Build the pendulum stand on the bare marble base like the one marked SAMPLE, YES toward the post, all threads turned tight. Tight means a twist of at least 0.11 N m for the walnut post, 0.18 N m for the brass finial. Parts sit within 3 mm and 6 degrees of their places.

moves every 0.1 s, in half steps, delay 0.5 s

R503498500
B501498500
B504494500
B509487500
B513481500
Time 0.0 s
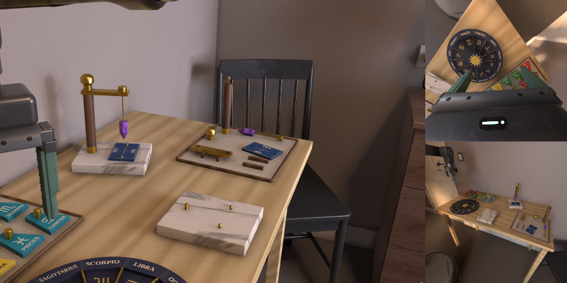C523 R450562338500600500415500447110e531480299

B517474500
B521469501
B525464501
B528459501
B531454500
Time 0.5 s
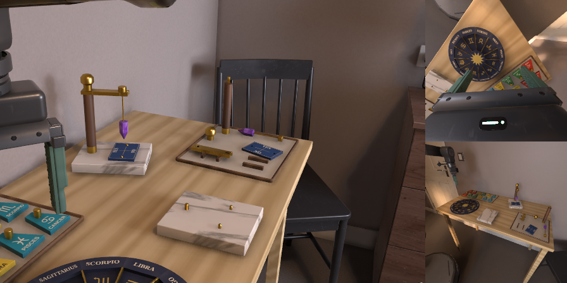C523 R452562342500600500415500447110e532480302

B533450500
B535447500
B537444501
B539442501
B540441501
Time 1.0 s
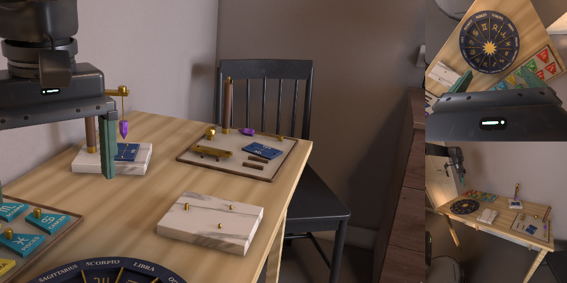C523 R461562363500600500415500447110e541480321

B541440501
B540440501
B540441501
B539442500
B538444500
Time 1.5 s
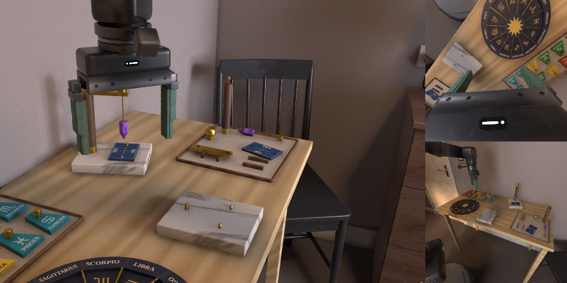C523 R476562395500600500415500447110e555480352

B535447501
B533451501
B531454501
B528459500
B524464500
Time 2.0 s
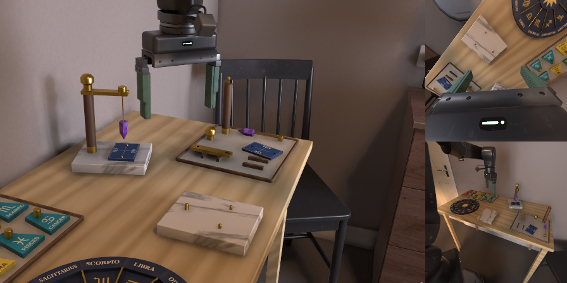C523 R492562430500600500415500447110e571480388

B521469500
B517474501
B513481501
B508487500
B504494500
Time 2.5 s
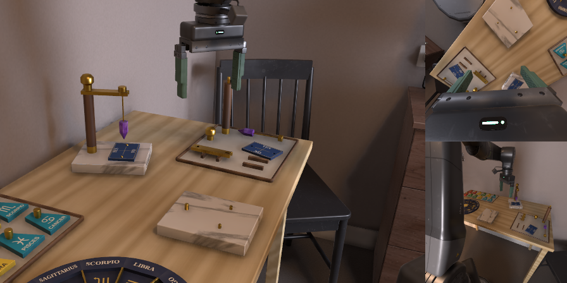C523 R504562458500600500415500447110e583480416

hold
hold
hold
hold
R505498504500500500460
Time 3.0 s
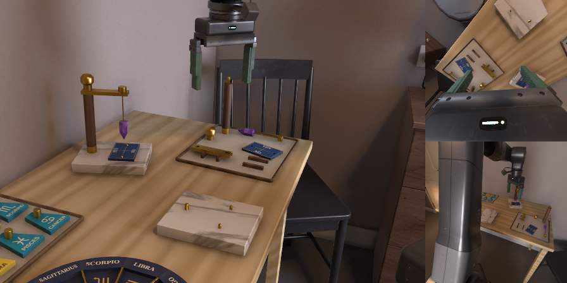C523 R509562470500600500415500447110e590480430

R515498514500496500500
R527500530500492500500
R542516549500488500500
R551534562500486500500
R557548565500486500500
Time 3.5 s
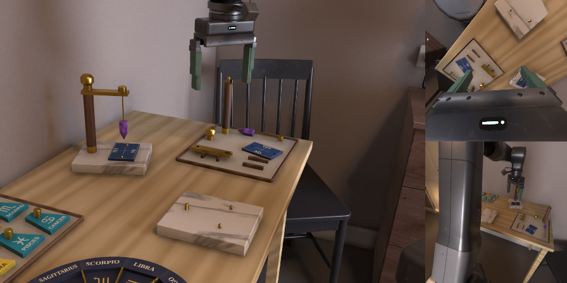C523 R509562469500600500416500446110e590480430

R557552565500486500500
R555554564501486502500
R553558560501486502500
R549562556500486500500
R545568554500486500500
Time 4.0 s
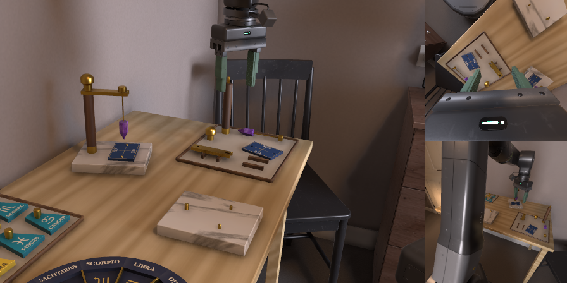C523 R518567481500600500421500439070e592479434

R538576547502488499500
R533582538502490499500
R525582526500490500500
R518576517501492502500
R508560507
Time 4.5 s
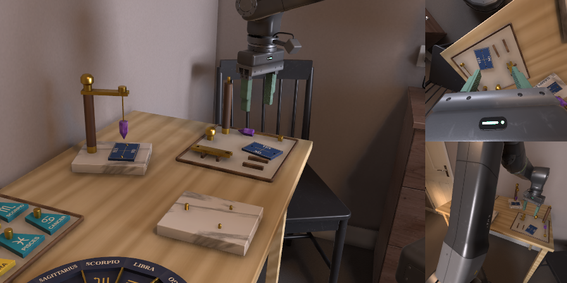C523 R532583497500600499430499429070e593480442

R503540500500498500500
R502520499
hold
hold
hold
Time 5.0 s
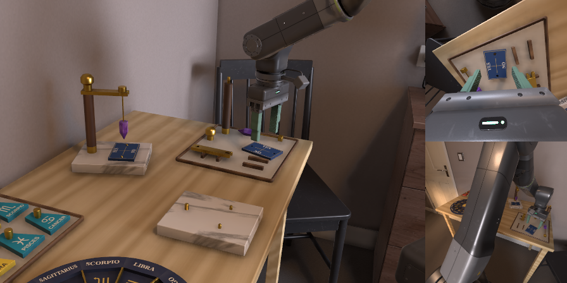C523 R538605506500600500436500423070e587487452

hold
hold
R503496498
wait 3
R500508500
R497518500
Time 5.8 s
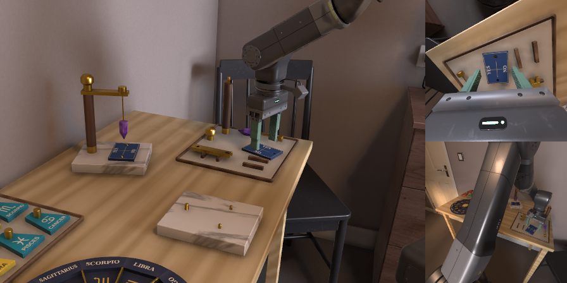C523 R538609506500600499437500422070e584489454

R499522498
R502516499
R502508499503500500500
hold
R502500499
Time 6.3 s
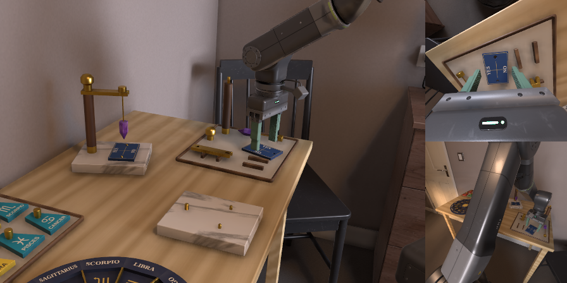C523 R538610506500600499437500422070e584489454

R503500500500500500460
R502498499500500500460
R502498499500500500460
hold
R502500499498500501460
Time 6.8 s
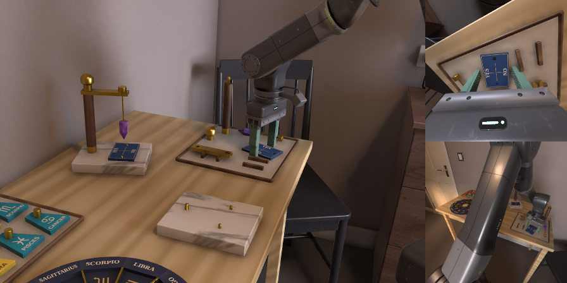C523 R538613505500600500437500422070e582490455

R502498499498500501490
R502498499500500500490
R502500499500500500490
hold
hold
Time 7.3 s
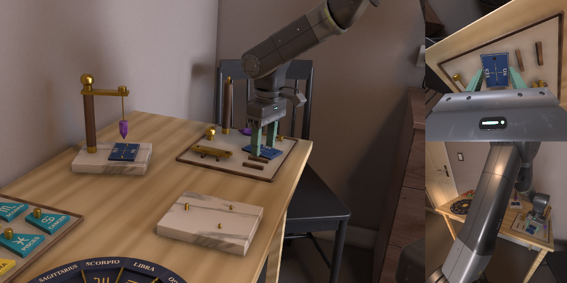C523 R538613505500600500437500422057e582491455

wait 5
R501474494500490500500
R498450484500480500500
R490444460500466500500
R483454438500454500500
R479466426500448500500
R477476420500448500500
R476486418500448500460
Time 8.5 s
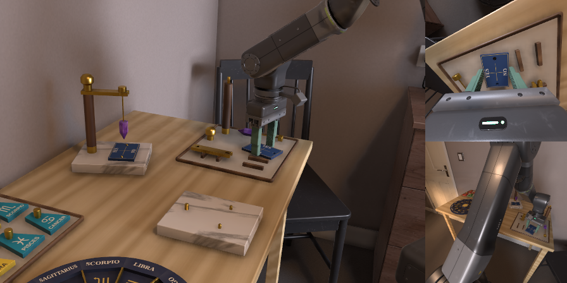C523 R538612505500600500439500421057e583490454

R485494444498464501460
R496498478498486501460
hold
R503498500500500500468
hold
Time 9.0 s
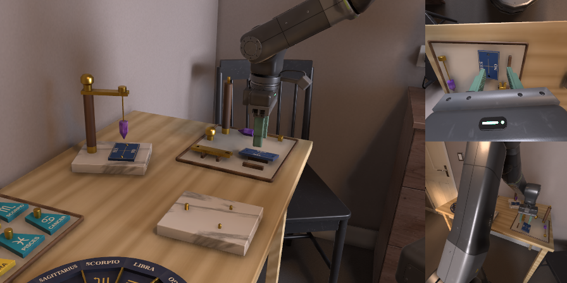C523 R533601489500600500476500403047e587483443

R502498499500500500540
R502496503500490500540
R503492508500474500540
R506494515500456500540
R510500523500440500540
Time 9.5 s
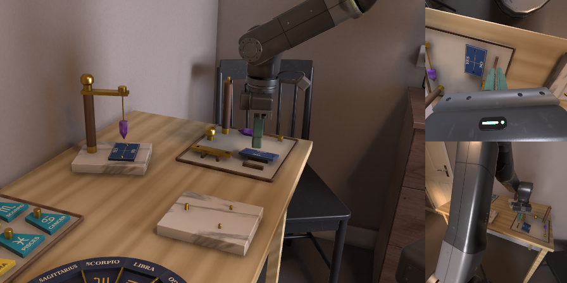C523 R531600482500600500492500400004e588482439

R510506530500432500540
R508508531500430500540
R510510530501430502540
R510514530501428502540
R510514527500430500524
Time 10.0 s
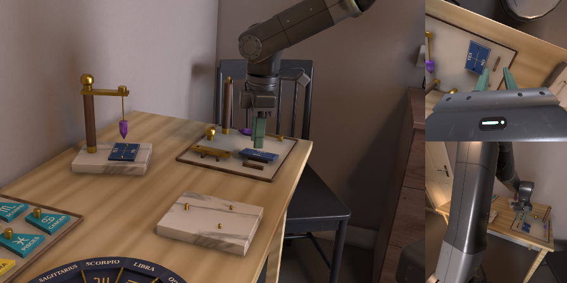C523 R531599483500600500511500401042e588482440

R509516526500436500500
R507516520500450500500
R506518511500466500500
R504512505500482500500
hold
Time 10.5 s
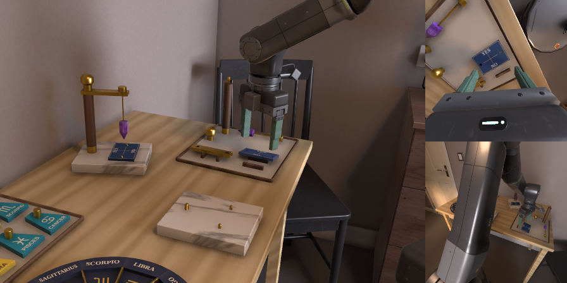C523 R533602492500600500569500427080e587484444

R502500499
hold
hold
hold
R502500499495500504500
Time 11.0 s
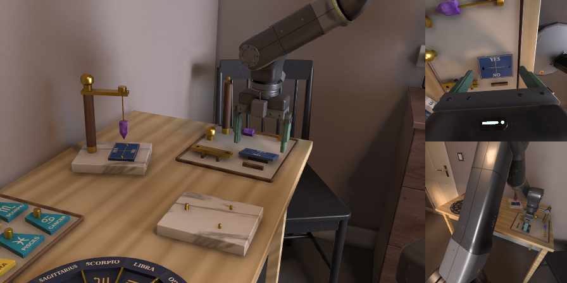C523 R534607496500600500592500460104e584487448

R500500497488500507500
R502502496482500509500
R501504494478500511500
R499506496480500510500
R500508497486502508500
R501516494
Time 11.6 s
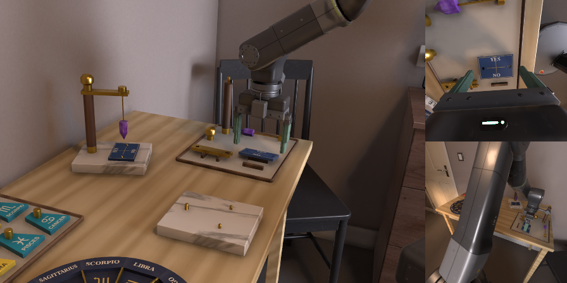C523 R534607496499600497592500460104e584487449

R501520494498500501500
R500514497
hold
R502498499
R502498499500500500460
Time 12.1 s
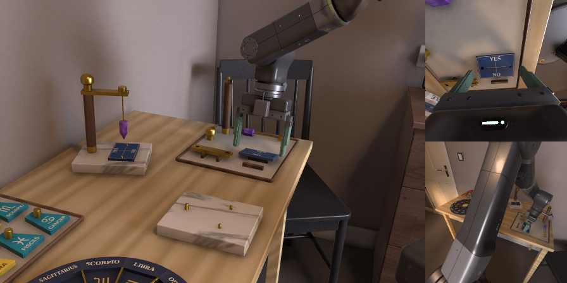C523 R534609495491598481592501460104e585489454

R502498499500500500460
R502498499500500500460
R502498499500500500460
R502498499500500500460
R503498500500500500490
R503498500500500500490
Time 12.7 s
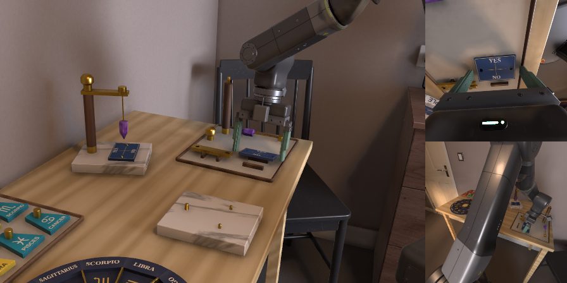C523 R534612495491598481592501460104e583490455

R502498499500500500490
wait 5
R502472493503492500500
R504448485503482500500
R506440458504468499500
R507452432506456498500
R508468414506450498500
R507482407504450499500
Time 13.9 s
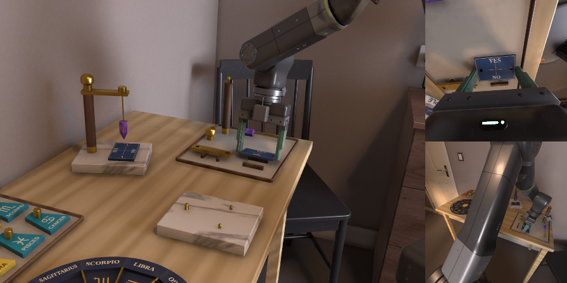C523 R534612495491598481592501460085e583490455

R505492406504450499500
R501498404506448501500
R495498406507448502500
R487498410507450502500
R479498413505450504500
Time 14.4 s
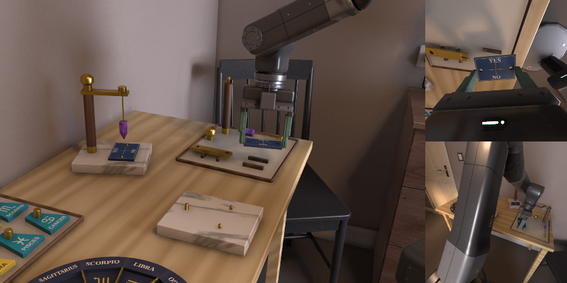C523 R535600481498599484600501491085e590482443

R473500415504450502500
R465498416505450504500
R457498420504450505500
R454500422504450505500
R452504426504450505500
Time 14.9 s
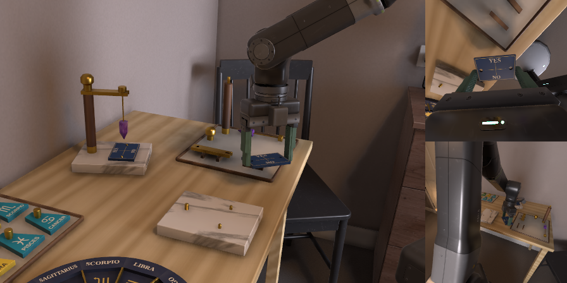C523 R534599456503599491592500538085e592478429

R455508431502452506500
R461514439502456506500
R472520459501468504500
R486526478500480503500
R495516494
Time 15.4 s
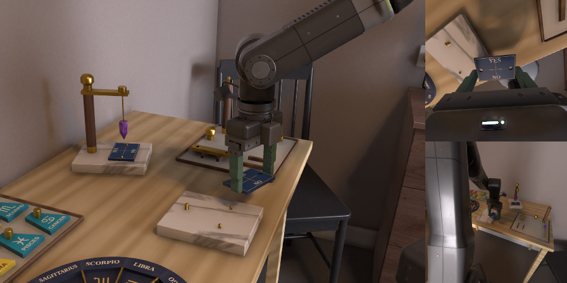C523 R523599434504600497565500576085e589479418

R502504499
hold
hold
hold
hold
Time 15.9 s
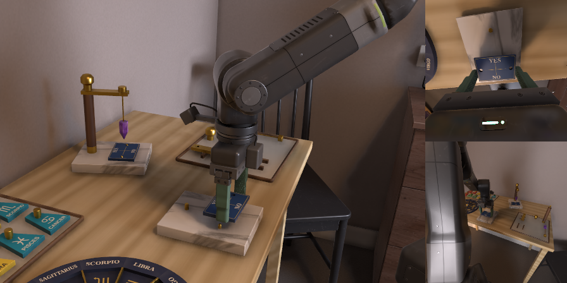C523 R514604420501600500535500594085e582483412

R501500502
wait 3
R503500500
R502504503501498502500
R502508503
R503510500
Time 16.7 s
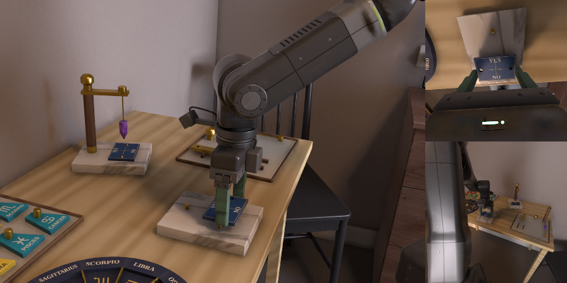C523 R514605420500600500534500594085e582483412

R503508500
R503508500
R501508502
R500508500
R502508499
R503508500
R503508500
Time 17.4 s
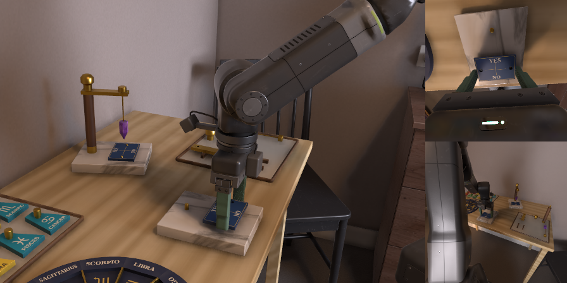C523 R514607420500600500533500594085e580484411

hold
hold
R501500502500500500500
hold
hold
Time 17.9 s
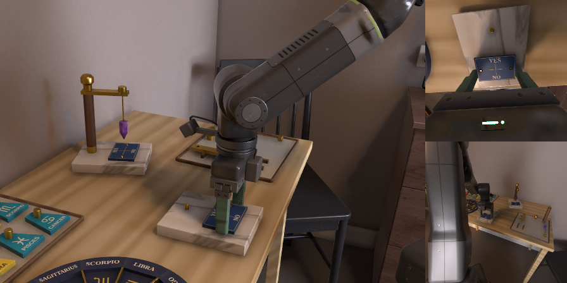C523 R514609420499600500533500594085e579485411

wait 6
R501498502500500500519
hold
hold
R502500499
hold
hold
hold
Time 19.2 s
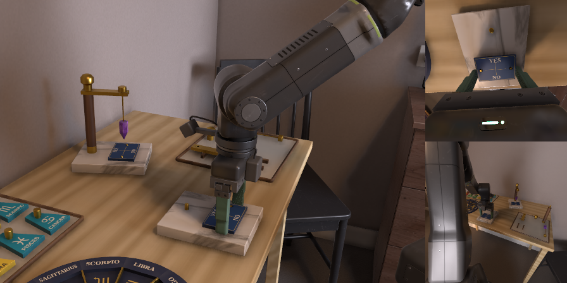C523 R514609421499600500533501594085e579485411

hold
R502476503500502500500
R502452506500504500500
R503428518500508500500
R504416535502514499460
R503418560500518500460
R503432578500520500460
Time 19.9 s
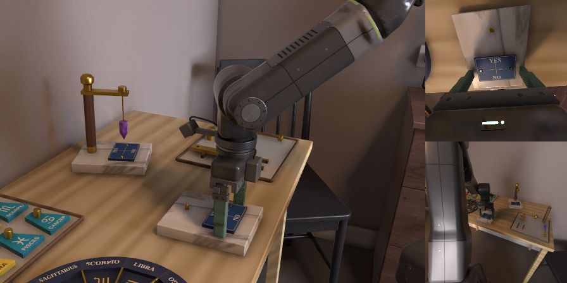C523 R514609420500600500534500594104e579485411

R503450590500520500460
R502462596500520500467
R501472602500522500500
R503478603502522499500
R504480605502520499500
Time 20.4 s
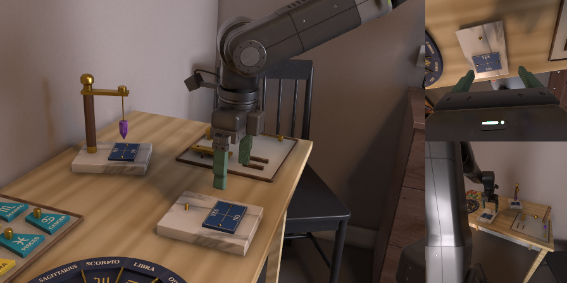C523 R514589430499600500544500590089e589479415

R503480603500520500500
R504480602500520500500
R505480604503520500500
R505480604503520500500
R504480602500520500500
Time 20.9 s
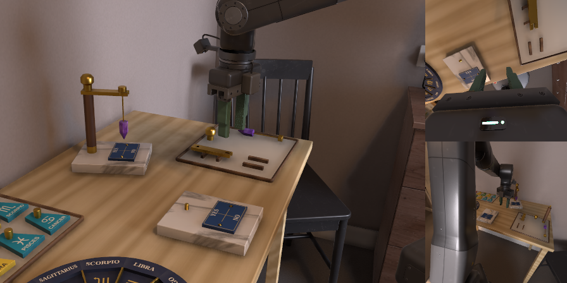C523 R514581457500600500561500579046e591479425

R503480603500520500500
R503480603501522502500
R504480602501522502500
R504480602500520500500
R504480602502520499500
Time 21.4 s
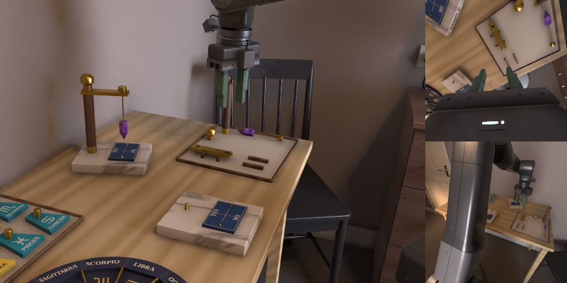C523 R515576485500600500575500566046e587482437

R504484602502520499500
R503490598501520502500
R503498588501520502500
R503510560500514500500
R503518530500508500500
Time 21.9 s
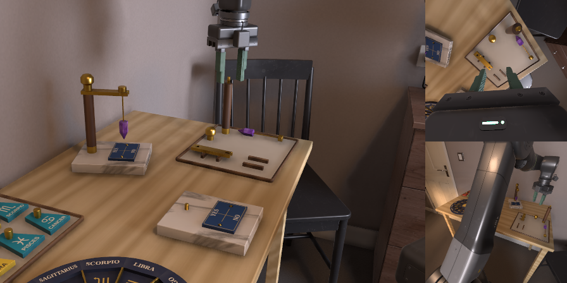C523 R515570513500600499586500550046e582489451

R503514510
hold
hold
hold
hold
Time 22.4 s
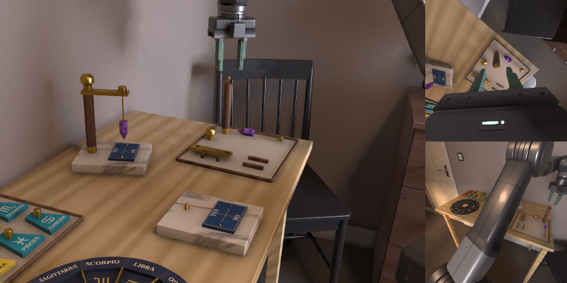C523 R516571535500600499593500536046e576500465

hold
R500498497
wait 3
R503516498
R504538495
R504554495
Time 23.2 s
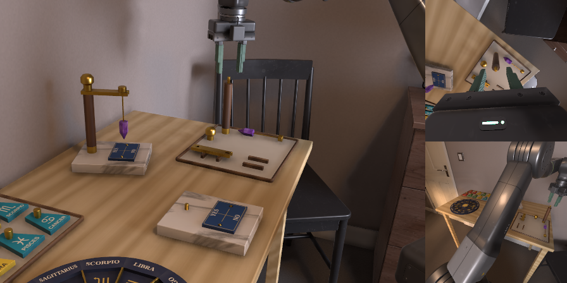C523 R515572536500600500594500535046e576501466

R500556497
R502548499
R502536499
R503518500
hold
hold
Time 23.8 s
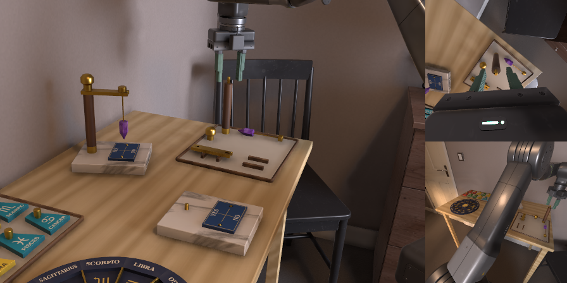C523 R516579535500600500594500535046e575502466

R502496499500500500460
R502498499500500500460
R502498499500500500460
R503498498500500500467
hold
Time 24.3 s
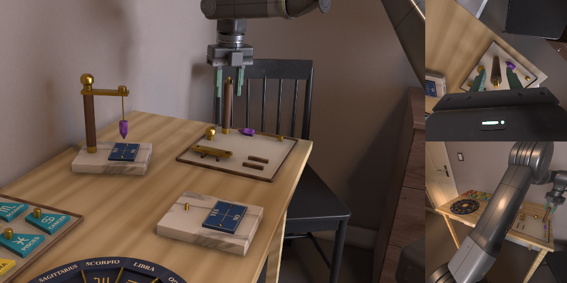C523 R516588535500600500594500535046e574503468

hold
hold
hold
hold
hold
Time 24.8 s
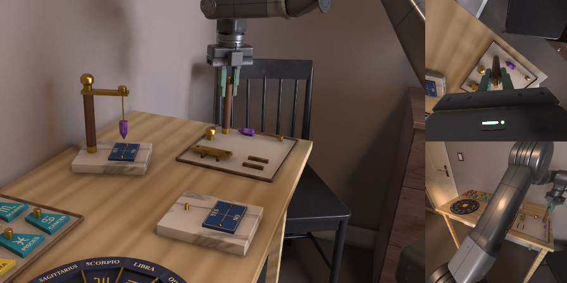C523 R516587535500600500594500535021e574503467

R502474499
R502448496
R498428474500492500500
R492428449500482500500
R485444424500478500500
R485468406500476500500
R482486396500474500500
R481492394500476500500
R482498396500476500500
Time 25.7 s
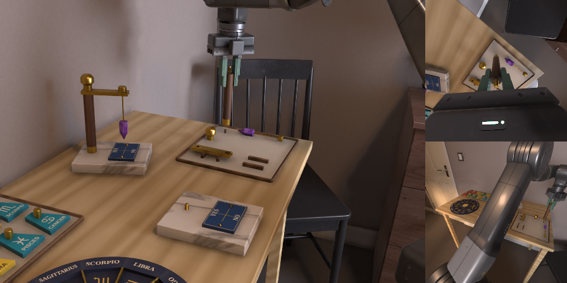C523 R515578533500600500593500537021e576500465

R482500396500476500500
R482500396498476501500
R482500396498478501500
R483500398500478500500
R483500395500476500500
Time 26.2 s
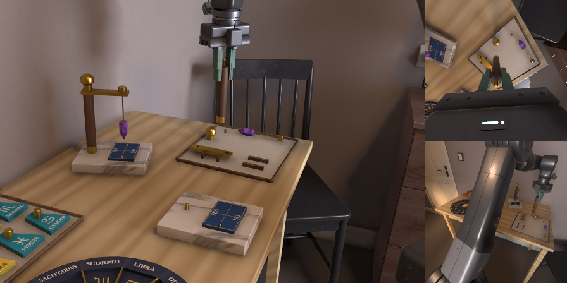C523 R510570508500600500582500557021e579490450

R483500395498476501500
R482500396498476501500
R482500396500476500500
R482500396500478500500
R482502396500478500500
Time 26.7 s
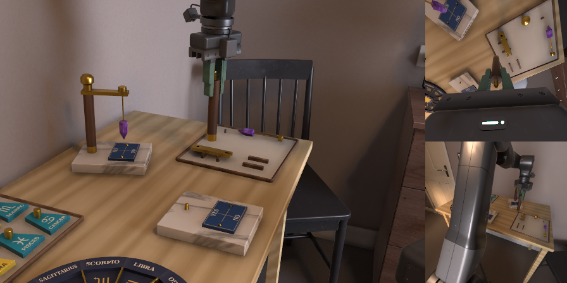C523 R505571481500600501568500573021e582485436

R483504398498476501500
R485510404498476501500
R486516415500478500500
R490524440499484498500
R494524469497492500500
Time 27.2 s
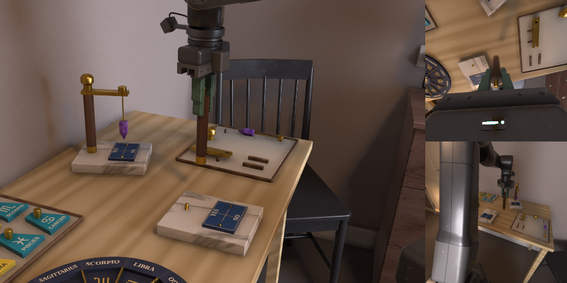C523 R499572452500600501550499587021e583483425

R500514490498496501500
hold
R503498500
hold
hold
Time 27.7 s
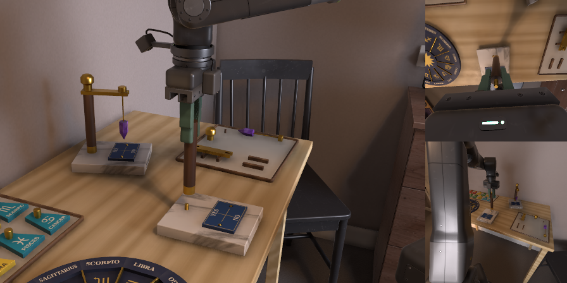C523 R495576429500600501532499595021e580484415

hold
hold
R502498503
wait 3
R502500499
R502504499
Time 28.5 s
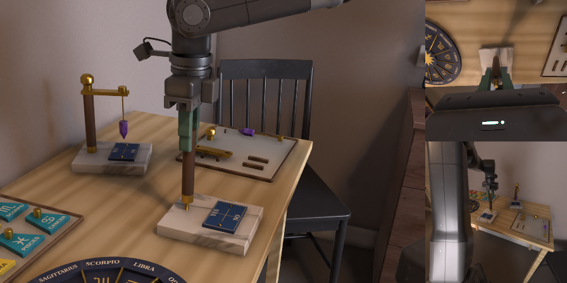C523 R494578427500600500530500595021e580484415

R502508499
R502510499
R502510499
R501508502
R501508502
R503508500
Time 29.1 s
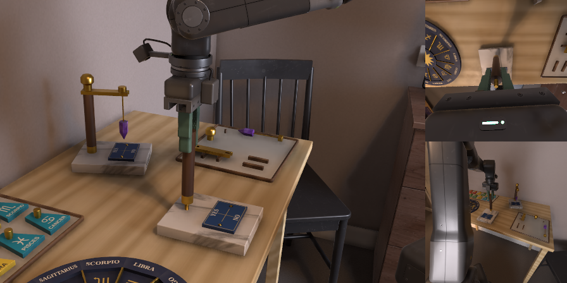C523 R494579428500600500530500595021e579484415

R503506500
hold
R503498500
hold
hold
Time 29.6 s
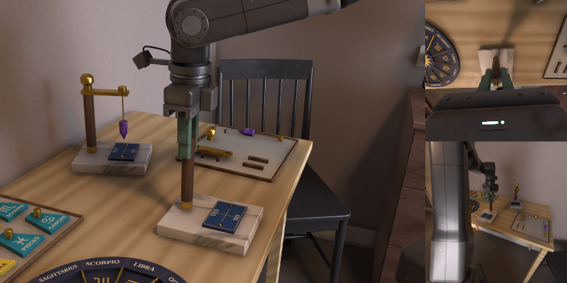C523 R494582428500600500530500595021e578485415

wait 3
R503498500500546500500
R503498500500592500500
R504498499500608500500
R504498499500608500500
R504498499500610500500
R504498499500610500500
R504498499500610500500
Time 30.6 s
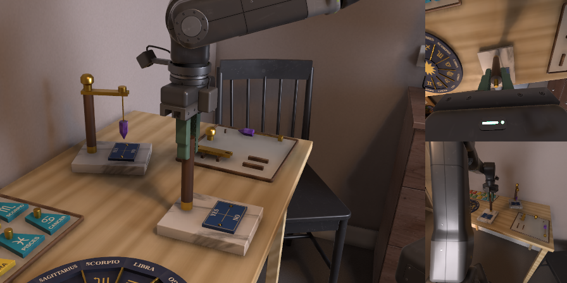C523 R494582428500600500551500586021e578485415

R504498499500610500500
R503498500500610500500
R503498500500610500500
R502498499500610500500
R502498499502610499500
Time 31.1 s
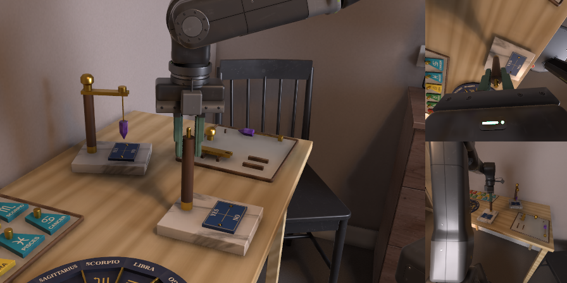C523 R494582428500600500600500502021e578485415

R502498499500610500500
R502498499500610500500
R502498499500610500500
R503498500500610500500
R503498500500610500500
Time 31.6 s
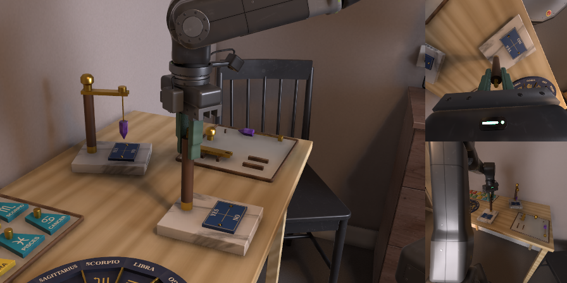C523 R494582428500600500554500416021e578485415

R503498500500610500500
R503498500500610500500
R503498500500610500500
R503498500500610500500
R503498500500610500500
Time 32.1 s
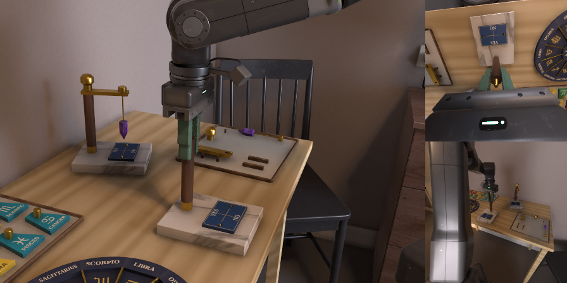C523 R494582427500600500456500410021e578485415

R503498500500610500500
R503498500500610500500
R503498500500610500500
R503498500500610500500
R503498500500610500500
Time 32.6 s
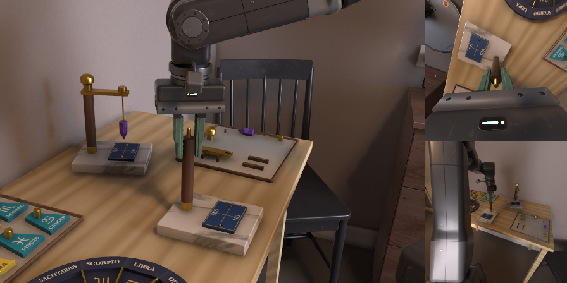C523 R494582427500600500400500491021e578485415

R503500500500602500511
R503500500500564500500
R503500500500524500500
hold
R503498500
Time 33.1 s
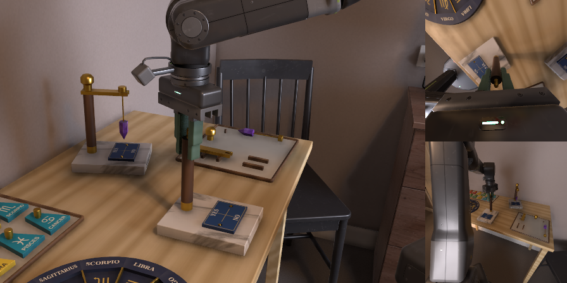C523 R494582427500600500440500580021e578485415

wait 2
R503498500500454500500
R503498500500408500500
R501498502500390500500
R501498502500388500500
R503500500500388500500
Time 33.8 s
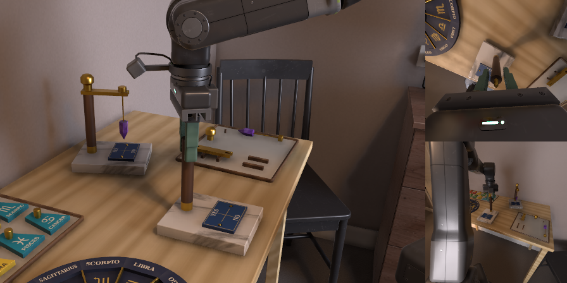C523 R494582427500600500475500597032e578485415

R503498500500388500500
R502498499500388500500
R502498499500388500500
R503500500500388500500
R503498500500388500500
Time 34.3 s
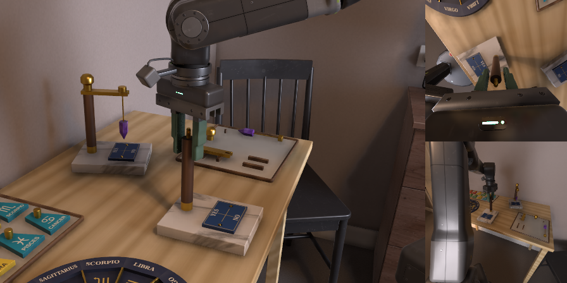C523 R494582428500600500416500554032e578485415

R503498500499388498500
R503498500499388498500
R501500502500388500500
R503498500500388500500
R502498499500388500500
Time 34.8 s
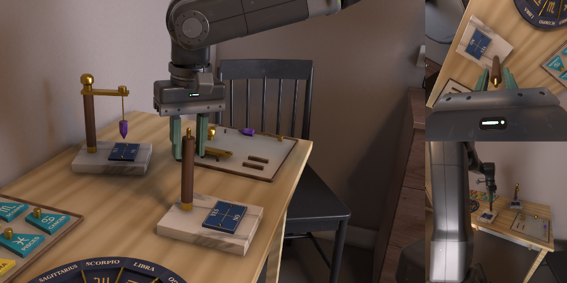C523 R494582427500600500411500455032e578485415

R502498499498388501500
R503498500500388500500
R503498500500388500500
R503498500500388500500
R501500502500390500500
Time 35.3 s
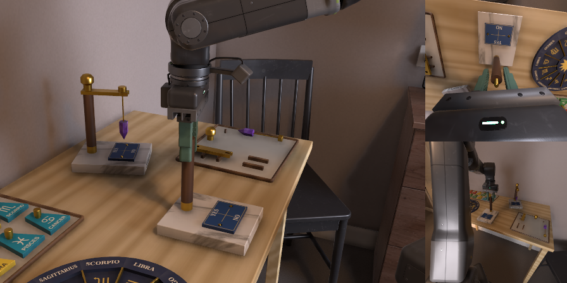C523 R494582428501600500494500400032e578485415

R501498502500390500500
R502498499500388500500
R503498500498388501500
R503498500498388501500
R503498500500388500500
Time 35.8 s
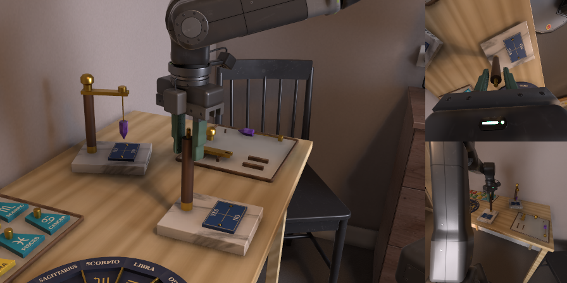C523 R494582427500600500583500445032e578485415

R502500499500388500500
R502500499500388500500
R501498502500396500500
R503498500500434500500
R503498500498476501500
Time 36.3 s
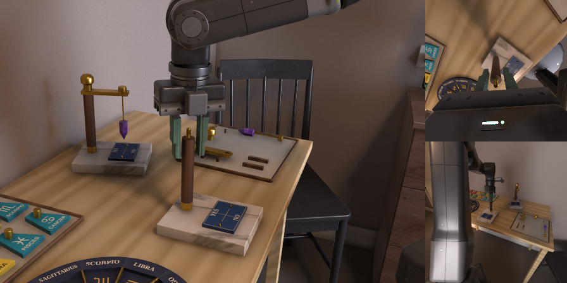C523 R494582428500600500590500543032e578485415

hold
R501498502500500500468
hold
hold
hold
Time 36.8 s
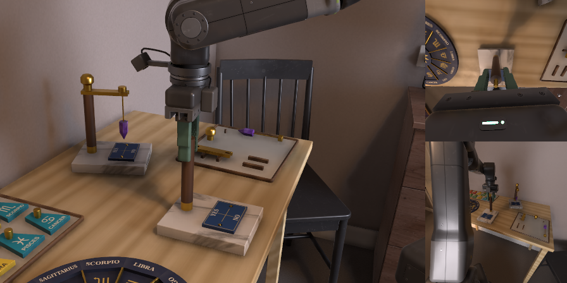C523 R494582428500600500522500598032e578485415

R503498500
hold
R503498500501508502500
R503498500501546502500
R503498500500588500500
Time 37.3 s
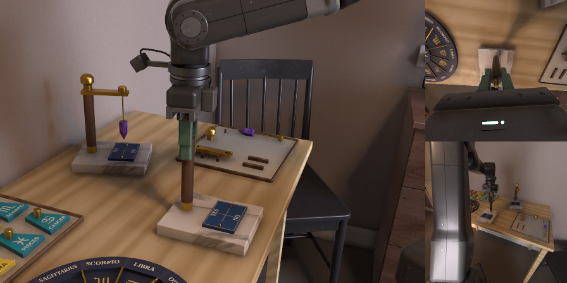C523 R494582427500600500520500598021e578485415

R503498500500608500500
R503498500501612502500
R503498500500612500500
R503498500500612500500
R503498500502612499500
R503498500502612499500
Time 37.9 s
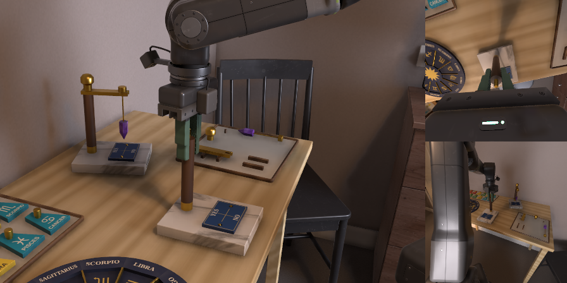C523 R494582428500600500559500580021e578485415

R503498500500612500500
R503498500502612499500
R503498500502612499500
R503498500500612500500
R503498500500612500500
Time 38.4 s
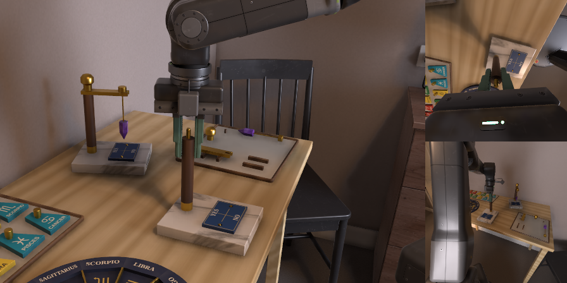C523 R494582428500600500599500489021e578485415

R503498500500612500500
R503498500500612500500
R501498502500612500500
R501498502500612500500
R501498502500612500500
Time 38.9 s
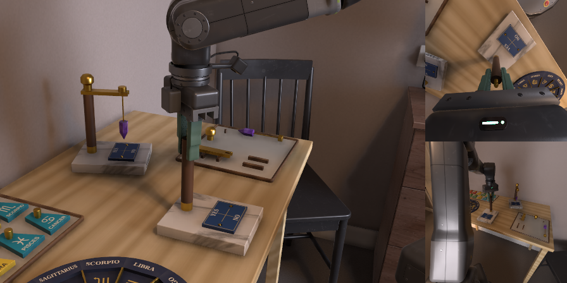C523 R494582428500600500541500409021e578485415

R501498502500612500500
R503498500500612500500
R503498500500612500500
R501498502500612500500
R501498502500612500500
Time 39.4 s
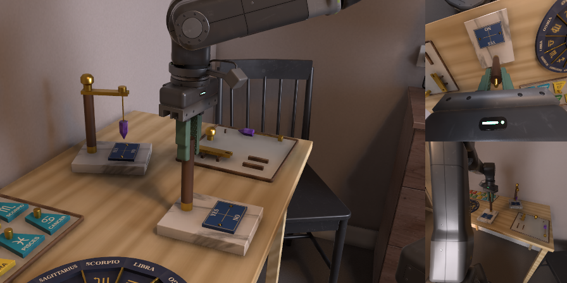C523 R494582427500600500442500419021e578485415

R503498500500612500500
R503498500500612500500
R503498500500612500500
R504498502500612500500
R504498502500604500511
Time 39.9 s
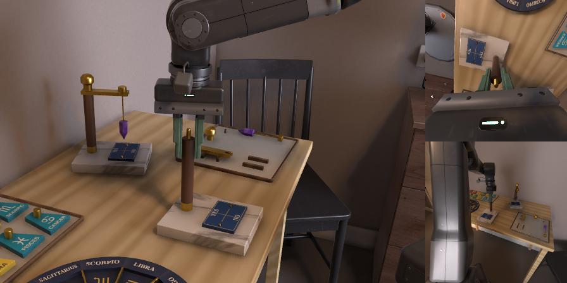C523 R494582427500600500400500509021e578485415

R503498500500566500500
R503498500500524500500
hold
hold
hold
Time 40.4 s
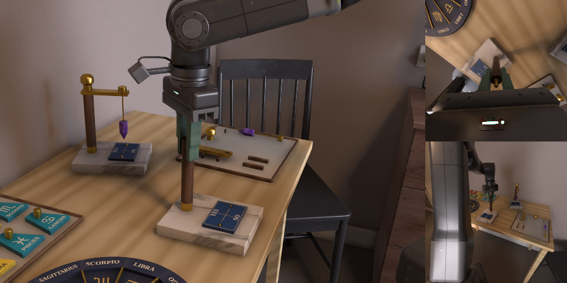C523 R494582427500600500457500590021e578485415

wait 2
R503500500500454500500
R503500500500408500500
R503498500500390500500
R503498500500388500500
R503498500500388500500
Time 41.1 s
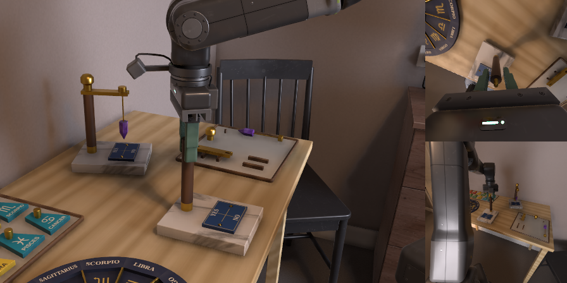C523 R494582428500600500475500597032e578485415

R502498499500388500500
R500498500500388500500
R501498502500388500500
R503498500499388498500
R503498500499388498500
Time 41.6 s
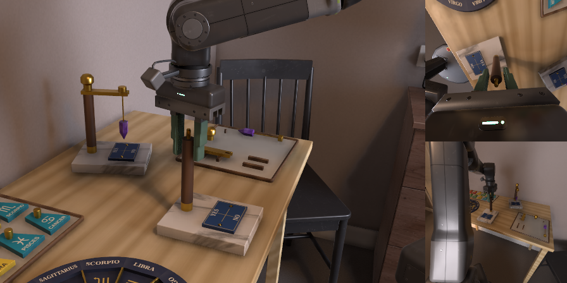C523 R494582428500600500411500545032e578485415

R503500500500388500500
R503500500500388500500
R503498500500388500500
R502498499500388500500
R503498500500390500500
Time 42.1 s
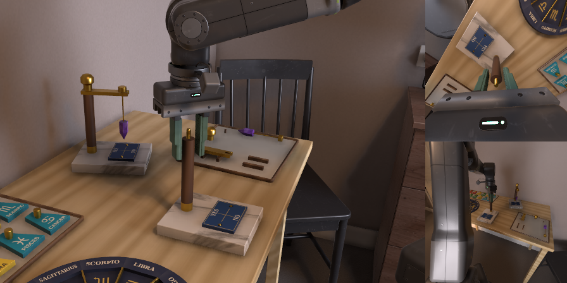C523 R494582427500600500416500446032e578485415

R503498500500390500500
R501498502500388500500
R502498499500388500500
R502498499500388500500
R503498500500388500500
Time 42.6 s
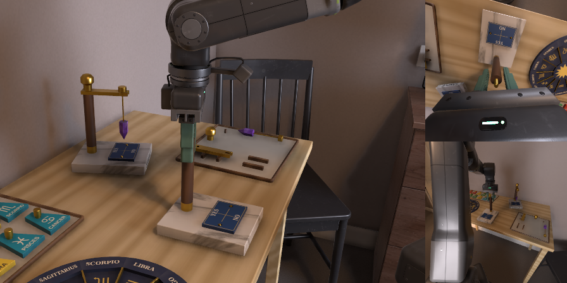C523 R494582427500600500505500400032e578485415

R501498502500388500500
R501500502500388500500
R503500500500388500500
R503498500500388500500
R502498499500388500500
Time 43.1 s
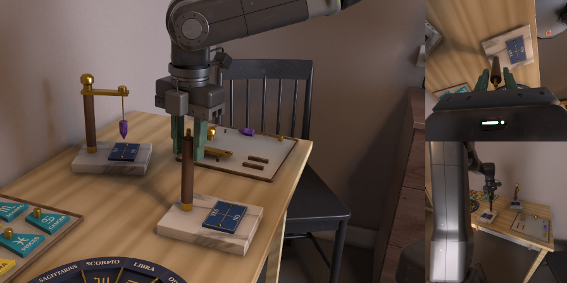C523 R494582427500600500588500453032e578485415

R502498499500388500500
R503498500500388500500
R503498500500396500500
R503498500500434500500
hold
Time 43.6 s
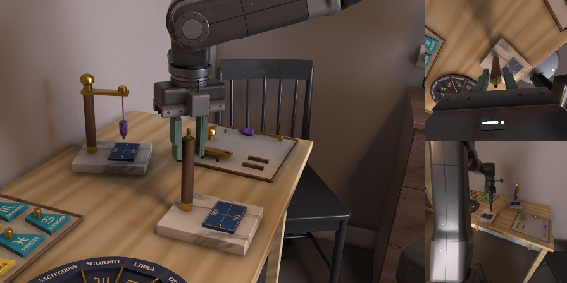C523 R494582428500600501585500553032e578485415

hold
R501500502498500501468
hold
hold
R503498500
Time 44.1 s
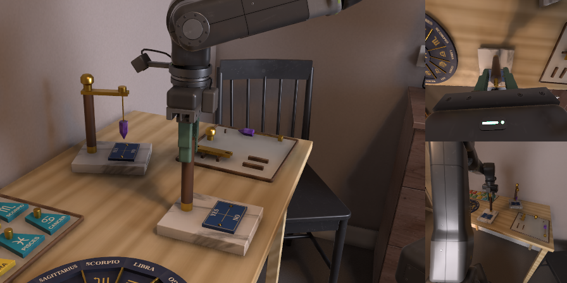C523 R494582428500600501520499598032e578485415

R503498500500508500500
R503498500500548500500
R503498500500588500500
R503498500500608500500
R503498500500612500500
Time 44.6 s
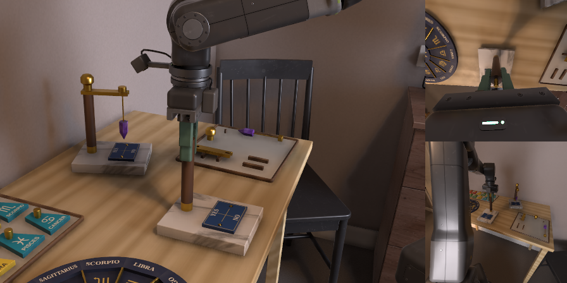C523 R494582427500600500520500598021e578485415

R503498500500612500500
R503498500500612500500
R503498500500612500500
R503498500500612500500
R503498500500612500500
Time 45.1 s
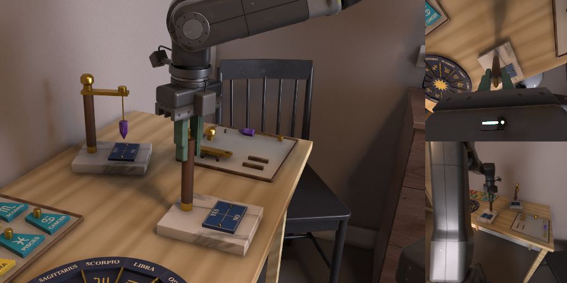C523 R494583427500600500575500566021e578485415

R503498500500612500500
R503498500500612500500
R503498500500612500500
R503498500500612500500
R503498500500612500500
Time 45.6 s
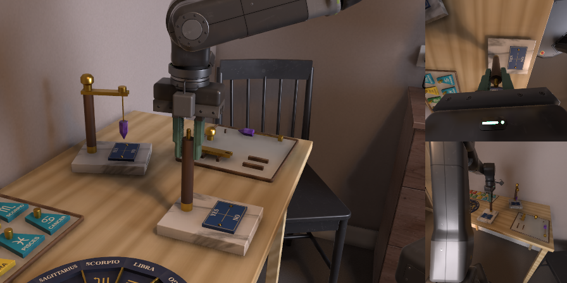C523 R494583427500600500595500469021e578485415

R503498500500612500500
R503498500500612500500
R503498500500612500500
R503498500500612500500
R503498500500612500500
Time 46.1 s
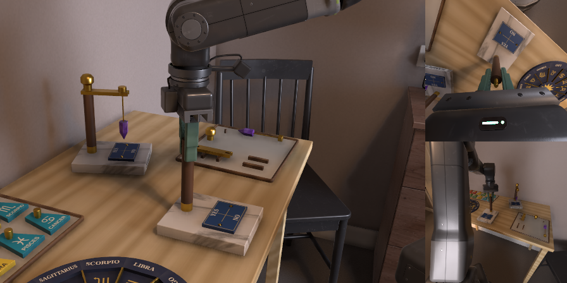C523 R494583427500600500521500402021e578485415

R503498500500612500500
R503498500500612500500
R503498500500610500500
R503498500500612500500
R503498500500612500500
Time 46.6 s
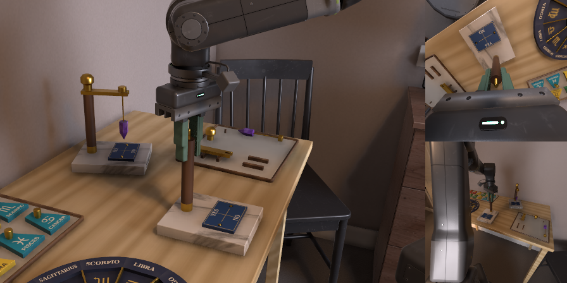C523 R494583427500600500426500433021e578485415

R503498500500612500500
R503498500500612500500
R503498500500612500500
R503498500500604500511
R503498500500566500500
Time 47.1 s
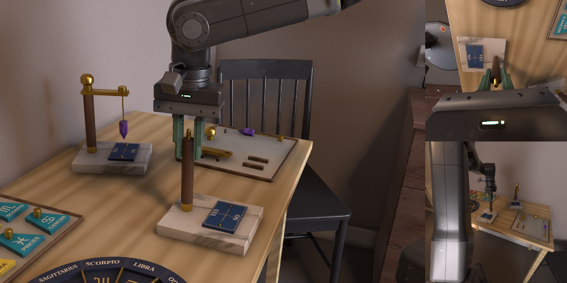C523 R494583428500600500404500530021e578485415

hold
R503498500500504500500
hold
hold
R502498499500456500500
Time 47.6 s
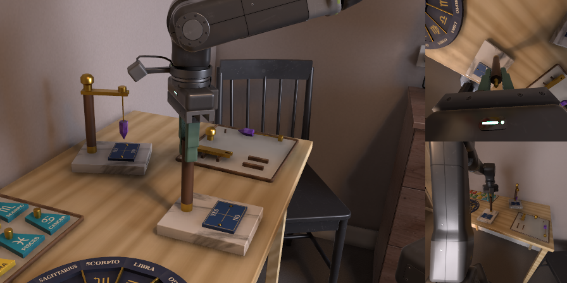C523 R494583427499600500471500596021e578485415

R502498499500414500500
R501498502500398500500
R501500502500396500500
R503500500500396500500
R502498499500396500500
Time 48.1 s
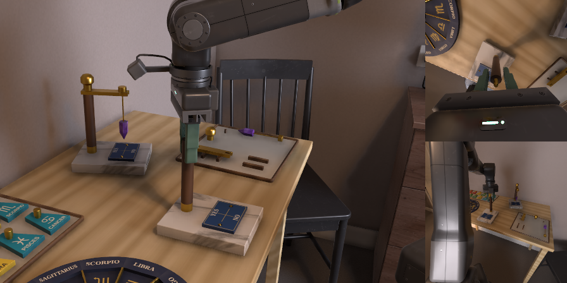C523 R494583428500600500472500596032e578485415

R503498500500396500500
R503498500500396500500
R503498500500396500500
R502498499500404500500
R502498499500440500500
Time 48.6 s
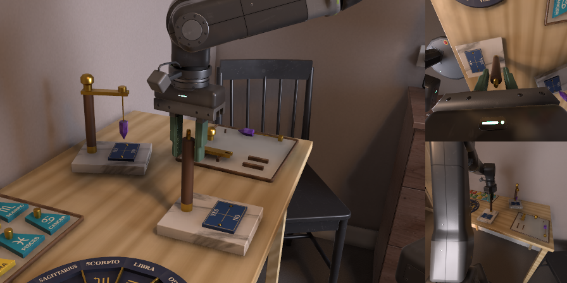C523 R494583428500600500406500533032e578485415

R503498500500478500500
hold
R501498502500500500468
hold
hold
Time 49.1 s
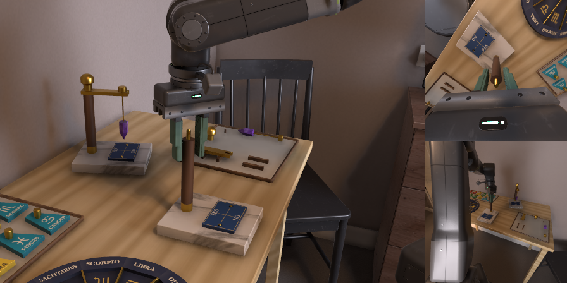C523 R494583427500600500416500446032e578485415

hold
hold
hold
R503500500500506500500
R503500500500536500500
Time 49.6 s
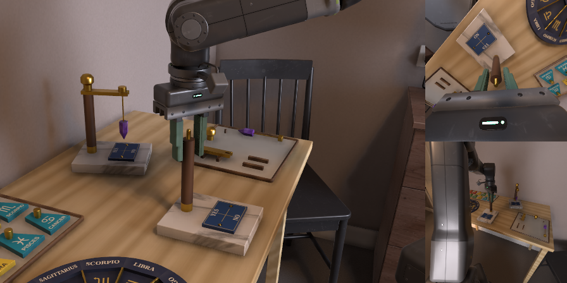C523 R494583428500600500418500442032e578486415

R503500500500570500500
R503500500500586500500
R503500500500588500500
R503500500500588500500
R503500500500588500500
R503500500500588500500
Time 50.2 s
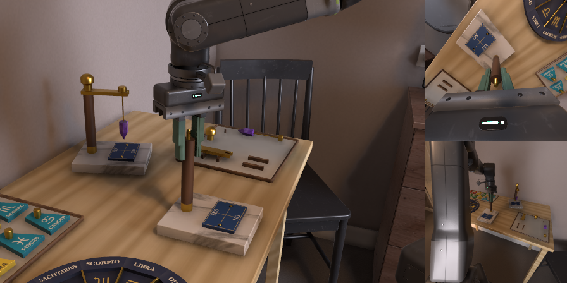C523 R494583428500600500412500452021e578486415

R502500499500584500500
R502500499500564500500
R503500500500540500500
R503500500500530500500
R503500500500528500500
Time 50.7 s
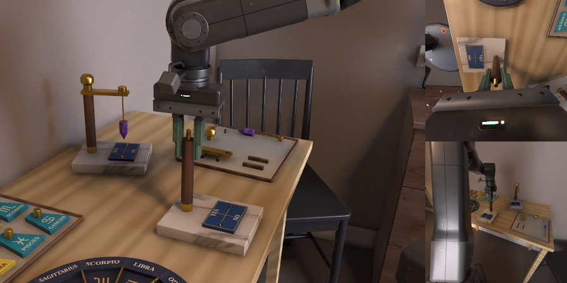C523 R494583428500600500405500530021e578485415

R503500500500528500500
R503500500500528500500
R502500499500518500500
hold
hold
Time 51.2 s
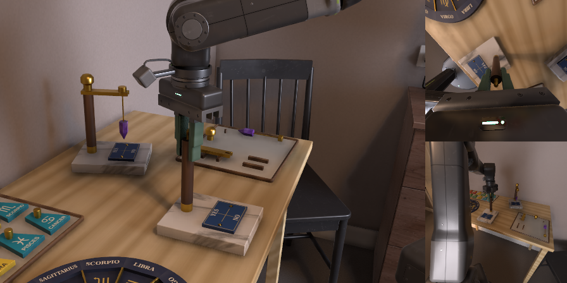C523 R494583428500600500433500574021e578485415

R500500500500502500519
hold
hold
hold
R503498500
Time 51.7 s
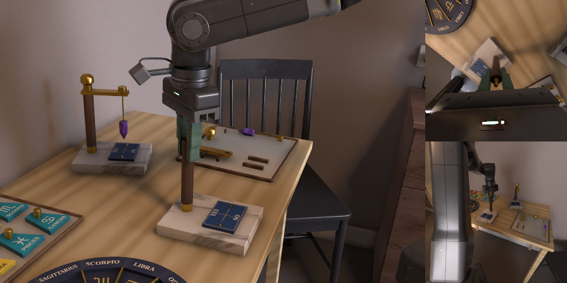C523 R494583428500600500446500584021e578485415

hold
hold
hold
R501472502
R501444502
R505420504500490500500
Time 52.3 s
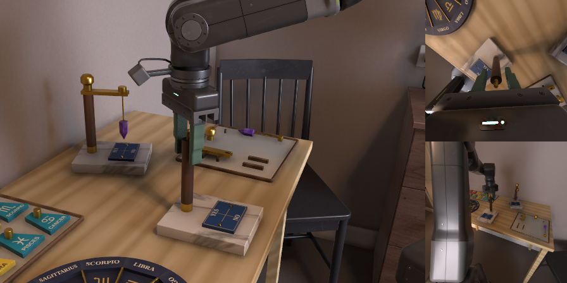C523 R494583427500600500447500585040e578486415

R510418513500476500500
R524444539500454500500
R538484564500432500500
R545520579500422500500
R547540585500422500500
R543552588500424500500
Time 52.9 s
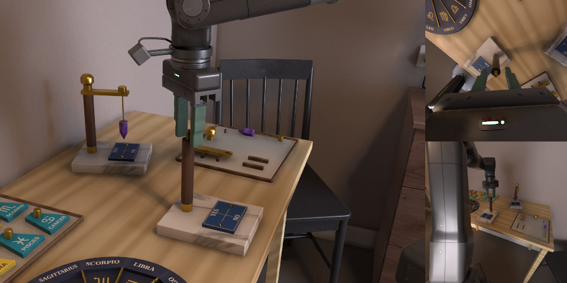C523 R494573428500600500444500583040e581483415

R537556590500424500500
R529558591500422500500
R519556596500420500500
R509554596503420500500
R499556596503420500500
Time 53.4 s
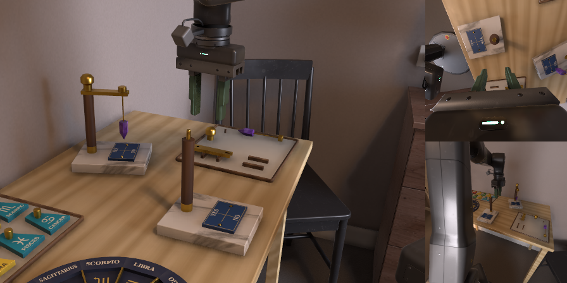C523 R503570445500600500408500538040e588480422

R493556593500420500500
R488556594500422500500
R488558587501426502500
R489558576501432502500
R493550550500450500500
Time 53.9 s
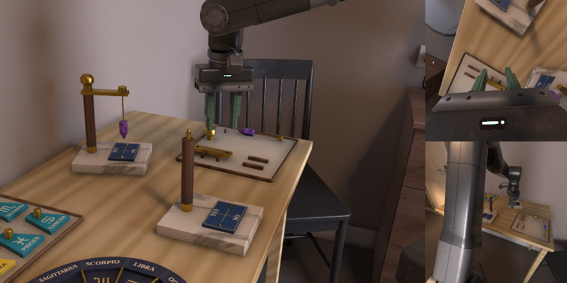C523 R510586470500600500406500467040e583484433

R496538525500472500500
R500520507501488502500
hold
hold
R502498499
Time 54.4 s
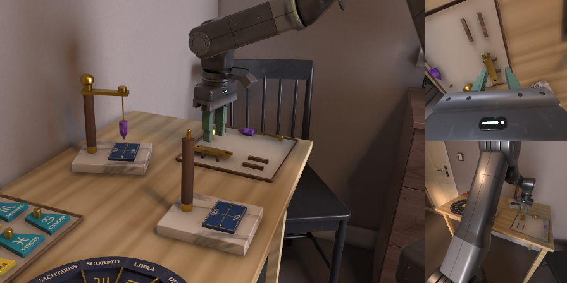C523 R506602494500600499449500414040e571496447

hold
hold
hold
hold
hold
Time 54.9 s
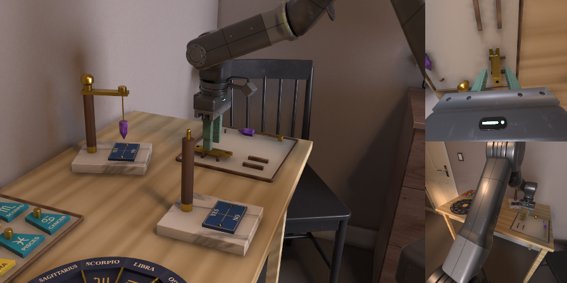C523 R506607497500600500461500408040e568499450

R503510498
R504520499
R504524499
R503520500
R502510499
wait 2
R503498500500500500460
hold
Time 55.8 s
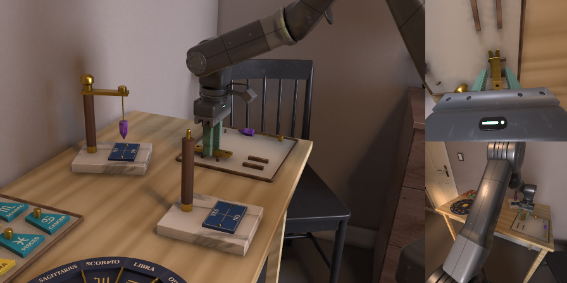C523 R506612497500600500461500408040e567500450

hold
hold
hold
hold
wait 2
R502476489
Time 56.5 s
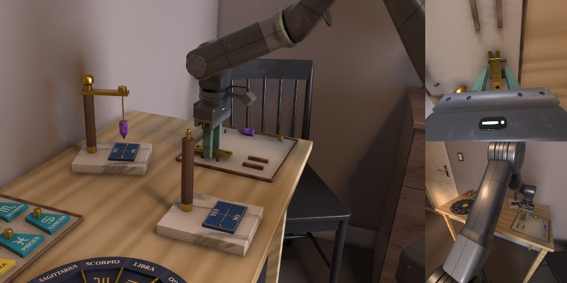C523 R506613497500600500461500408028e566501451

R502454476500498500500
R501436452
R499434428500496500500
R498434414
R498440411500496500500
R500442410500496500500
R500444410500496500500
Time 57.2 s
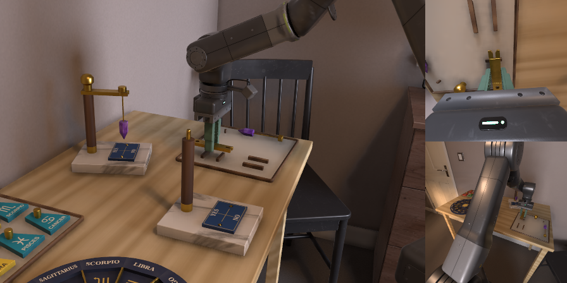C523 R506607493500600500461500408021e568498448

R500444410500496500500
R500446410500496500500
R499444408498496501500
R497444410498496501500
R499446408499496498500
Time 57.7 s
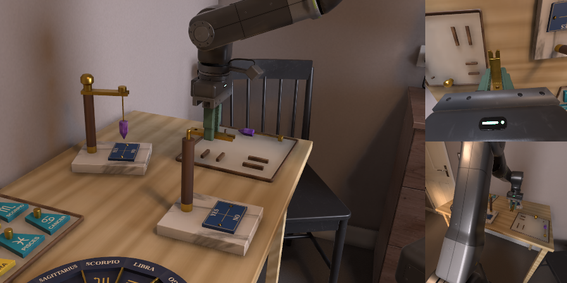C523 R505590470500600500464500407021e577488435

R499448408499496498500
R498454411498496501500
R500466417498496501500
R501486442
R500506467500498500500
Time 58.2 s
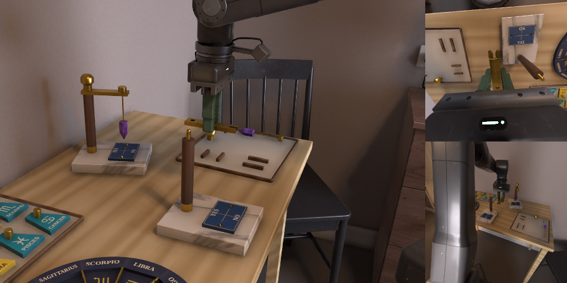C523 R504576446500600500468500405021e585481423

R500510487
hold
hold
hold
hold
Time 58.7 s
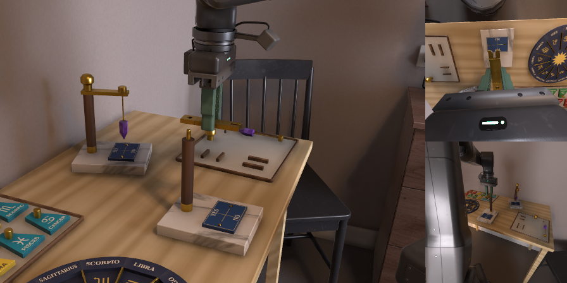C523 R503568426500600500471500404021e590479415

hold
R502498503
hold
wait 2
R503500500
R503506500
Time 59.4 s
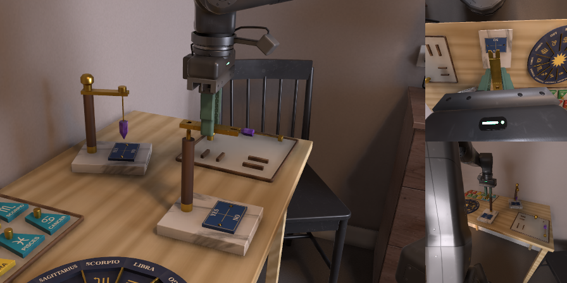C523 R503569425500600500471500404021e590479414

R503510500
R503510500
R503508500
R502508499
R502508499
R501510502
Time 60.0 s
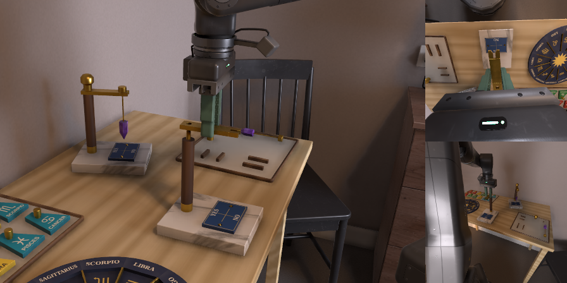C523 R503570425500600500471500404021e590479414

R501510502
R503510500
R503506500
R503502500
R503498500
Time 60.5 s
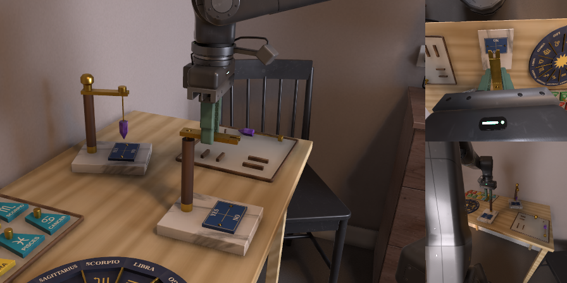C523 R503573425500600500471500404021e589479414

hold
hold
hold
hold
hold
R500498500500500500519
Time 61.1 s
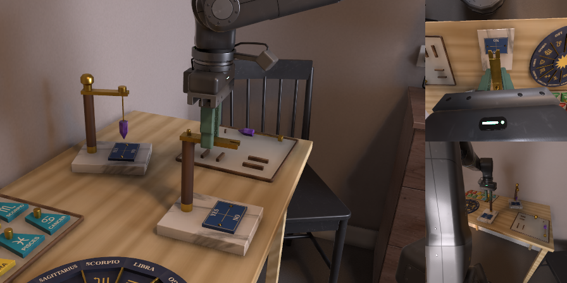C523 R503575425500600500471500404021e588480414

hold
R503498500
hold
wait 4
R502476506500496500500
R503458518500492500508
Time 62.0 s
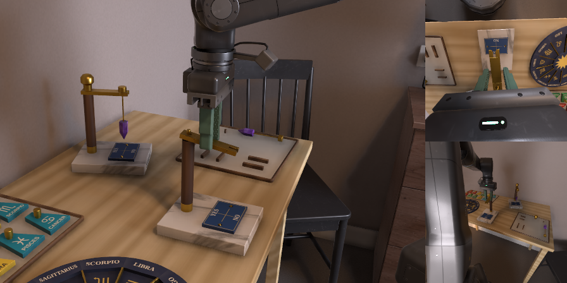C523 R503575425500600500471500404040e588480414

R503466550500480500500
R503486583500470500500
R503508600500466500500
R504520602500468500500
R503528600500468500500
R503532600500468500500
R505532599501470502500
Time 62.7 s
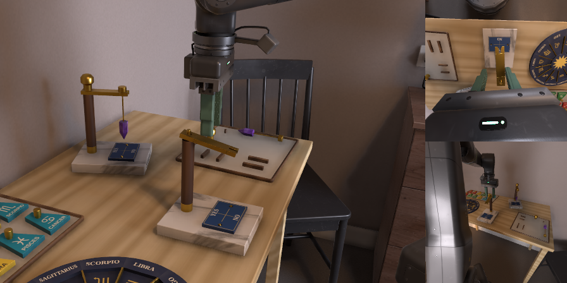C523 R504569430500600500479500402048e589479416

R505532599501470502500
R505530599500468500500
R505532599500468500500
R505532599503470500500
R506532598503470500500
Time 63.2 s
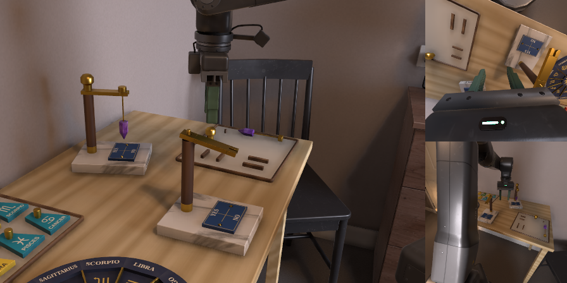C523 R504575457501600499509499400048e584482427

R503530598501470502500
R503530598500470500500
R505534596500468500500
R505536596501468502500
R505538589501470502500
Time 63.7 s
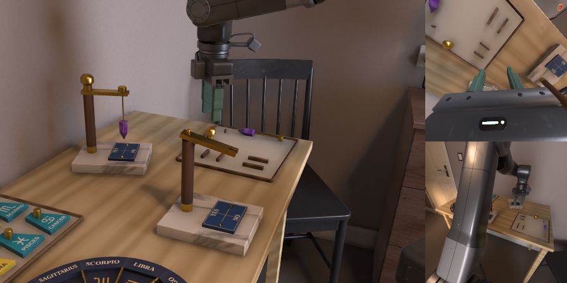C523 R504584484500600500537500407048e577489440

R503540578501474502500
R503538550501482502500
R502532526500490500500
R503516508
hold
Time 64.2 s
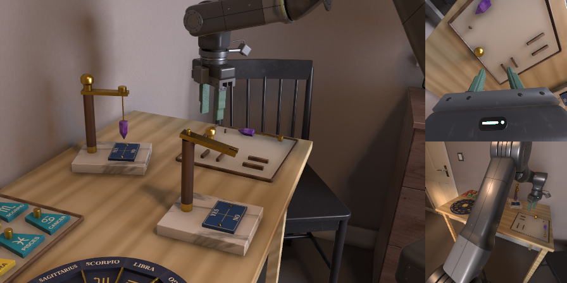C523 R505593511500600500562499422048e570499455

R502498499503500500500
R502498499
hold
hold
hold
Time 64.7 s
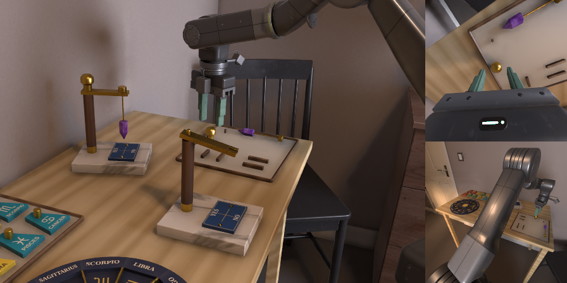C523 R505603523500600499573499432048e566508463

hold
R503498498
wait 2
R502498499
hold
R502504499
R502514499
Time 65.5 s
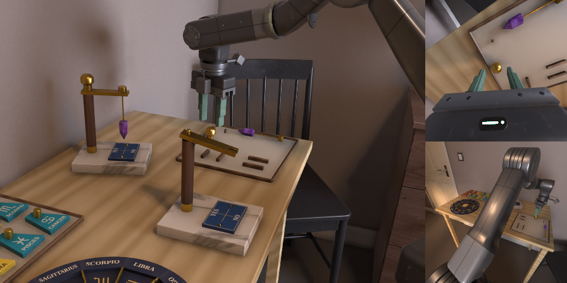C523 R505603523500600500573500432048e566507463

R502524499
R503526498
R503524498
R502520499
R502516499
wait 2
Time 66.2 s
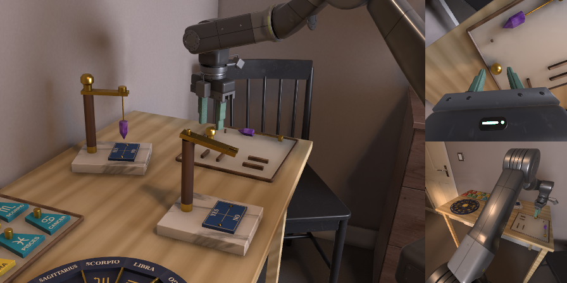C523 R505606523500600500573500432048e566508463

R503498500498500501460
R503498500498500501460
R503498500500500500460
hold
R502498499500500500460
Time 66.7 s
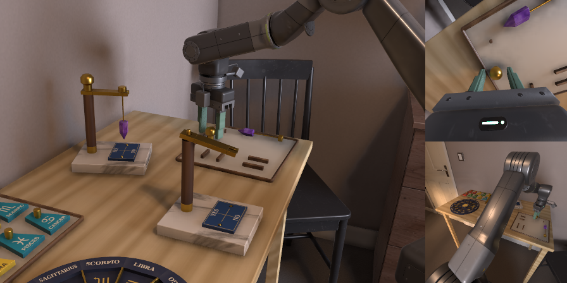C523 R505611522501600500573500432048e564510464

R502498499500500500473
hold
hold
hold
hold
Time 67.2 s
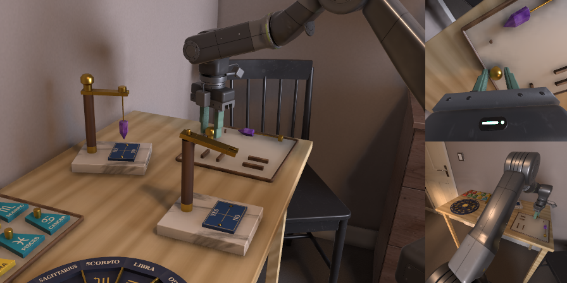C523 R505611522500600500573500432027e564510464

hold
R501476492501492502500
R500456480501484502500
R498444457500470500500
R496446438499460498500
R493450428500456500500
R494454422500454500500
R493458420500452500500
R494458422498454501500
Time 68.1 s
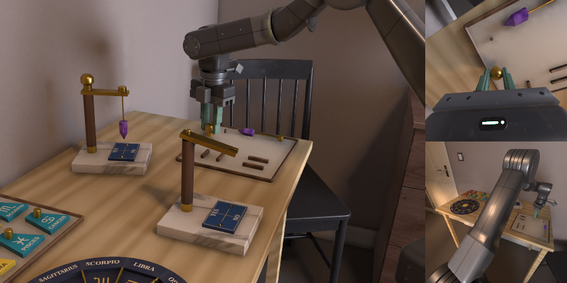C523 R505606520500600500577500436027e566508462

R494460422498454501500
R493460420500454500500
R493460418500454500500
R494460419499454498500
R494460422499454498500
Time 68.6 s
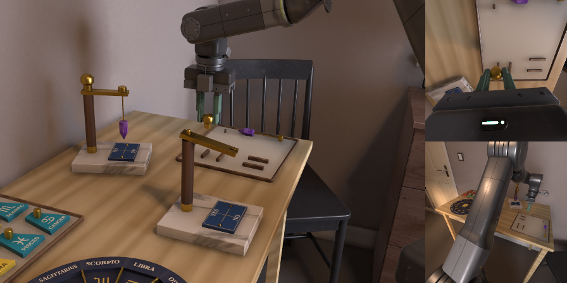C523 R503594501500600501596500473027e570497450

R493462420498454501500
R493460420498454501500
R493460420500454500500
R493462420500454500500
R493460420498454501500
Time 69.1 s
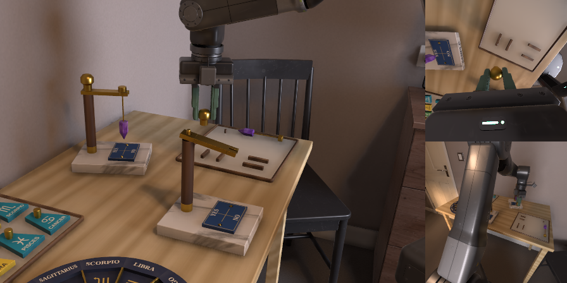C523 R500584480500600500599500516027e575489438

R494460422498454501500
R494462422500454500500
R494464422500454500500
R494468422500454500500
R494476429500458500500
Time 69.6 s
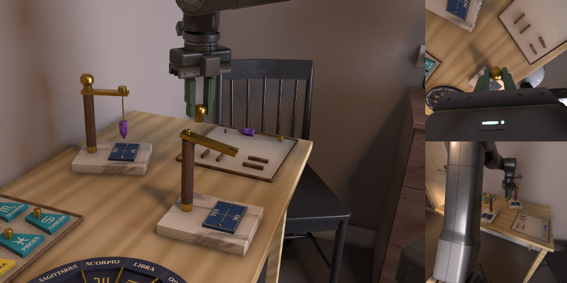C523 R498574458500600500583500556027e580485427

R494486439500462500500
R497500460498472501500
R500512477498482501500
R502510493
R502502499500498500500
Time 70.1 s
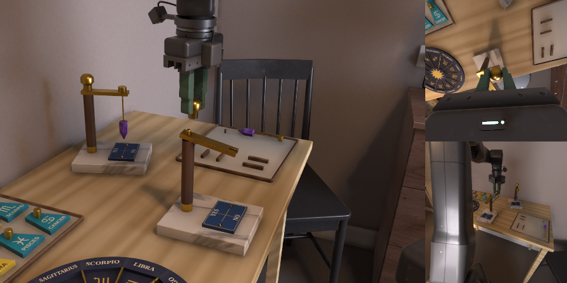C523 R495565437500600501551500586027e583482419

hold
R503498500
hold
R503502500
R503506500
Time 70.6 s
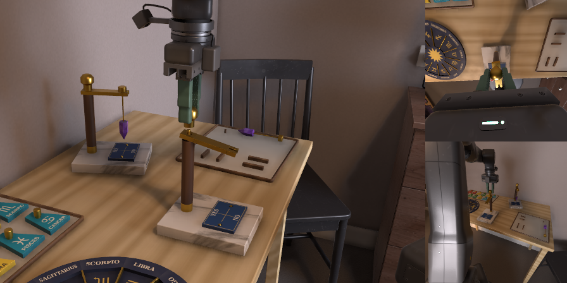C523 R494565427500600500531500595027e583482415

R503508500
R503506500
R500506500
R502508499
R503508500
R503506500
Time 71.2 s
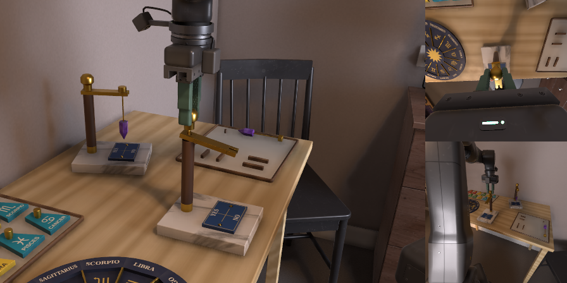C523 R494566427500600500530500595027e583482415

hold
R503498500
hold
hold
hold
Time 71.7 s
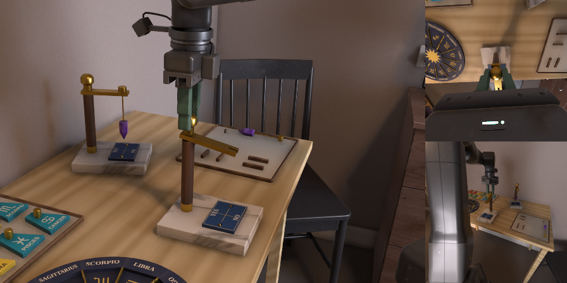C523 R494568427500600500531500595027e582483415

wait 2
R503498500499544498500
R503498500499590498500
R504498499500608500500
R504498499500610500500
R503498500500610500500
R503498500500610500500
R503498500500610500500
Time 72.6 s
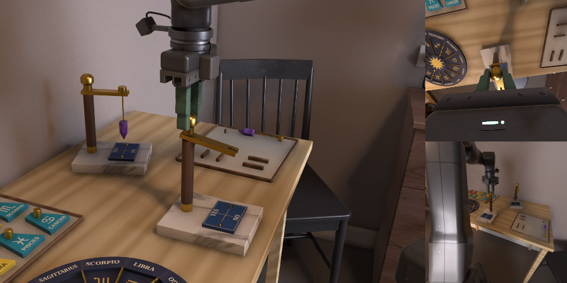C523 R494568428500600500551500586027e582483415

R503498500500610500500
R502498499500610500500
R502498499500610500500
R503498500500608500500
R503498500500608500500
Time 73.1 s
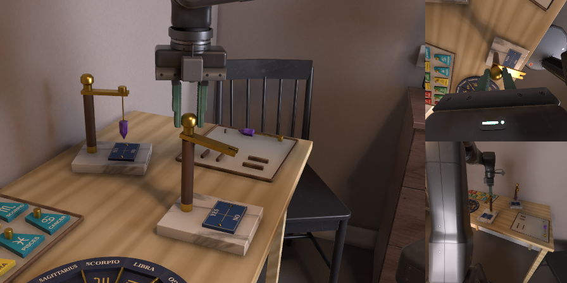C523 R494568428500600500600500502027e582483415

R503498500500610500500
R502498499502610499500
R503498500502610499500
R503498500500610500500
R503498500500610500500
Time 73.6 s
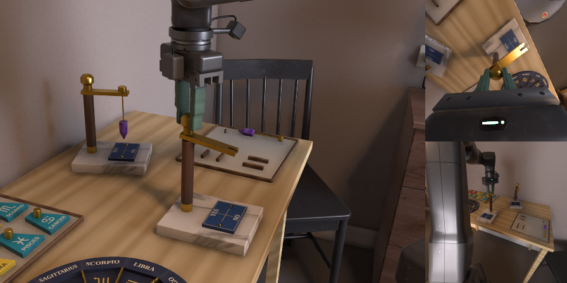C523 R494568428500600500554500416027e582483415

R503498500502610499500
R503498500502610499500
R503498500502610499500
R503498500502610499500
R503498500502610499500
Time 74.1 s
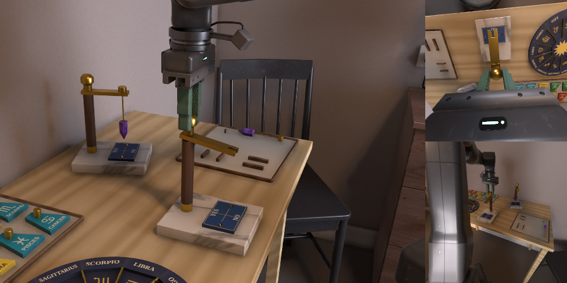C523 R494568427500600500457500410027e582483415

R503498500502610499500
R503498500502610499500
R503498500502610499500
R503498500500610500500
R503498500500610500500
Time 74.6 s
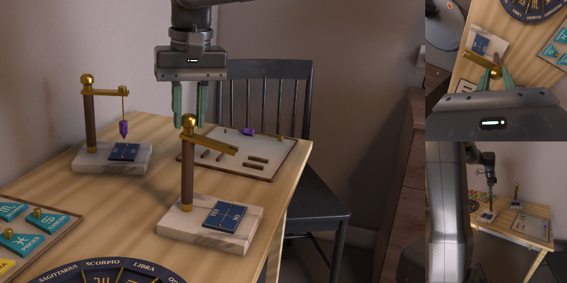C523 R494568427500600500401500490027e582483415

R503500500500602500511
R503500500500564500500
R503500500500524500500
hold
hold
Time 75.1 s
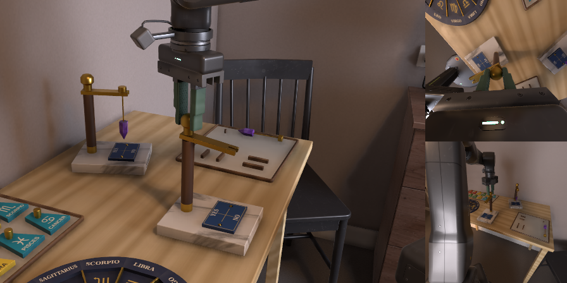C523 R494568427500600500440500580027e582483415

hold
R503498500500454500500
R503498500500408500500
R503498500500390500500
R502498499498388501500
R500498500498388501500
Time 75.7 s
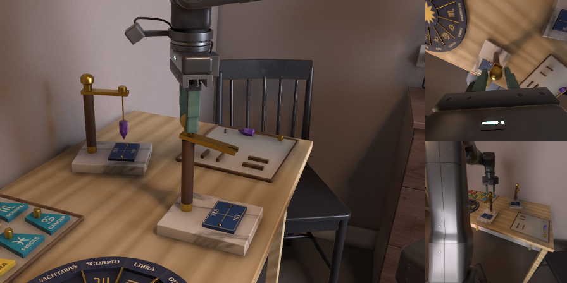C523 R494569427500600500475500597038e582483415

R501498502500388500500
R503498500500388500500
R503498500500388500500
R503498500500388500500
R503500500500388500500
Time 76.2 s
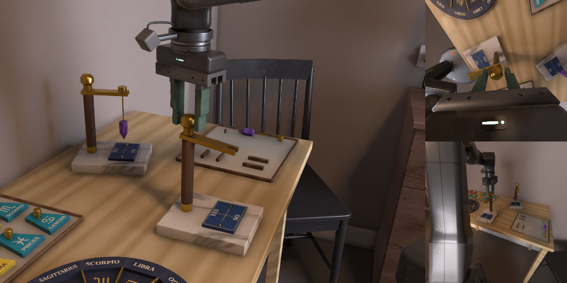C523 R494568427500600500416500554038e582483415

R503500500500388500500
R503498500500388500500
R502498499500388500500
R500498500500388500500
R501498502500388500500
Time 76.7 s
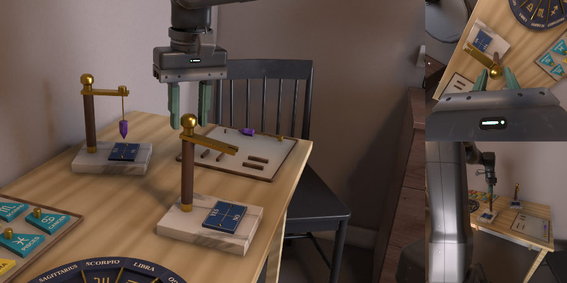C523 R494568427500600500411500454038e582483415

R503498500500388500500
R503498500500388500500
R503498500500388500500
R503500500500388500500
R503500500500388500500
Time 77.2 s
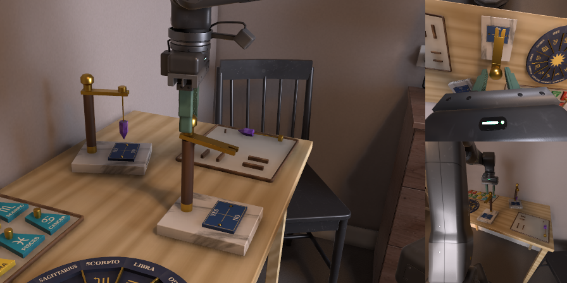C523 R494568427500600500495500400038e582483415

R502498499500388500500
R502498499500390500500
R503498500500390500500
R503498500500388500500
R501498502498388501500
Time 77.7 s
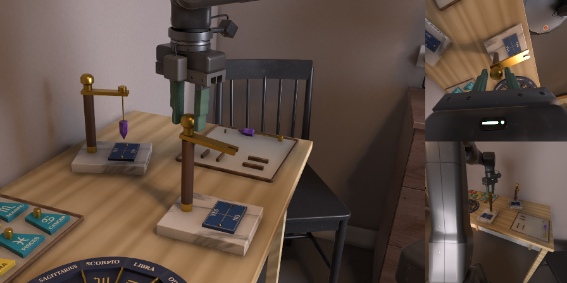C523 R494568427500600500584500445038e582483415

R501498502498388501500
R503498500500388500500
R503498500500396500500
R502500499500434500500
R503500500500476500500
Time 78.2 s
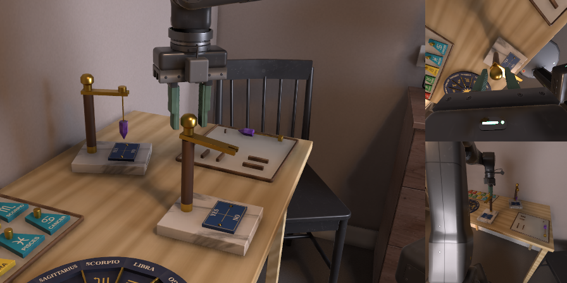C523 R494568427500600500590500544038e582483415

hold
R503498500500500500462
hold
hold
hold
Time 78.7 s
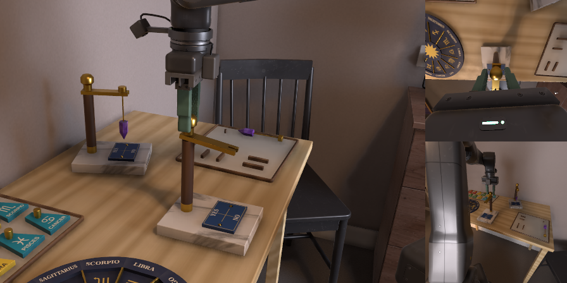C523 R494568427500600500521500598038e582483415

hold
hold
R501498502500508500500
R501498502500546500500
R503498500501588502500
R503498500501608502500
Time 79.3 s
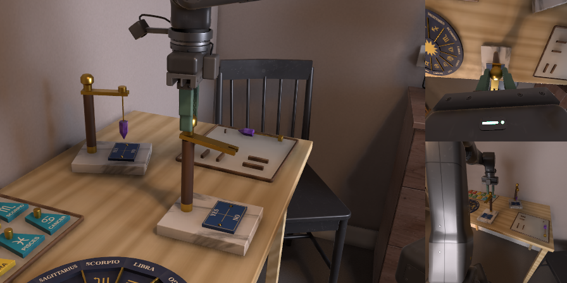C523 R494568427500600500519500598027e582483415

R501498502500612500500
R501498502500612500500
R503498500501612502500
R503498500501612502500
R502498499500612500500
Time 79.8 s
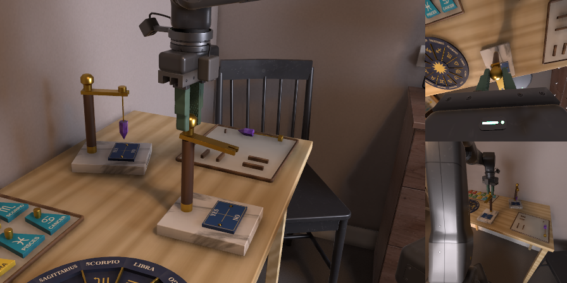C523 R494568427500600500559500581027e582483415

R500498500500612500500
R503498500500612500500
R503498500500612500500
R503498500500612500500
R503498500500612500500
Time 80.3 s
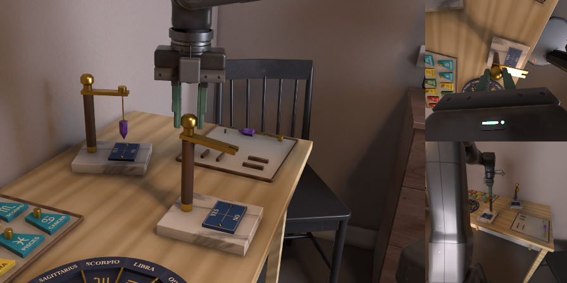C523 R494569427500600500600500490027e582483415

R503498500500612500500
R503498500500612500500
R503498500500612500500
R503498500500612500500
R503498500500612500500
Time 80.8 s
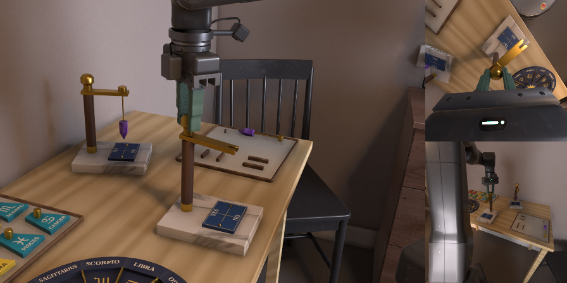C523 R494569427500600500542500409027e582483415

R502498499500612500500
R502498499500612500500
R503498500500612500500
R503498500500612500500
R503498500500612500500
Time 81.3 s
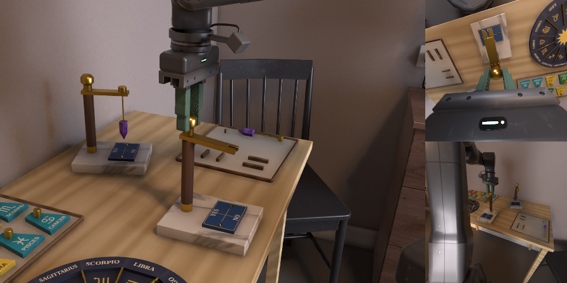C523 R494569427500600500443500418027e582483415

R503498500500612500500
R503498500500612500500
R503498500500612500500
R503498500500612500500
R503498500500604500511
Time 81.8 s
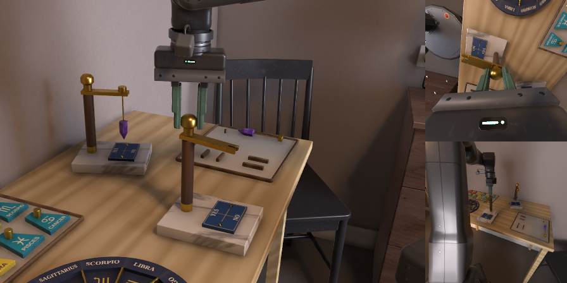C523 R494569427500600500400500508027e582483415

R502498499500566500500
R502498499500524500500
R503498500500504500500
hold
hold
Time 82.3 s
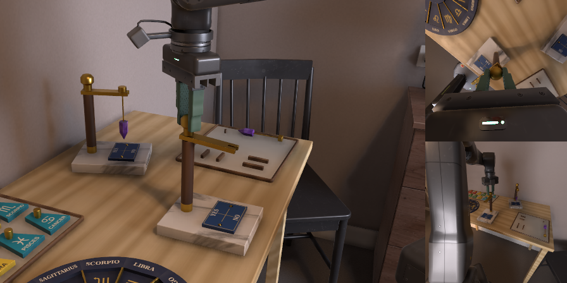C523 R494569427500600500456500590027e582483415

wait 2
R500500500500454500500
R500500500500408500500
R503498500500390500500
R503498500500388500500
R503498500500388500500
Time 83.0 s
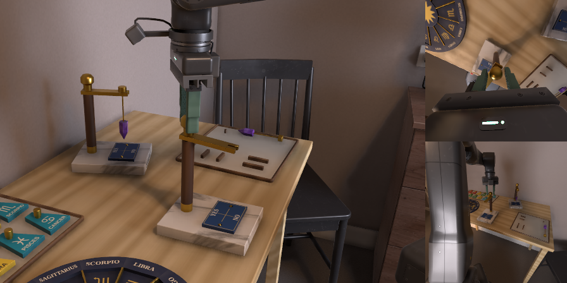C523 R494569427500600500474500597038e582483415

R503498500500388500500
R503498500500388500500
R503498500499388498500
R502500499499388498500
R502500499498388501500
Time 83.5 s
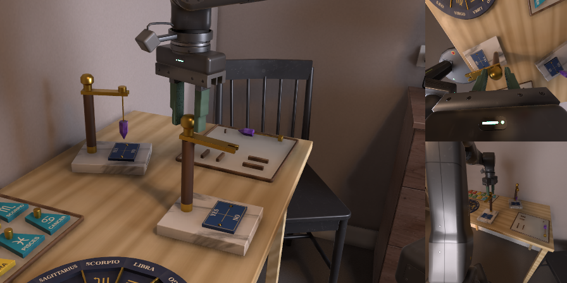C523 R494569427500600500416500554038e582483415

R503498500498388501500
R503496500500388500500
R501498502500388500500
R501500502500388500500
R503500500500388500500
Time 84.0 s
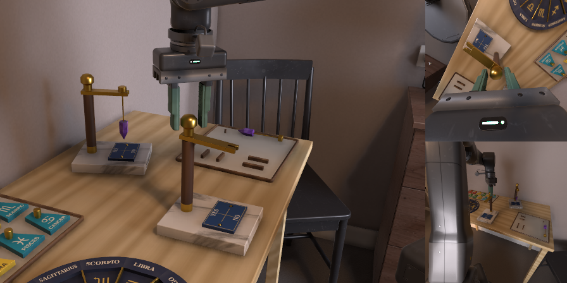C523 R494569427501600500411501454038e582483415

R503498500500388500500
R503498500500388500500
R503498500500388500500
R502498499500390500500
R502498499500390500500
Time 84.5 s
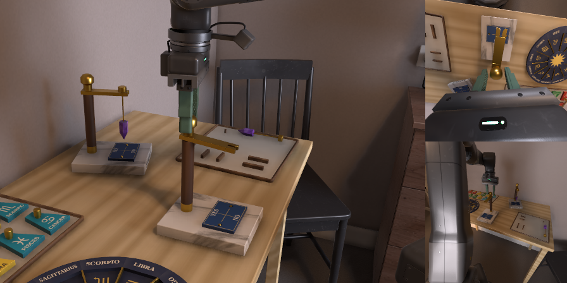C523 R494569428500600500495500400038e582483415

R503498500498388501500
R503498500498388501500
R501498502500388500500
R500500500501388502500
R502500499500388500500
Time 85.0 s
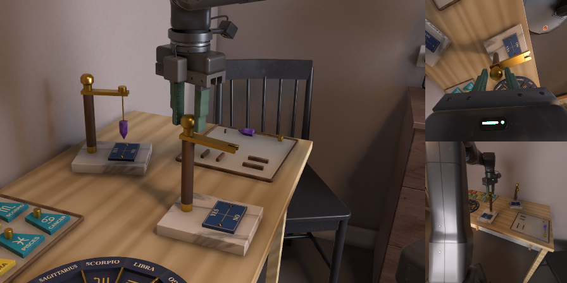C523 R494569427501600500583500445038e582483415

R503498500500388500500
R503498500500388500500
R503498500498396501500
R503498500498434501500
R503498500500476500500
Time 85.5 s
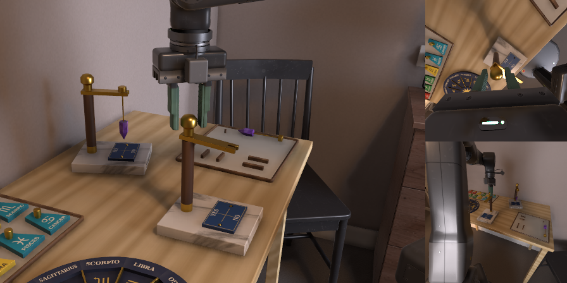C523 R494569427500600500590500544038e582483415

hold
R503500500500500500462
hold
hold
hold
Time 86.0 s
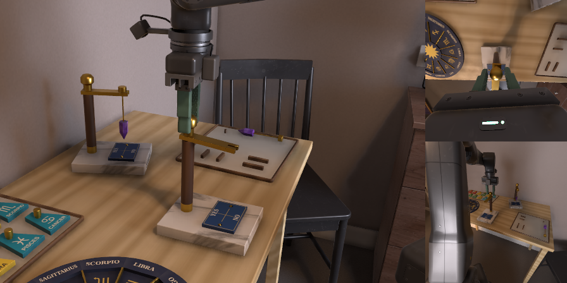C523 R494569427500600500521500598038e582483415

R502498499500508500500
R500498500500548500500
R501498502500588500500
R503498500501608502500
R503498500501612502500
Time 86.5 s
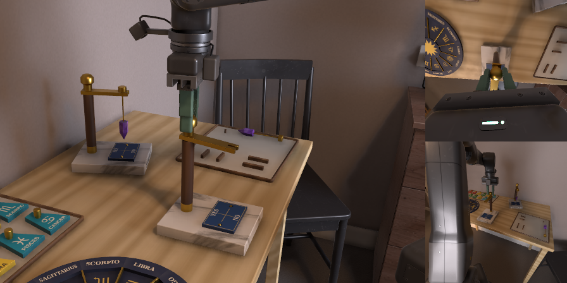C523 R494569427500600500519500598027e582483415

R501498502500612500500
R501498502500612500500
R503498500500612500500
R503498500500612500500
R503498500500612500500
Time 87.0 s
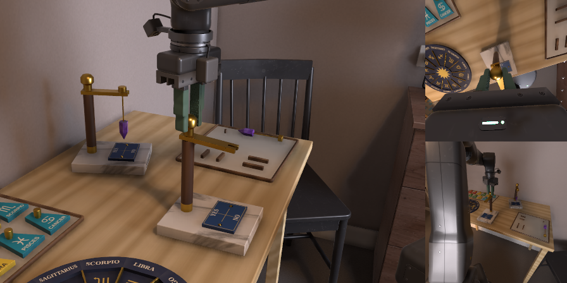C523 R494569427500600500567500574027e582483415

R503498500500612500500
R503498500500612500500
R503498500500612500500
R503498500500612500500
R503498500500612500500
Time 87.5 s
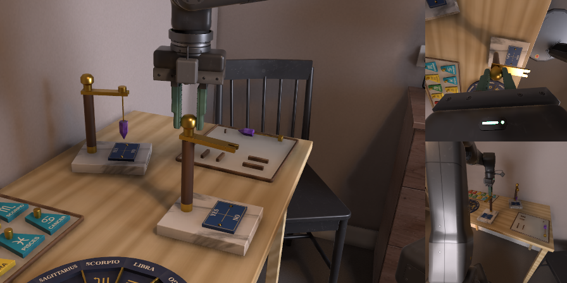C523 R494569427500600500598500480027e582483415

R503498500500612500500
R503498500500612500500
R503498500500612500500
R503498500500612500500
R502498499500612500500
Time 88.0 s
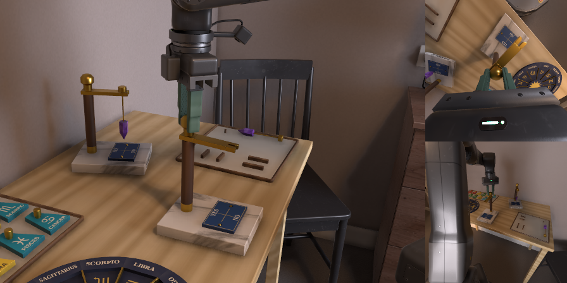C523 R494569427500600500532500405027e582483415

R502498499500612500500
R503498500500612500500
R503498500500612500500
R503498500500612500500
R503498500500612500500
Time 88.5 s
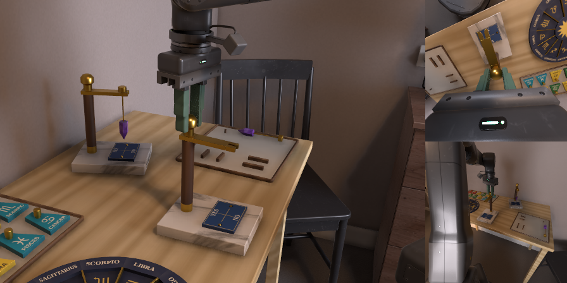C523 R494569427500600500434500425027e582483415

R503498500500612500500
R503498500500612500500
R502498499500612500500
R502498499500604500511
R503498500500566500500
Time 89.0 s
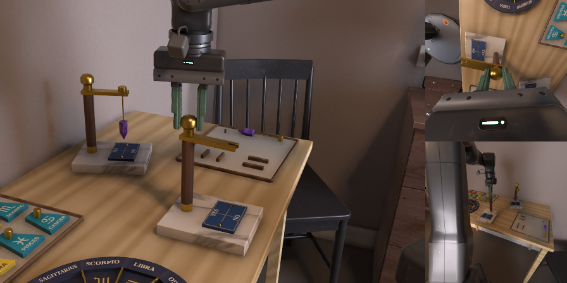C523 R494569427500600500402500518027e582483415

hold
hold
R503498500500500500500
hold
hold
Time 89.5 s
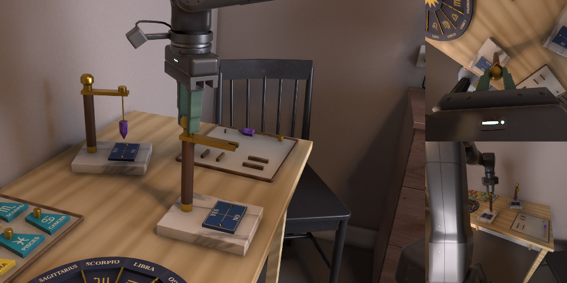C523 R494569427500600500464500593027e582483415

hold
hold
hold
hold
hold
R500498500500454500500
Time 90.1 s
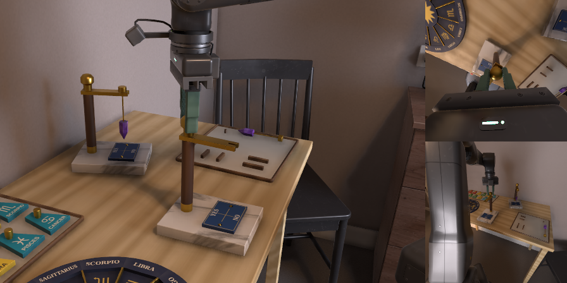C523 R494569427500600500474500597036e582483415

R500498500500408500500
R503498500500392500500
R503498500500392500500
R503498500500390500500
R503500500500390500500
R503500500500390500500
R502498499499390498500
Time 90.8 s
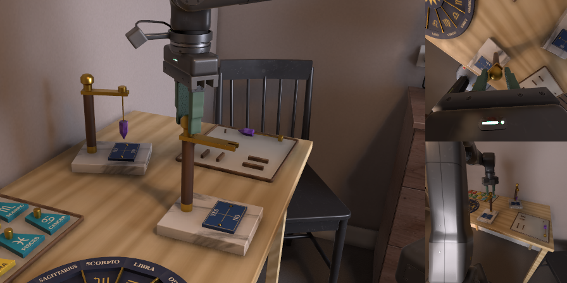C523 R494569427500600500444500583038e582483415

R502498499499390498500
R503498500500390500500
R503498500498390501500
R503498500500398500500
R501500502500436500500
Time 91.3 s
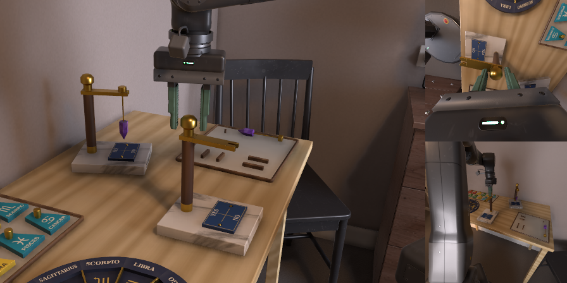C523 R494569427500600500400500496038e582483415

R503500500500476500500
R503498500
hold
R502498499500494500540
R503498500500464500540
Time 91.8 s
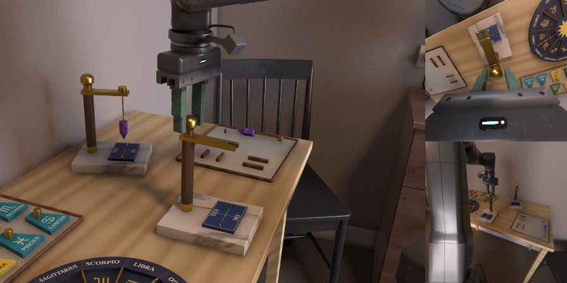C523 R494569427500600500449500414038e582483415

R503500500500432500540
R503508500500416500540
R503516500500414500521
R503520500500414500500
R503518500500418500500
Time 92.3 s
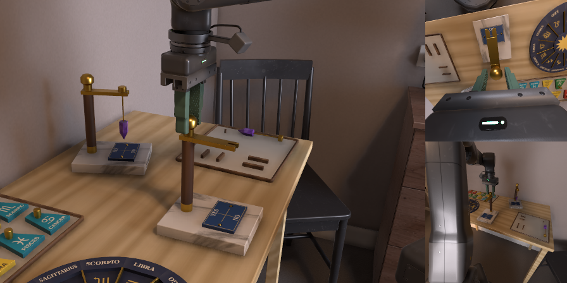C523 R494569427500600500461500408038e582483415

R501510502500440500500
R500502500500466500500
R502498499498480501500
R503498500498482501500
R503498500500486500500
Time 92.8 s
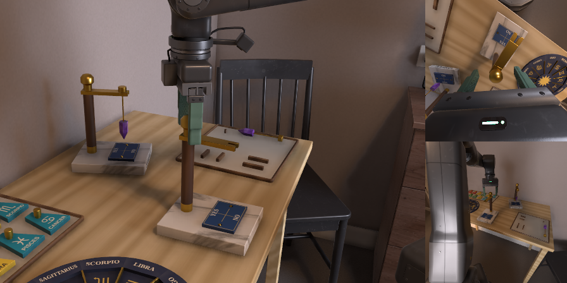C523 R494572427500600500532500405080e581483415

R503498500500492500500
R503492500500500500500
R503486500500508500462
R500478500501510502500
R502474499
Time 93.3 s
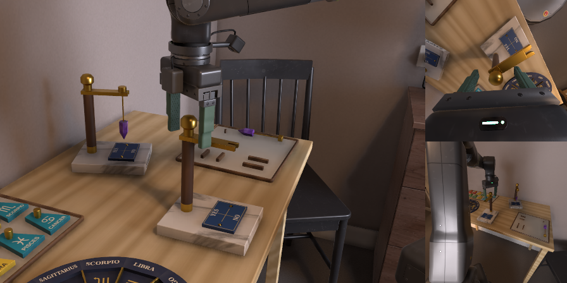C523 R494574427500600500563500422080e581484415

R503482500500502500500
hold
hold
hold
hold
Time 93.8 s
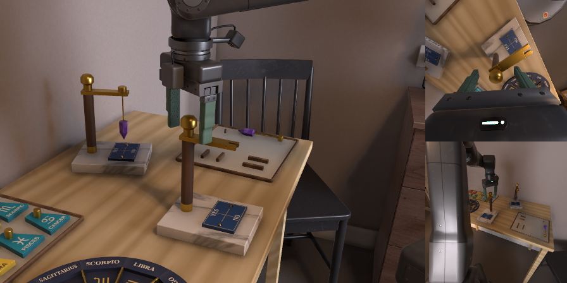C523 R494571427500600500562500422080e581483415

hold
R503498500500500500460
R503498500500500500460
R503498500500500500460
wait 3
R502498499500500500473
hold
R503498500500520500500
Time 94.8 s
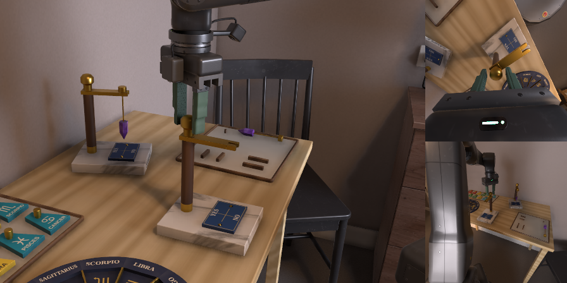C523 R494569427500600500562500421042e582483415

R503498500500556500500
R503498500500580500500
R502500499500588500500
R502500499500588500500
R503500500500588500500
R503500500500590500500
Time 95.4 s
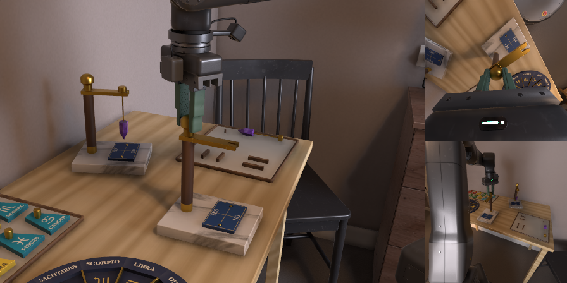C523 R494569427500600500557500418027e582483415

R503500500500590500500
R503500500500576500500
R503500500500554500500
R503500500500540500500
R503498500500536500500
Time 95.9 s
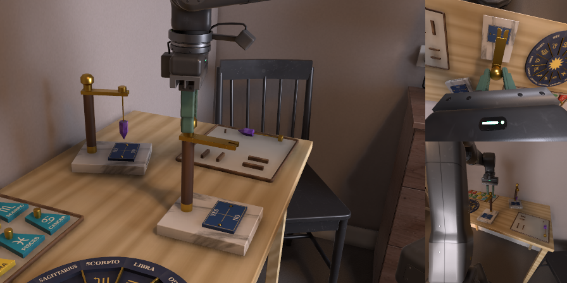C523 R494569427500600500482500402027e582483415

R503498500502534499500
R503498500502534499500
R503498500500534500500
R501500502500534500500
R501500502500528500500
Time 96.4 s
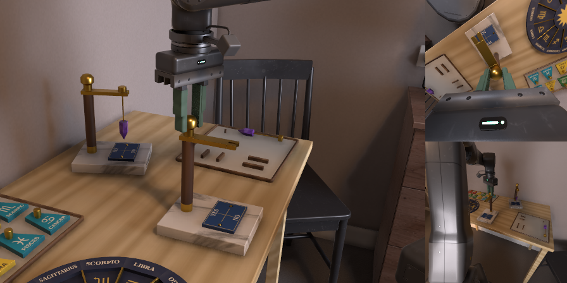C523 R494569427500600500428500430027e582483415

R503500500500516500500
hold
hold
R503498500500502500519
hold
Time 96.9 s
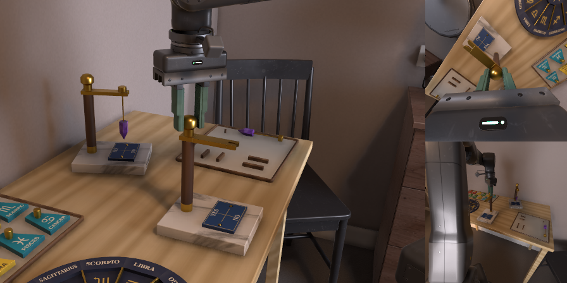C523 R494569427500600500411500455027e582483415

hold
hold
hold
hold
hold
hold
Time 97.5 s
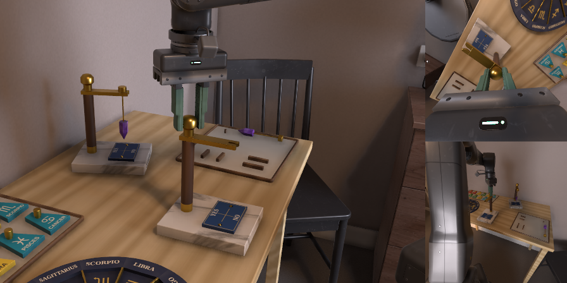C523 R494569427500600500408500461029e582483415

R503472500
R504448505501498502500
R514448532499488508500
R528468564498476514478
R538496587500474513500
R544520595502476509500
R545536596501476504500
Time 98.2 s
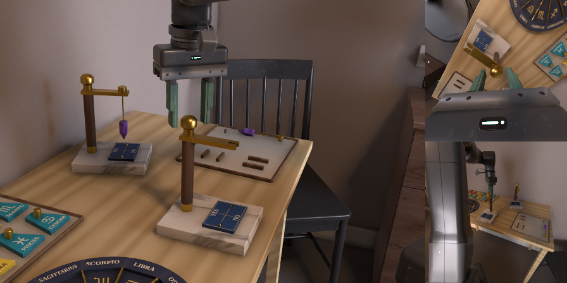C523 R494565427500600500408500461046e583483415

R545538596501478504500
R544540595504480505500
R544540595504482505500
R545542596504482505500
R545542596505482504500
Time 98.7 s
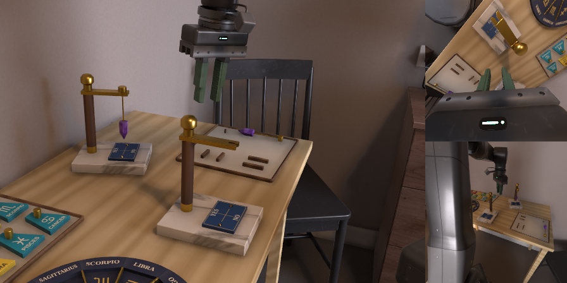C523 R503563447491600499418492443024e592478421

R544540595506482505500
R544540595506482505500
R547540595508482507500
R545540596508482507500
R544538595509482506500
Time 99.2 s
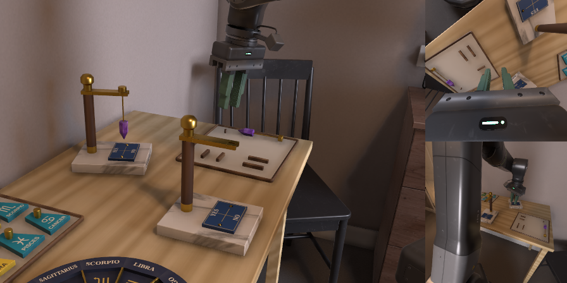C523 R514575473487599498430490429024e595477431

R544540595511482504500
R544542595512482506500
R543544593512482506500
R541546587512482503500
R536548578511482502500
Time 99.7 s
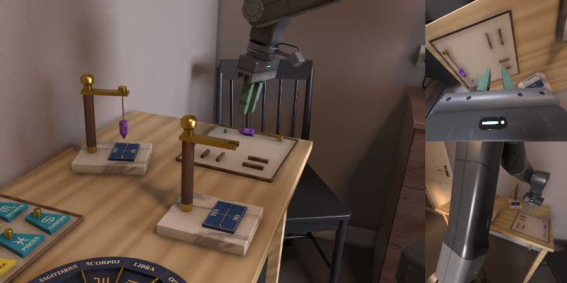C523 R525586499481598502444491418024e594480442

R525544554508486501500
R515536526506492501500
R506518508503496500500
R503506500
hold
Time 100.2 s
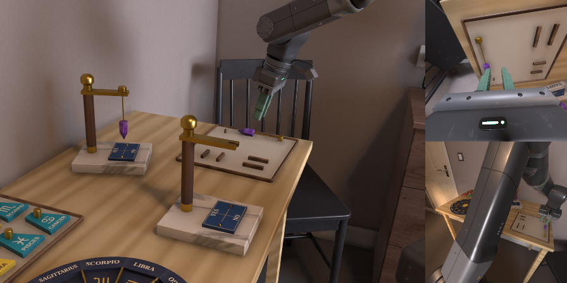C523 R536598524477597508459497409024e593485457

hold
hold
hold
R500498497
R499498498
R499498498
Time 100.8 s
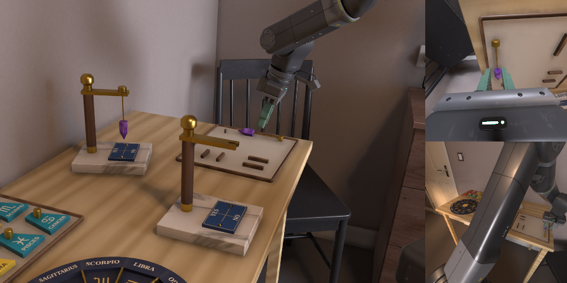C523 R539605530476597509465500406024e591489463

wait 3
R502514496500502500500
R502528496
R500534497500502500500
R502530499
R502518499
hold
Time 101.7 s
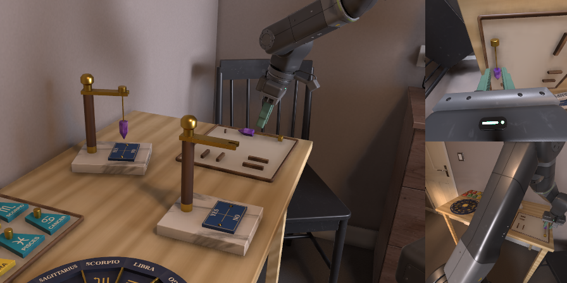C523 R539605530476597509465500406024e591489463

hold
R502498499500500500476
hold
hold
hold
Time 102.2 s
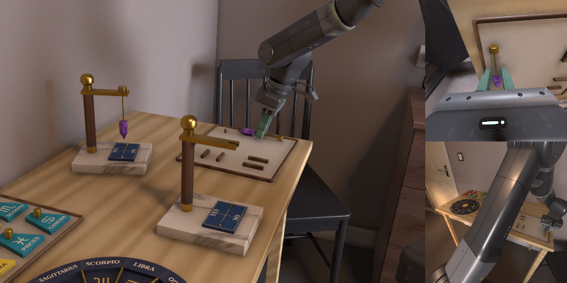C523 R539612529476597509463500407024e588492465

hold
hold
R501480492504494495500
R501462482509484488500
R502458463516472478500
R504468445520460470500
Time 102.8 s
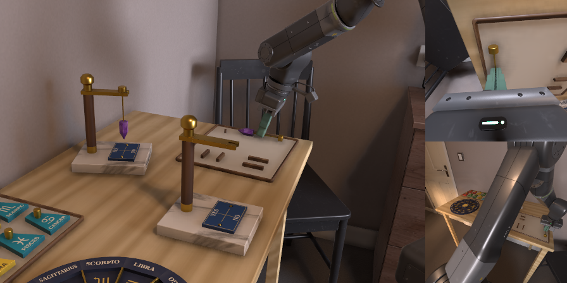C523 R539612529476597509463500407001e588492465

R503476438522454466500
R503480438522454466500
R501484439522456466500
R500486437525454466500
R500486437523454468500
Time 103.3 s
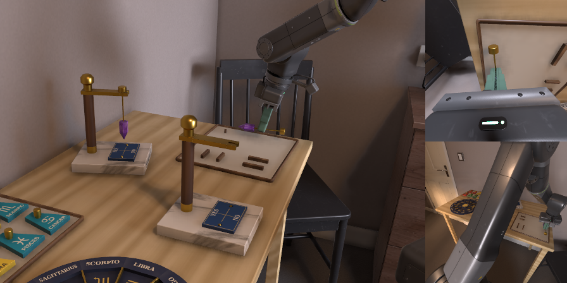C523 R539607525483598513475509404002e589489460

R501486439524454469500
R498486441524452469500
R497486440526452471500
R497486440524452472500
R496484441525452474500
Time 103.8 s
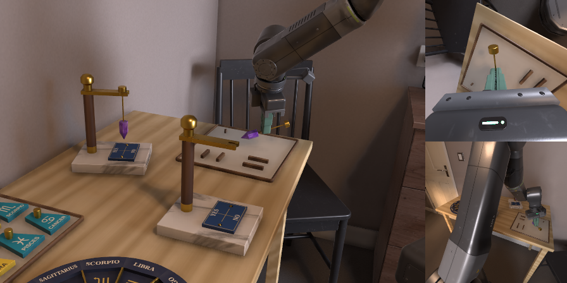C523 R539602509505595532523530407002e587484445

R494484442525450476500
R493486440526450478500
R491486439526450481500
R490484437526448481500
R491484434527446482500
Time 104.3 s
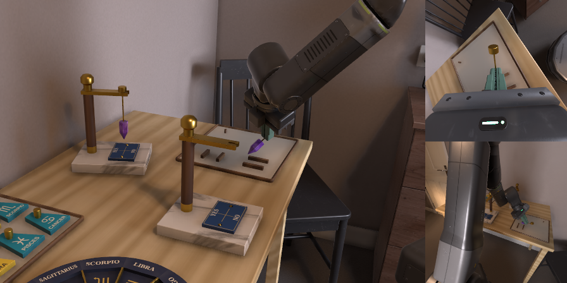C523 R538598492511582557568535436002e586482432

R489484433525446484500
R487486430525446486500
R485486426524446489500
R484484422522444493500
R484484419522444496500
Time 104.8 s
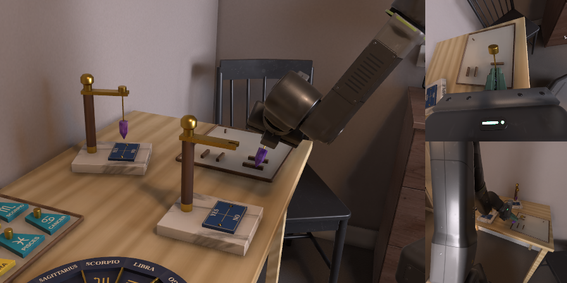C523 R535594475494564577595528484002e587480422

R483484415520442497500
R481484409520442500500
R482482406518442504500
R478484404516440505500
R473482408514442509500
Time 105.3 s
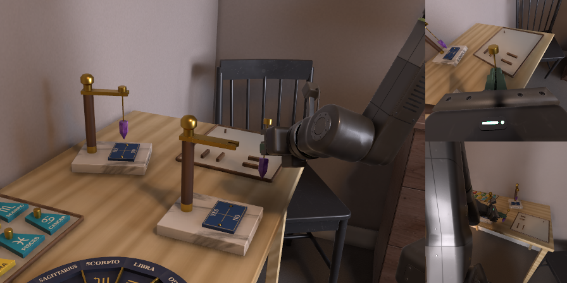C523 R531590455460547578591514538002e589479415

R469484416513448510500
R464488449509466508500
R465494484504482505500
R477496502
hold
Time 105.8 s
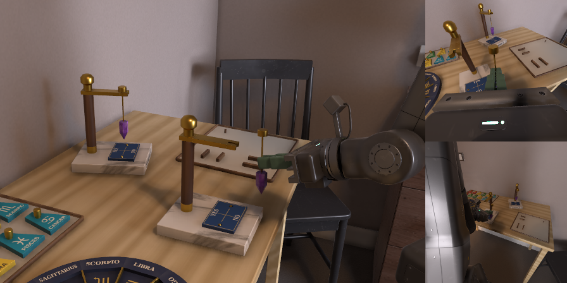C523 R526586430423534554558503581002e591478412

hold
hold
hold
hold
R502500503
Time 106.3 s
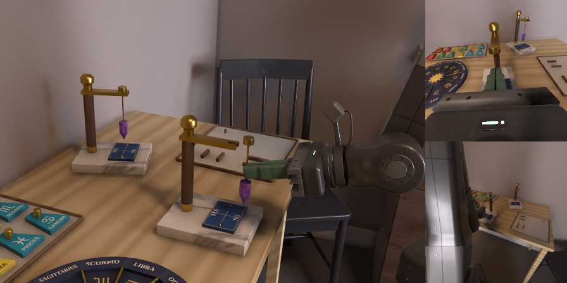C523 R518584418409526532533500594002e588480415

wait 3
R500500503501498502500
R494500505
R489500506
R491498504
R494498505
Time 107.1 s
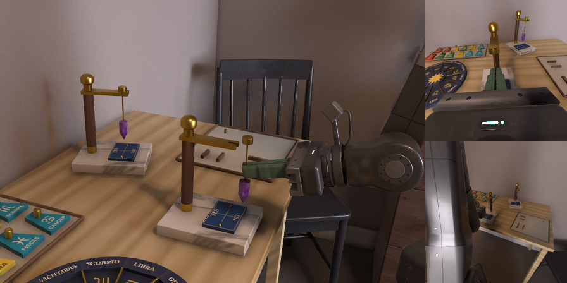C523 R518584419409526533534500594002e588480415

R492498506500500503500
R491500504
R491500504
R491498504
R492498506
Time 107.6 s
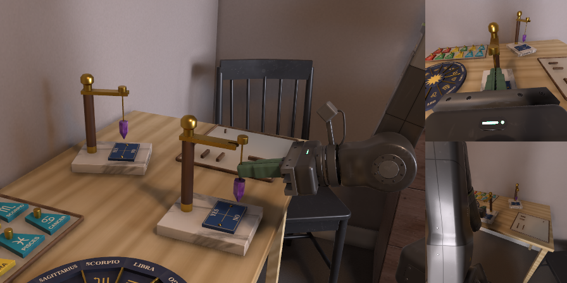C523 R516584420409526532533499594002e587480416

R492500506
R492502506
R494504505
R497508502
R501508502
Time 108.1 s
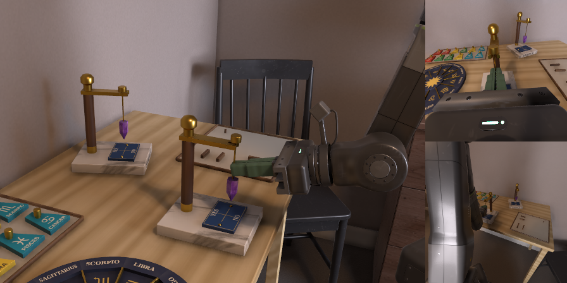C523 R513584421408525532533500594002e585481417

R503498500
hold
hold
hold
hold
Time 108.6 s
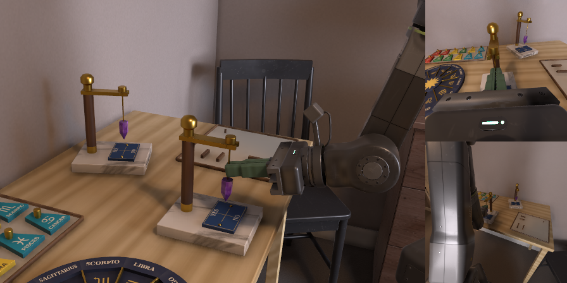C523 R511585422408524532533500594002e583482418

hold
R501500502500500500528
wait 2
R503498500
R503498500
hold
R504498499
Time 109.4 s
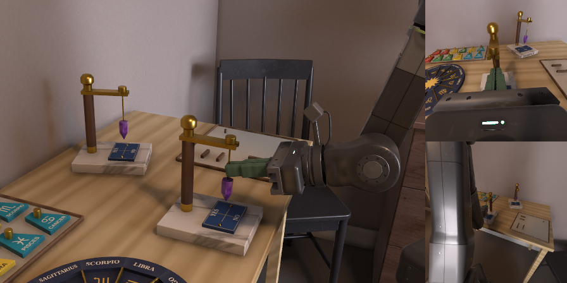C523 R511585422409525532533500594002e584482418

R527494492
R552486483
R570466477
R572450476
R557452482
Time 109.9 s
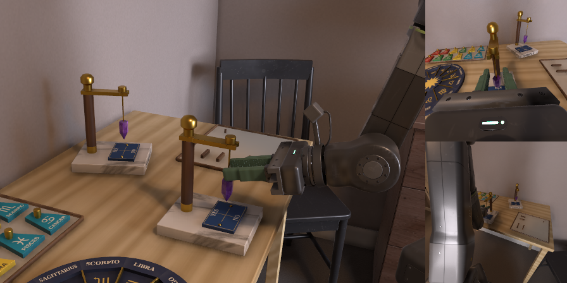C523 R511585422409525532533500594030e584482418

R534464489
R516482495
hold
hold
hold
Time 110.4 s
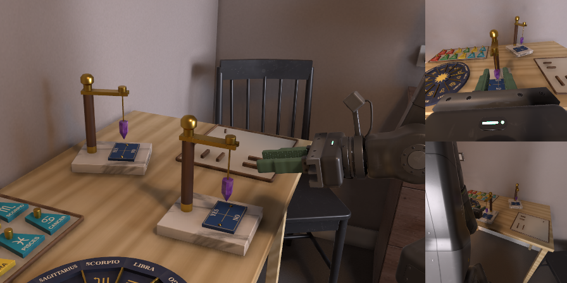C523 R526577416408525532533500594030e597476414

R501498502
hold
hold
hold
hold
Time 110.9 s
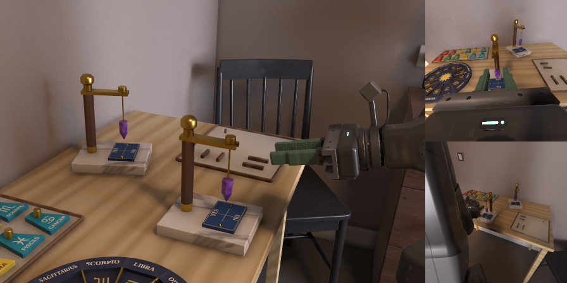C523 R529574415409525532533500594030e606473414

hold
hold
hold
hold
hold
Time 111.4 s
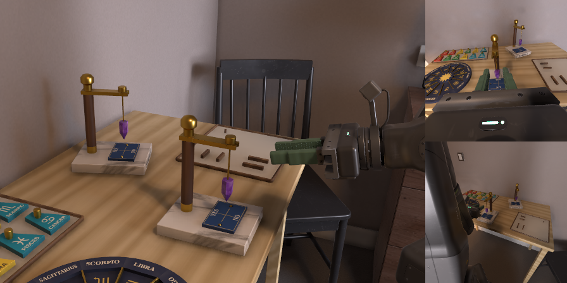C523 R529574415409525532533500594030e606473414

hold
hold
hold
hold
hold
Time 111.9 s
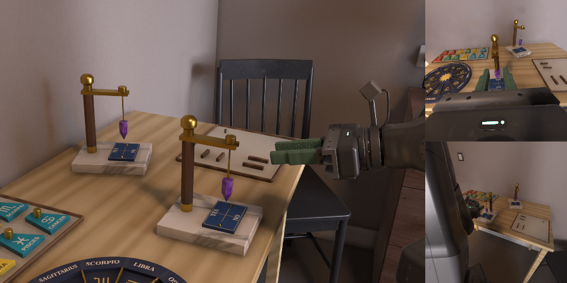C523 R529574415409525532533500594030e606473414

done
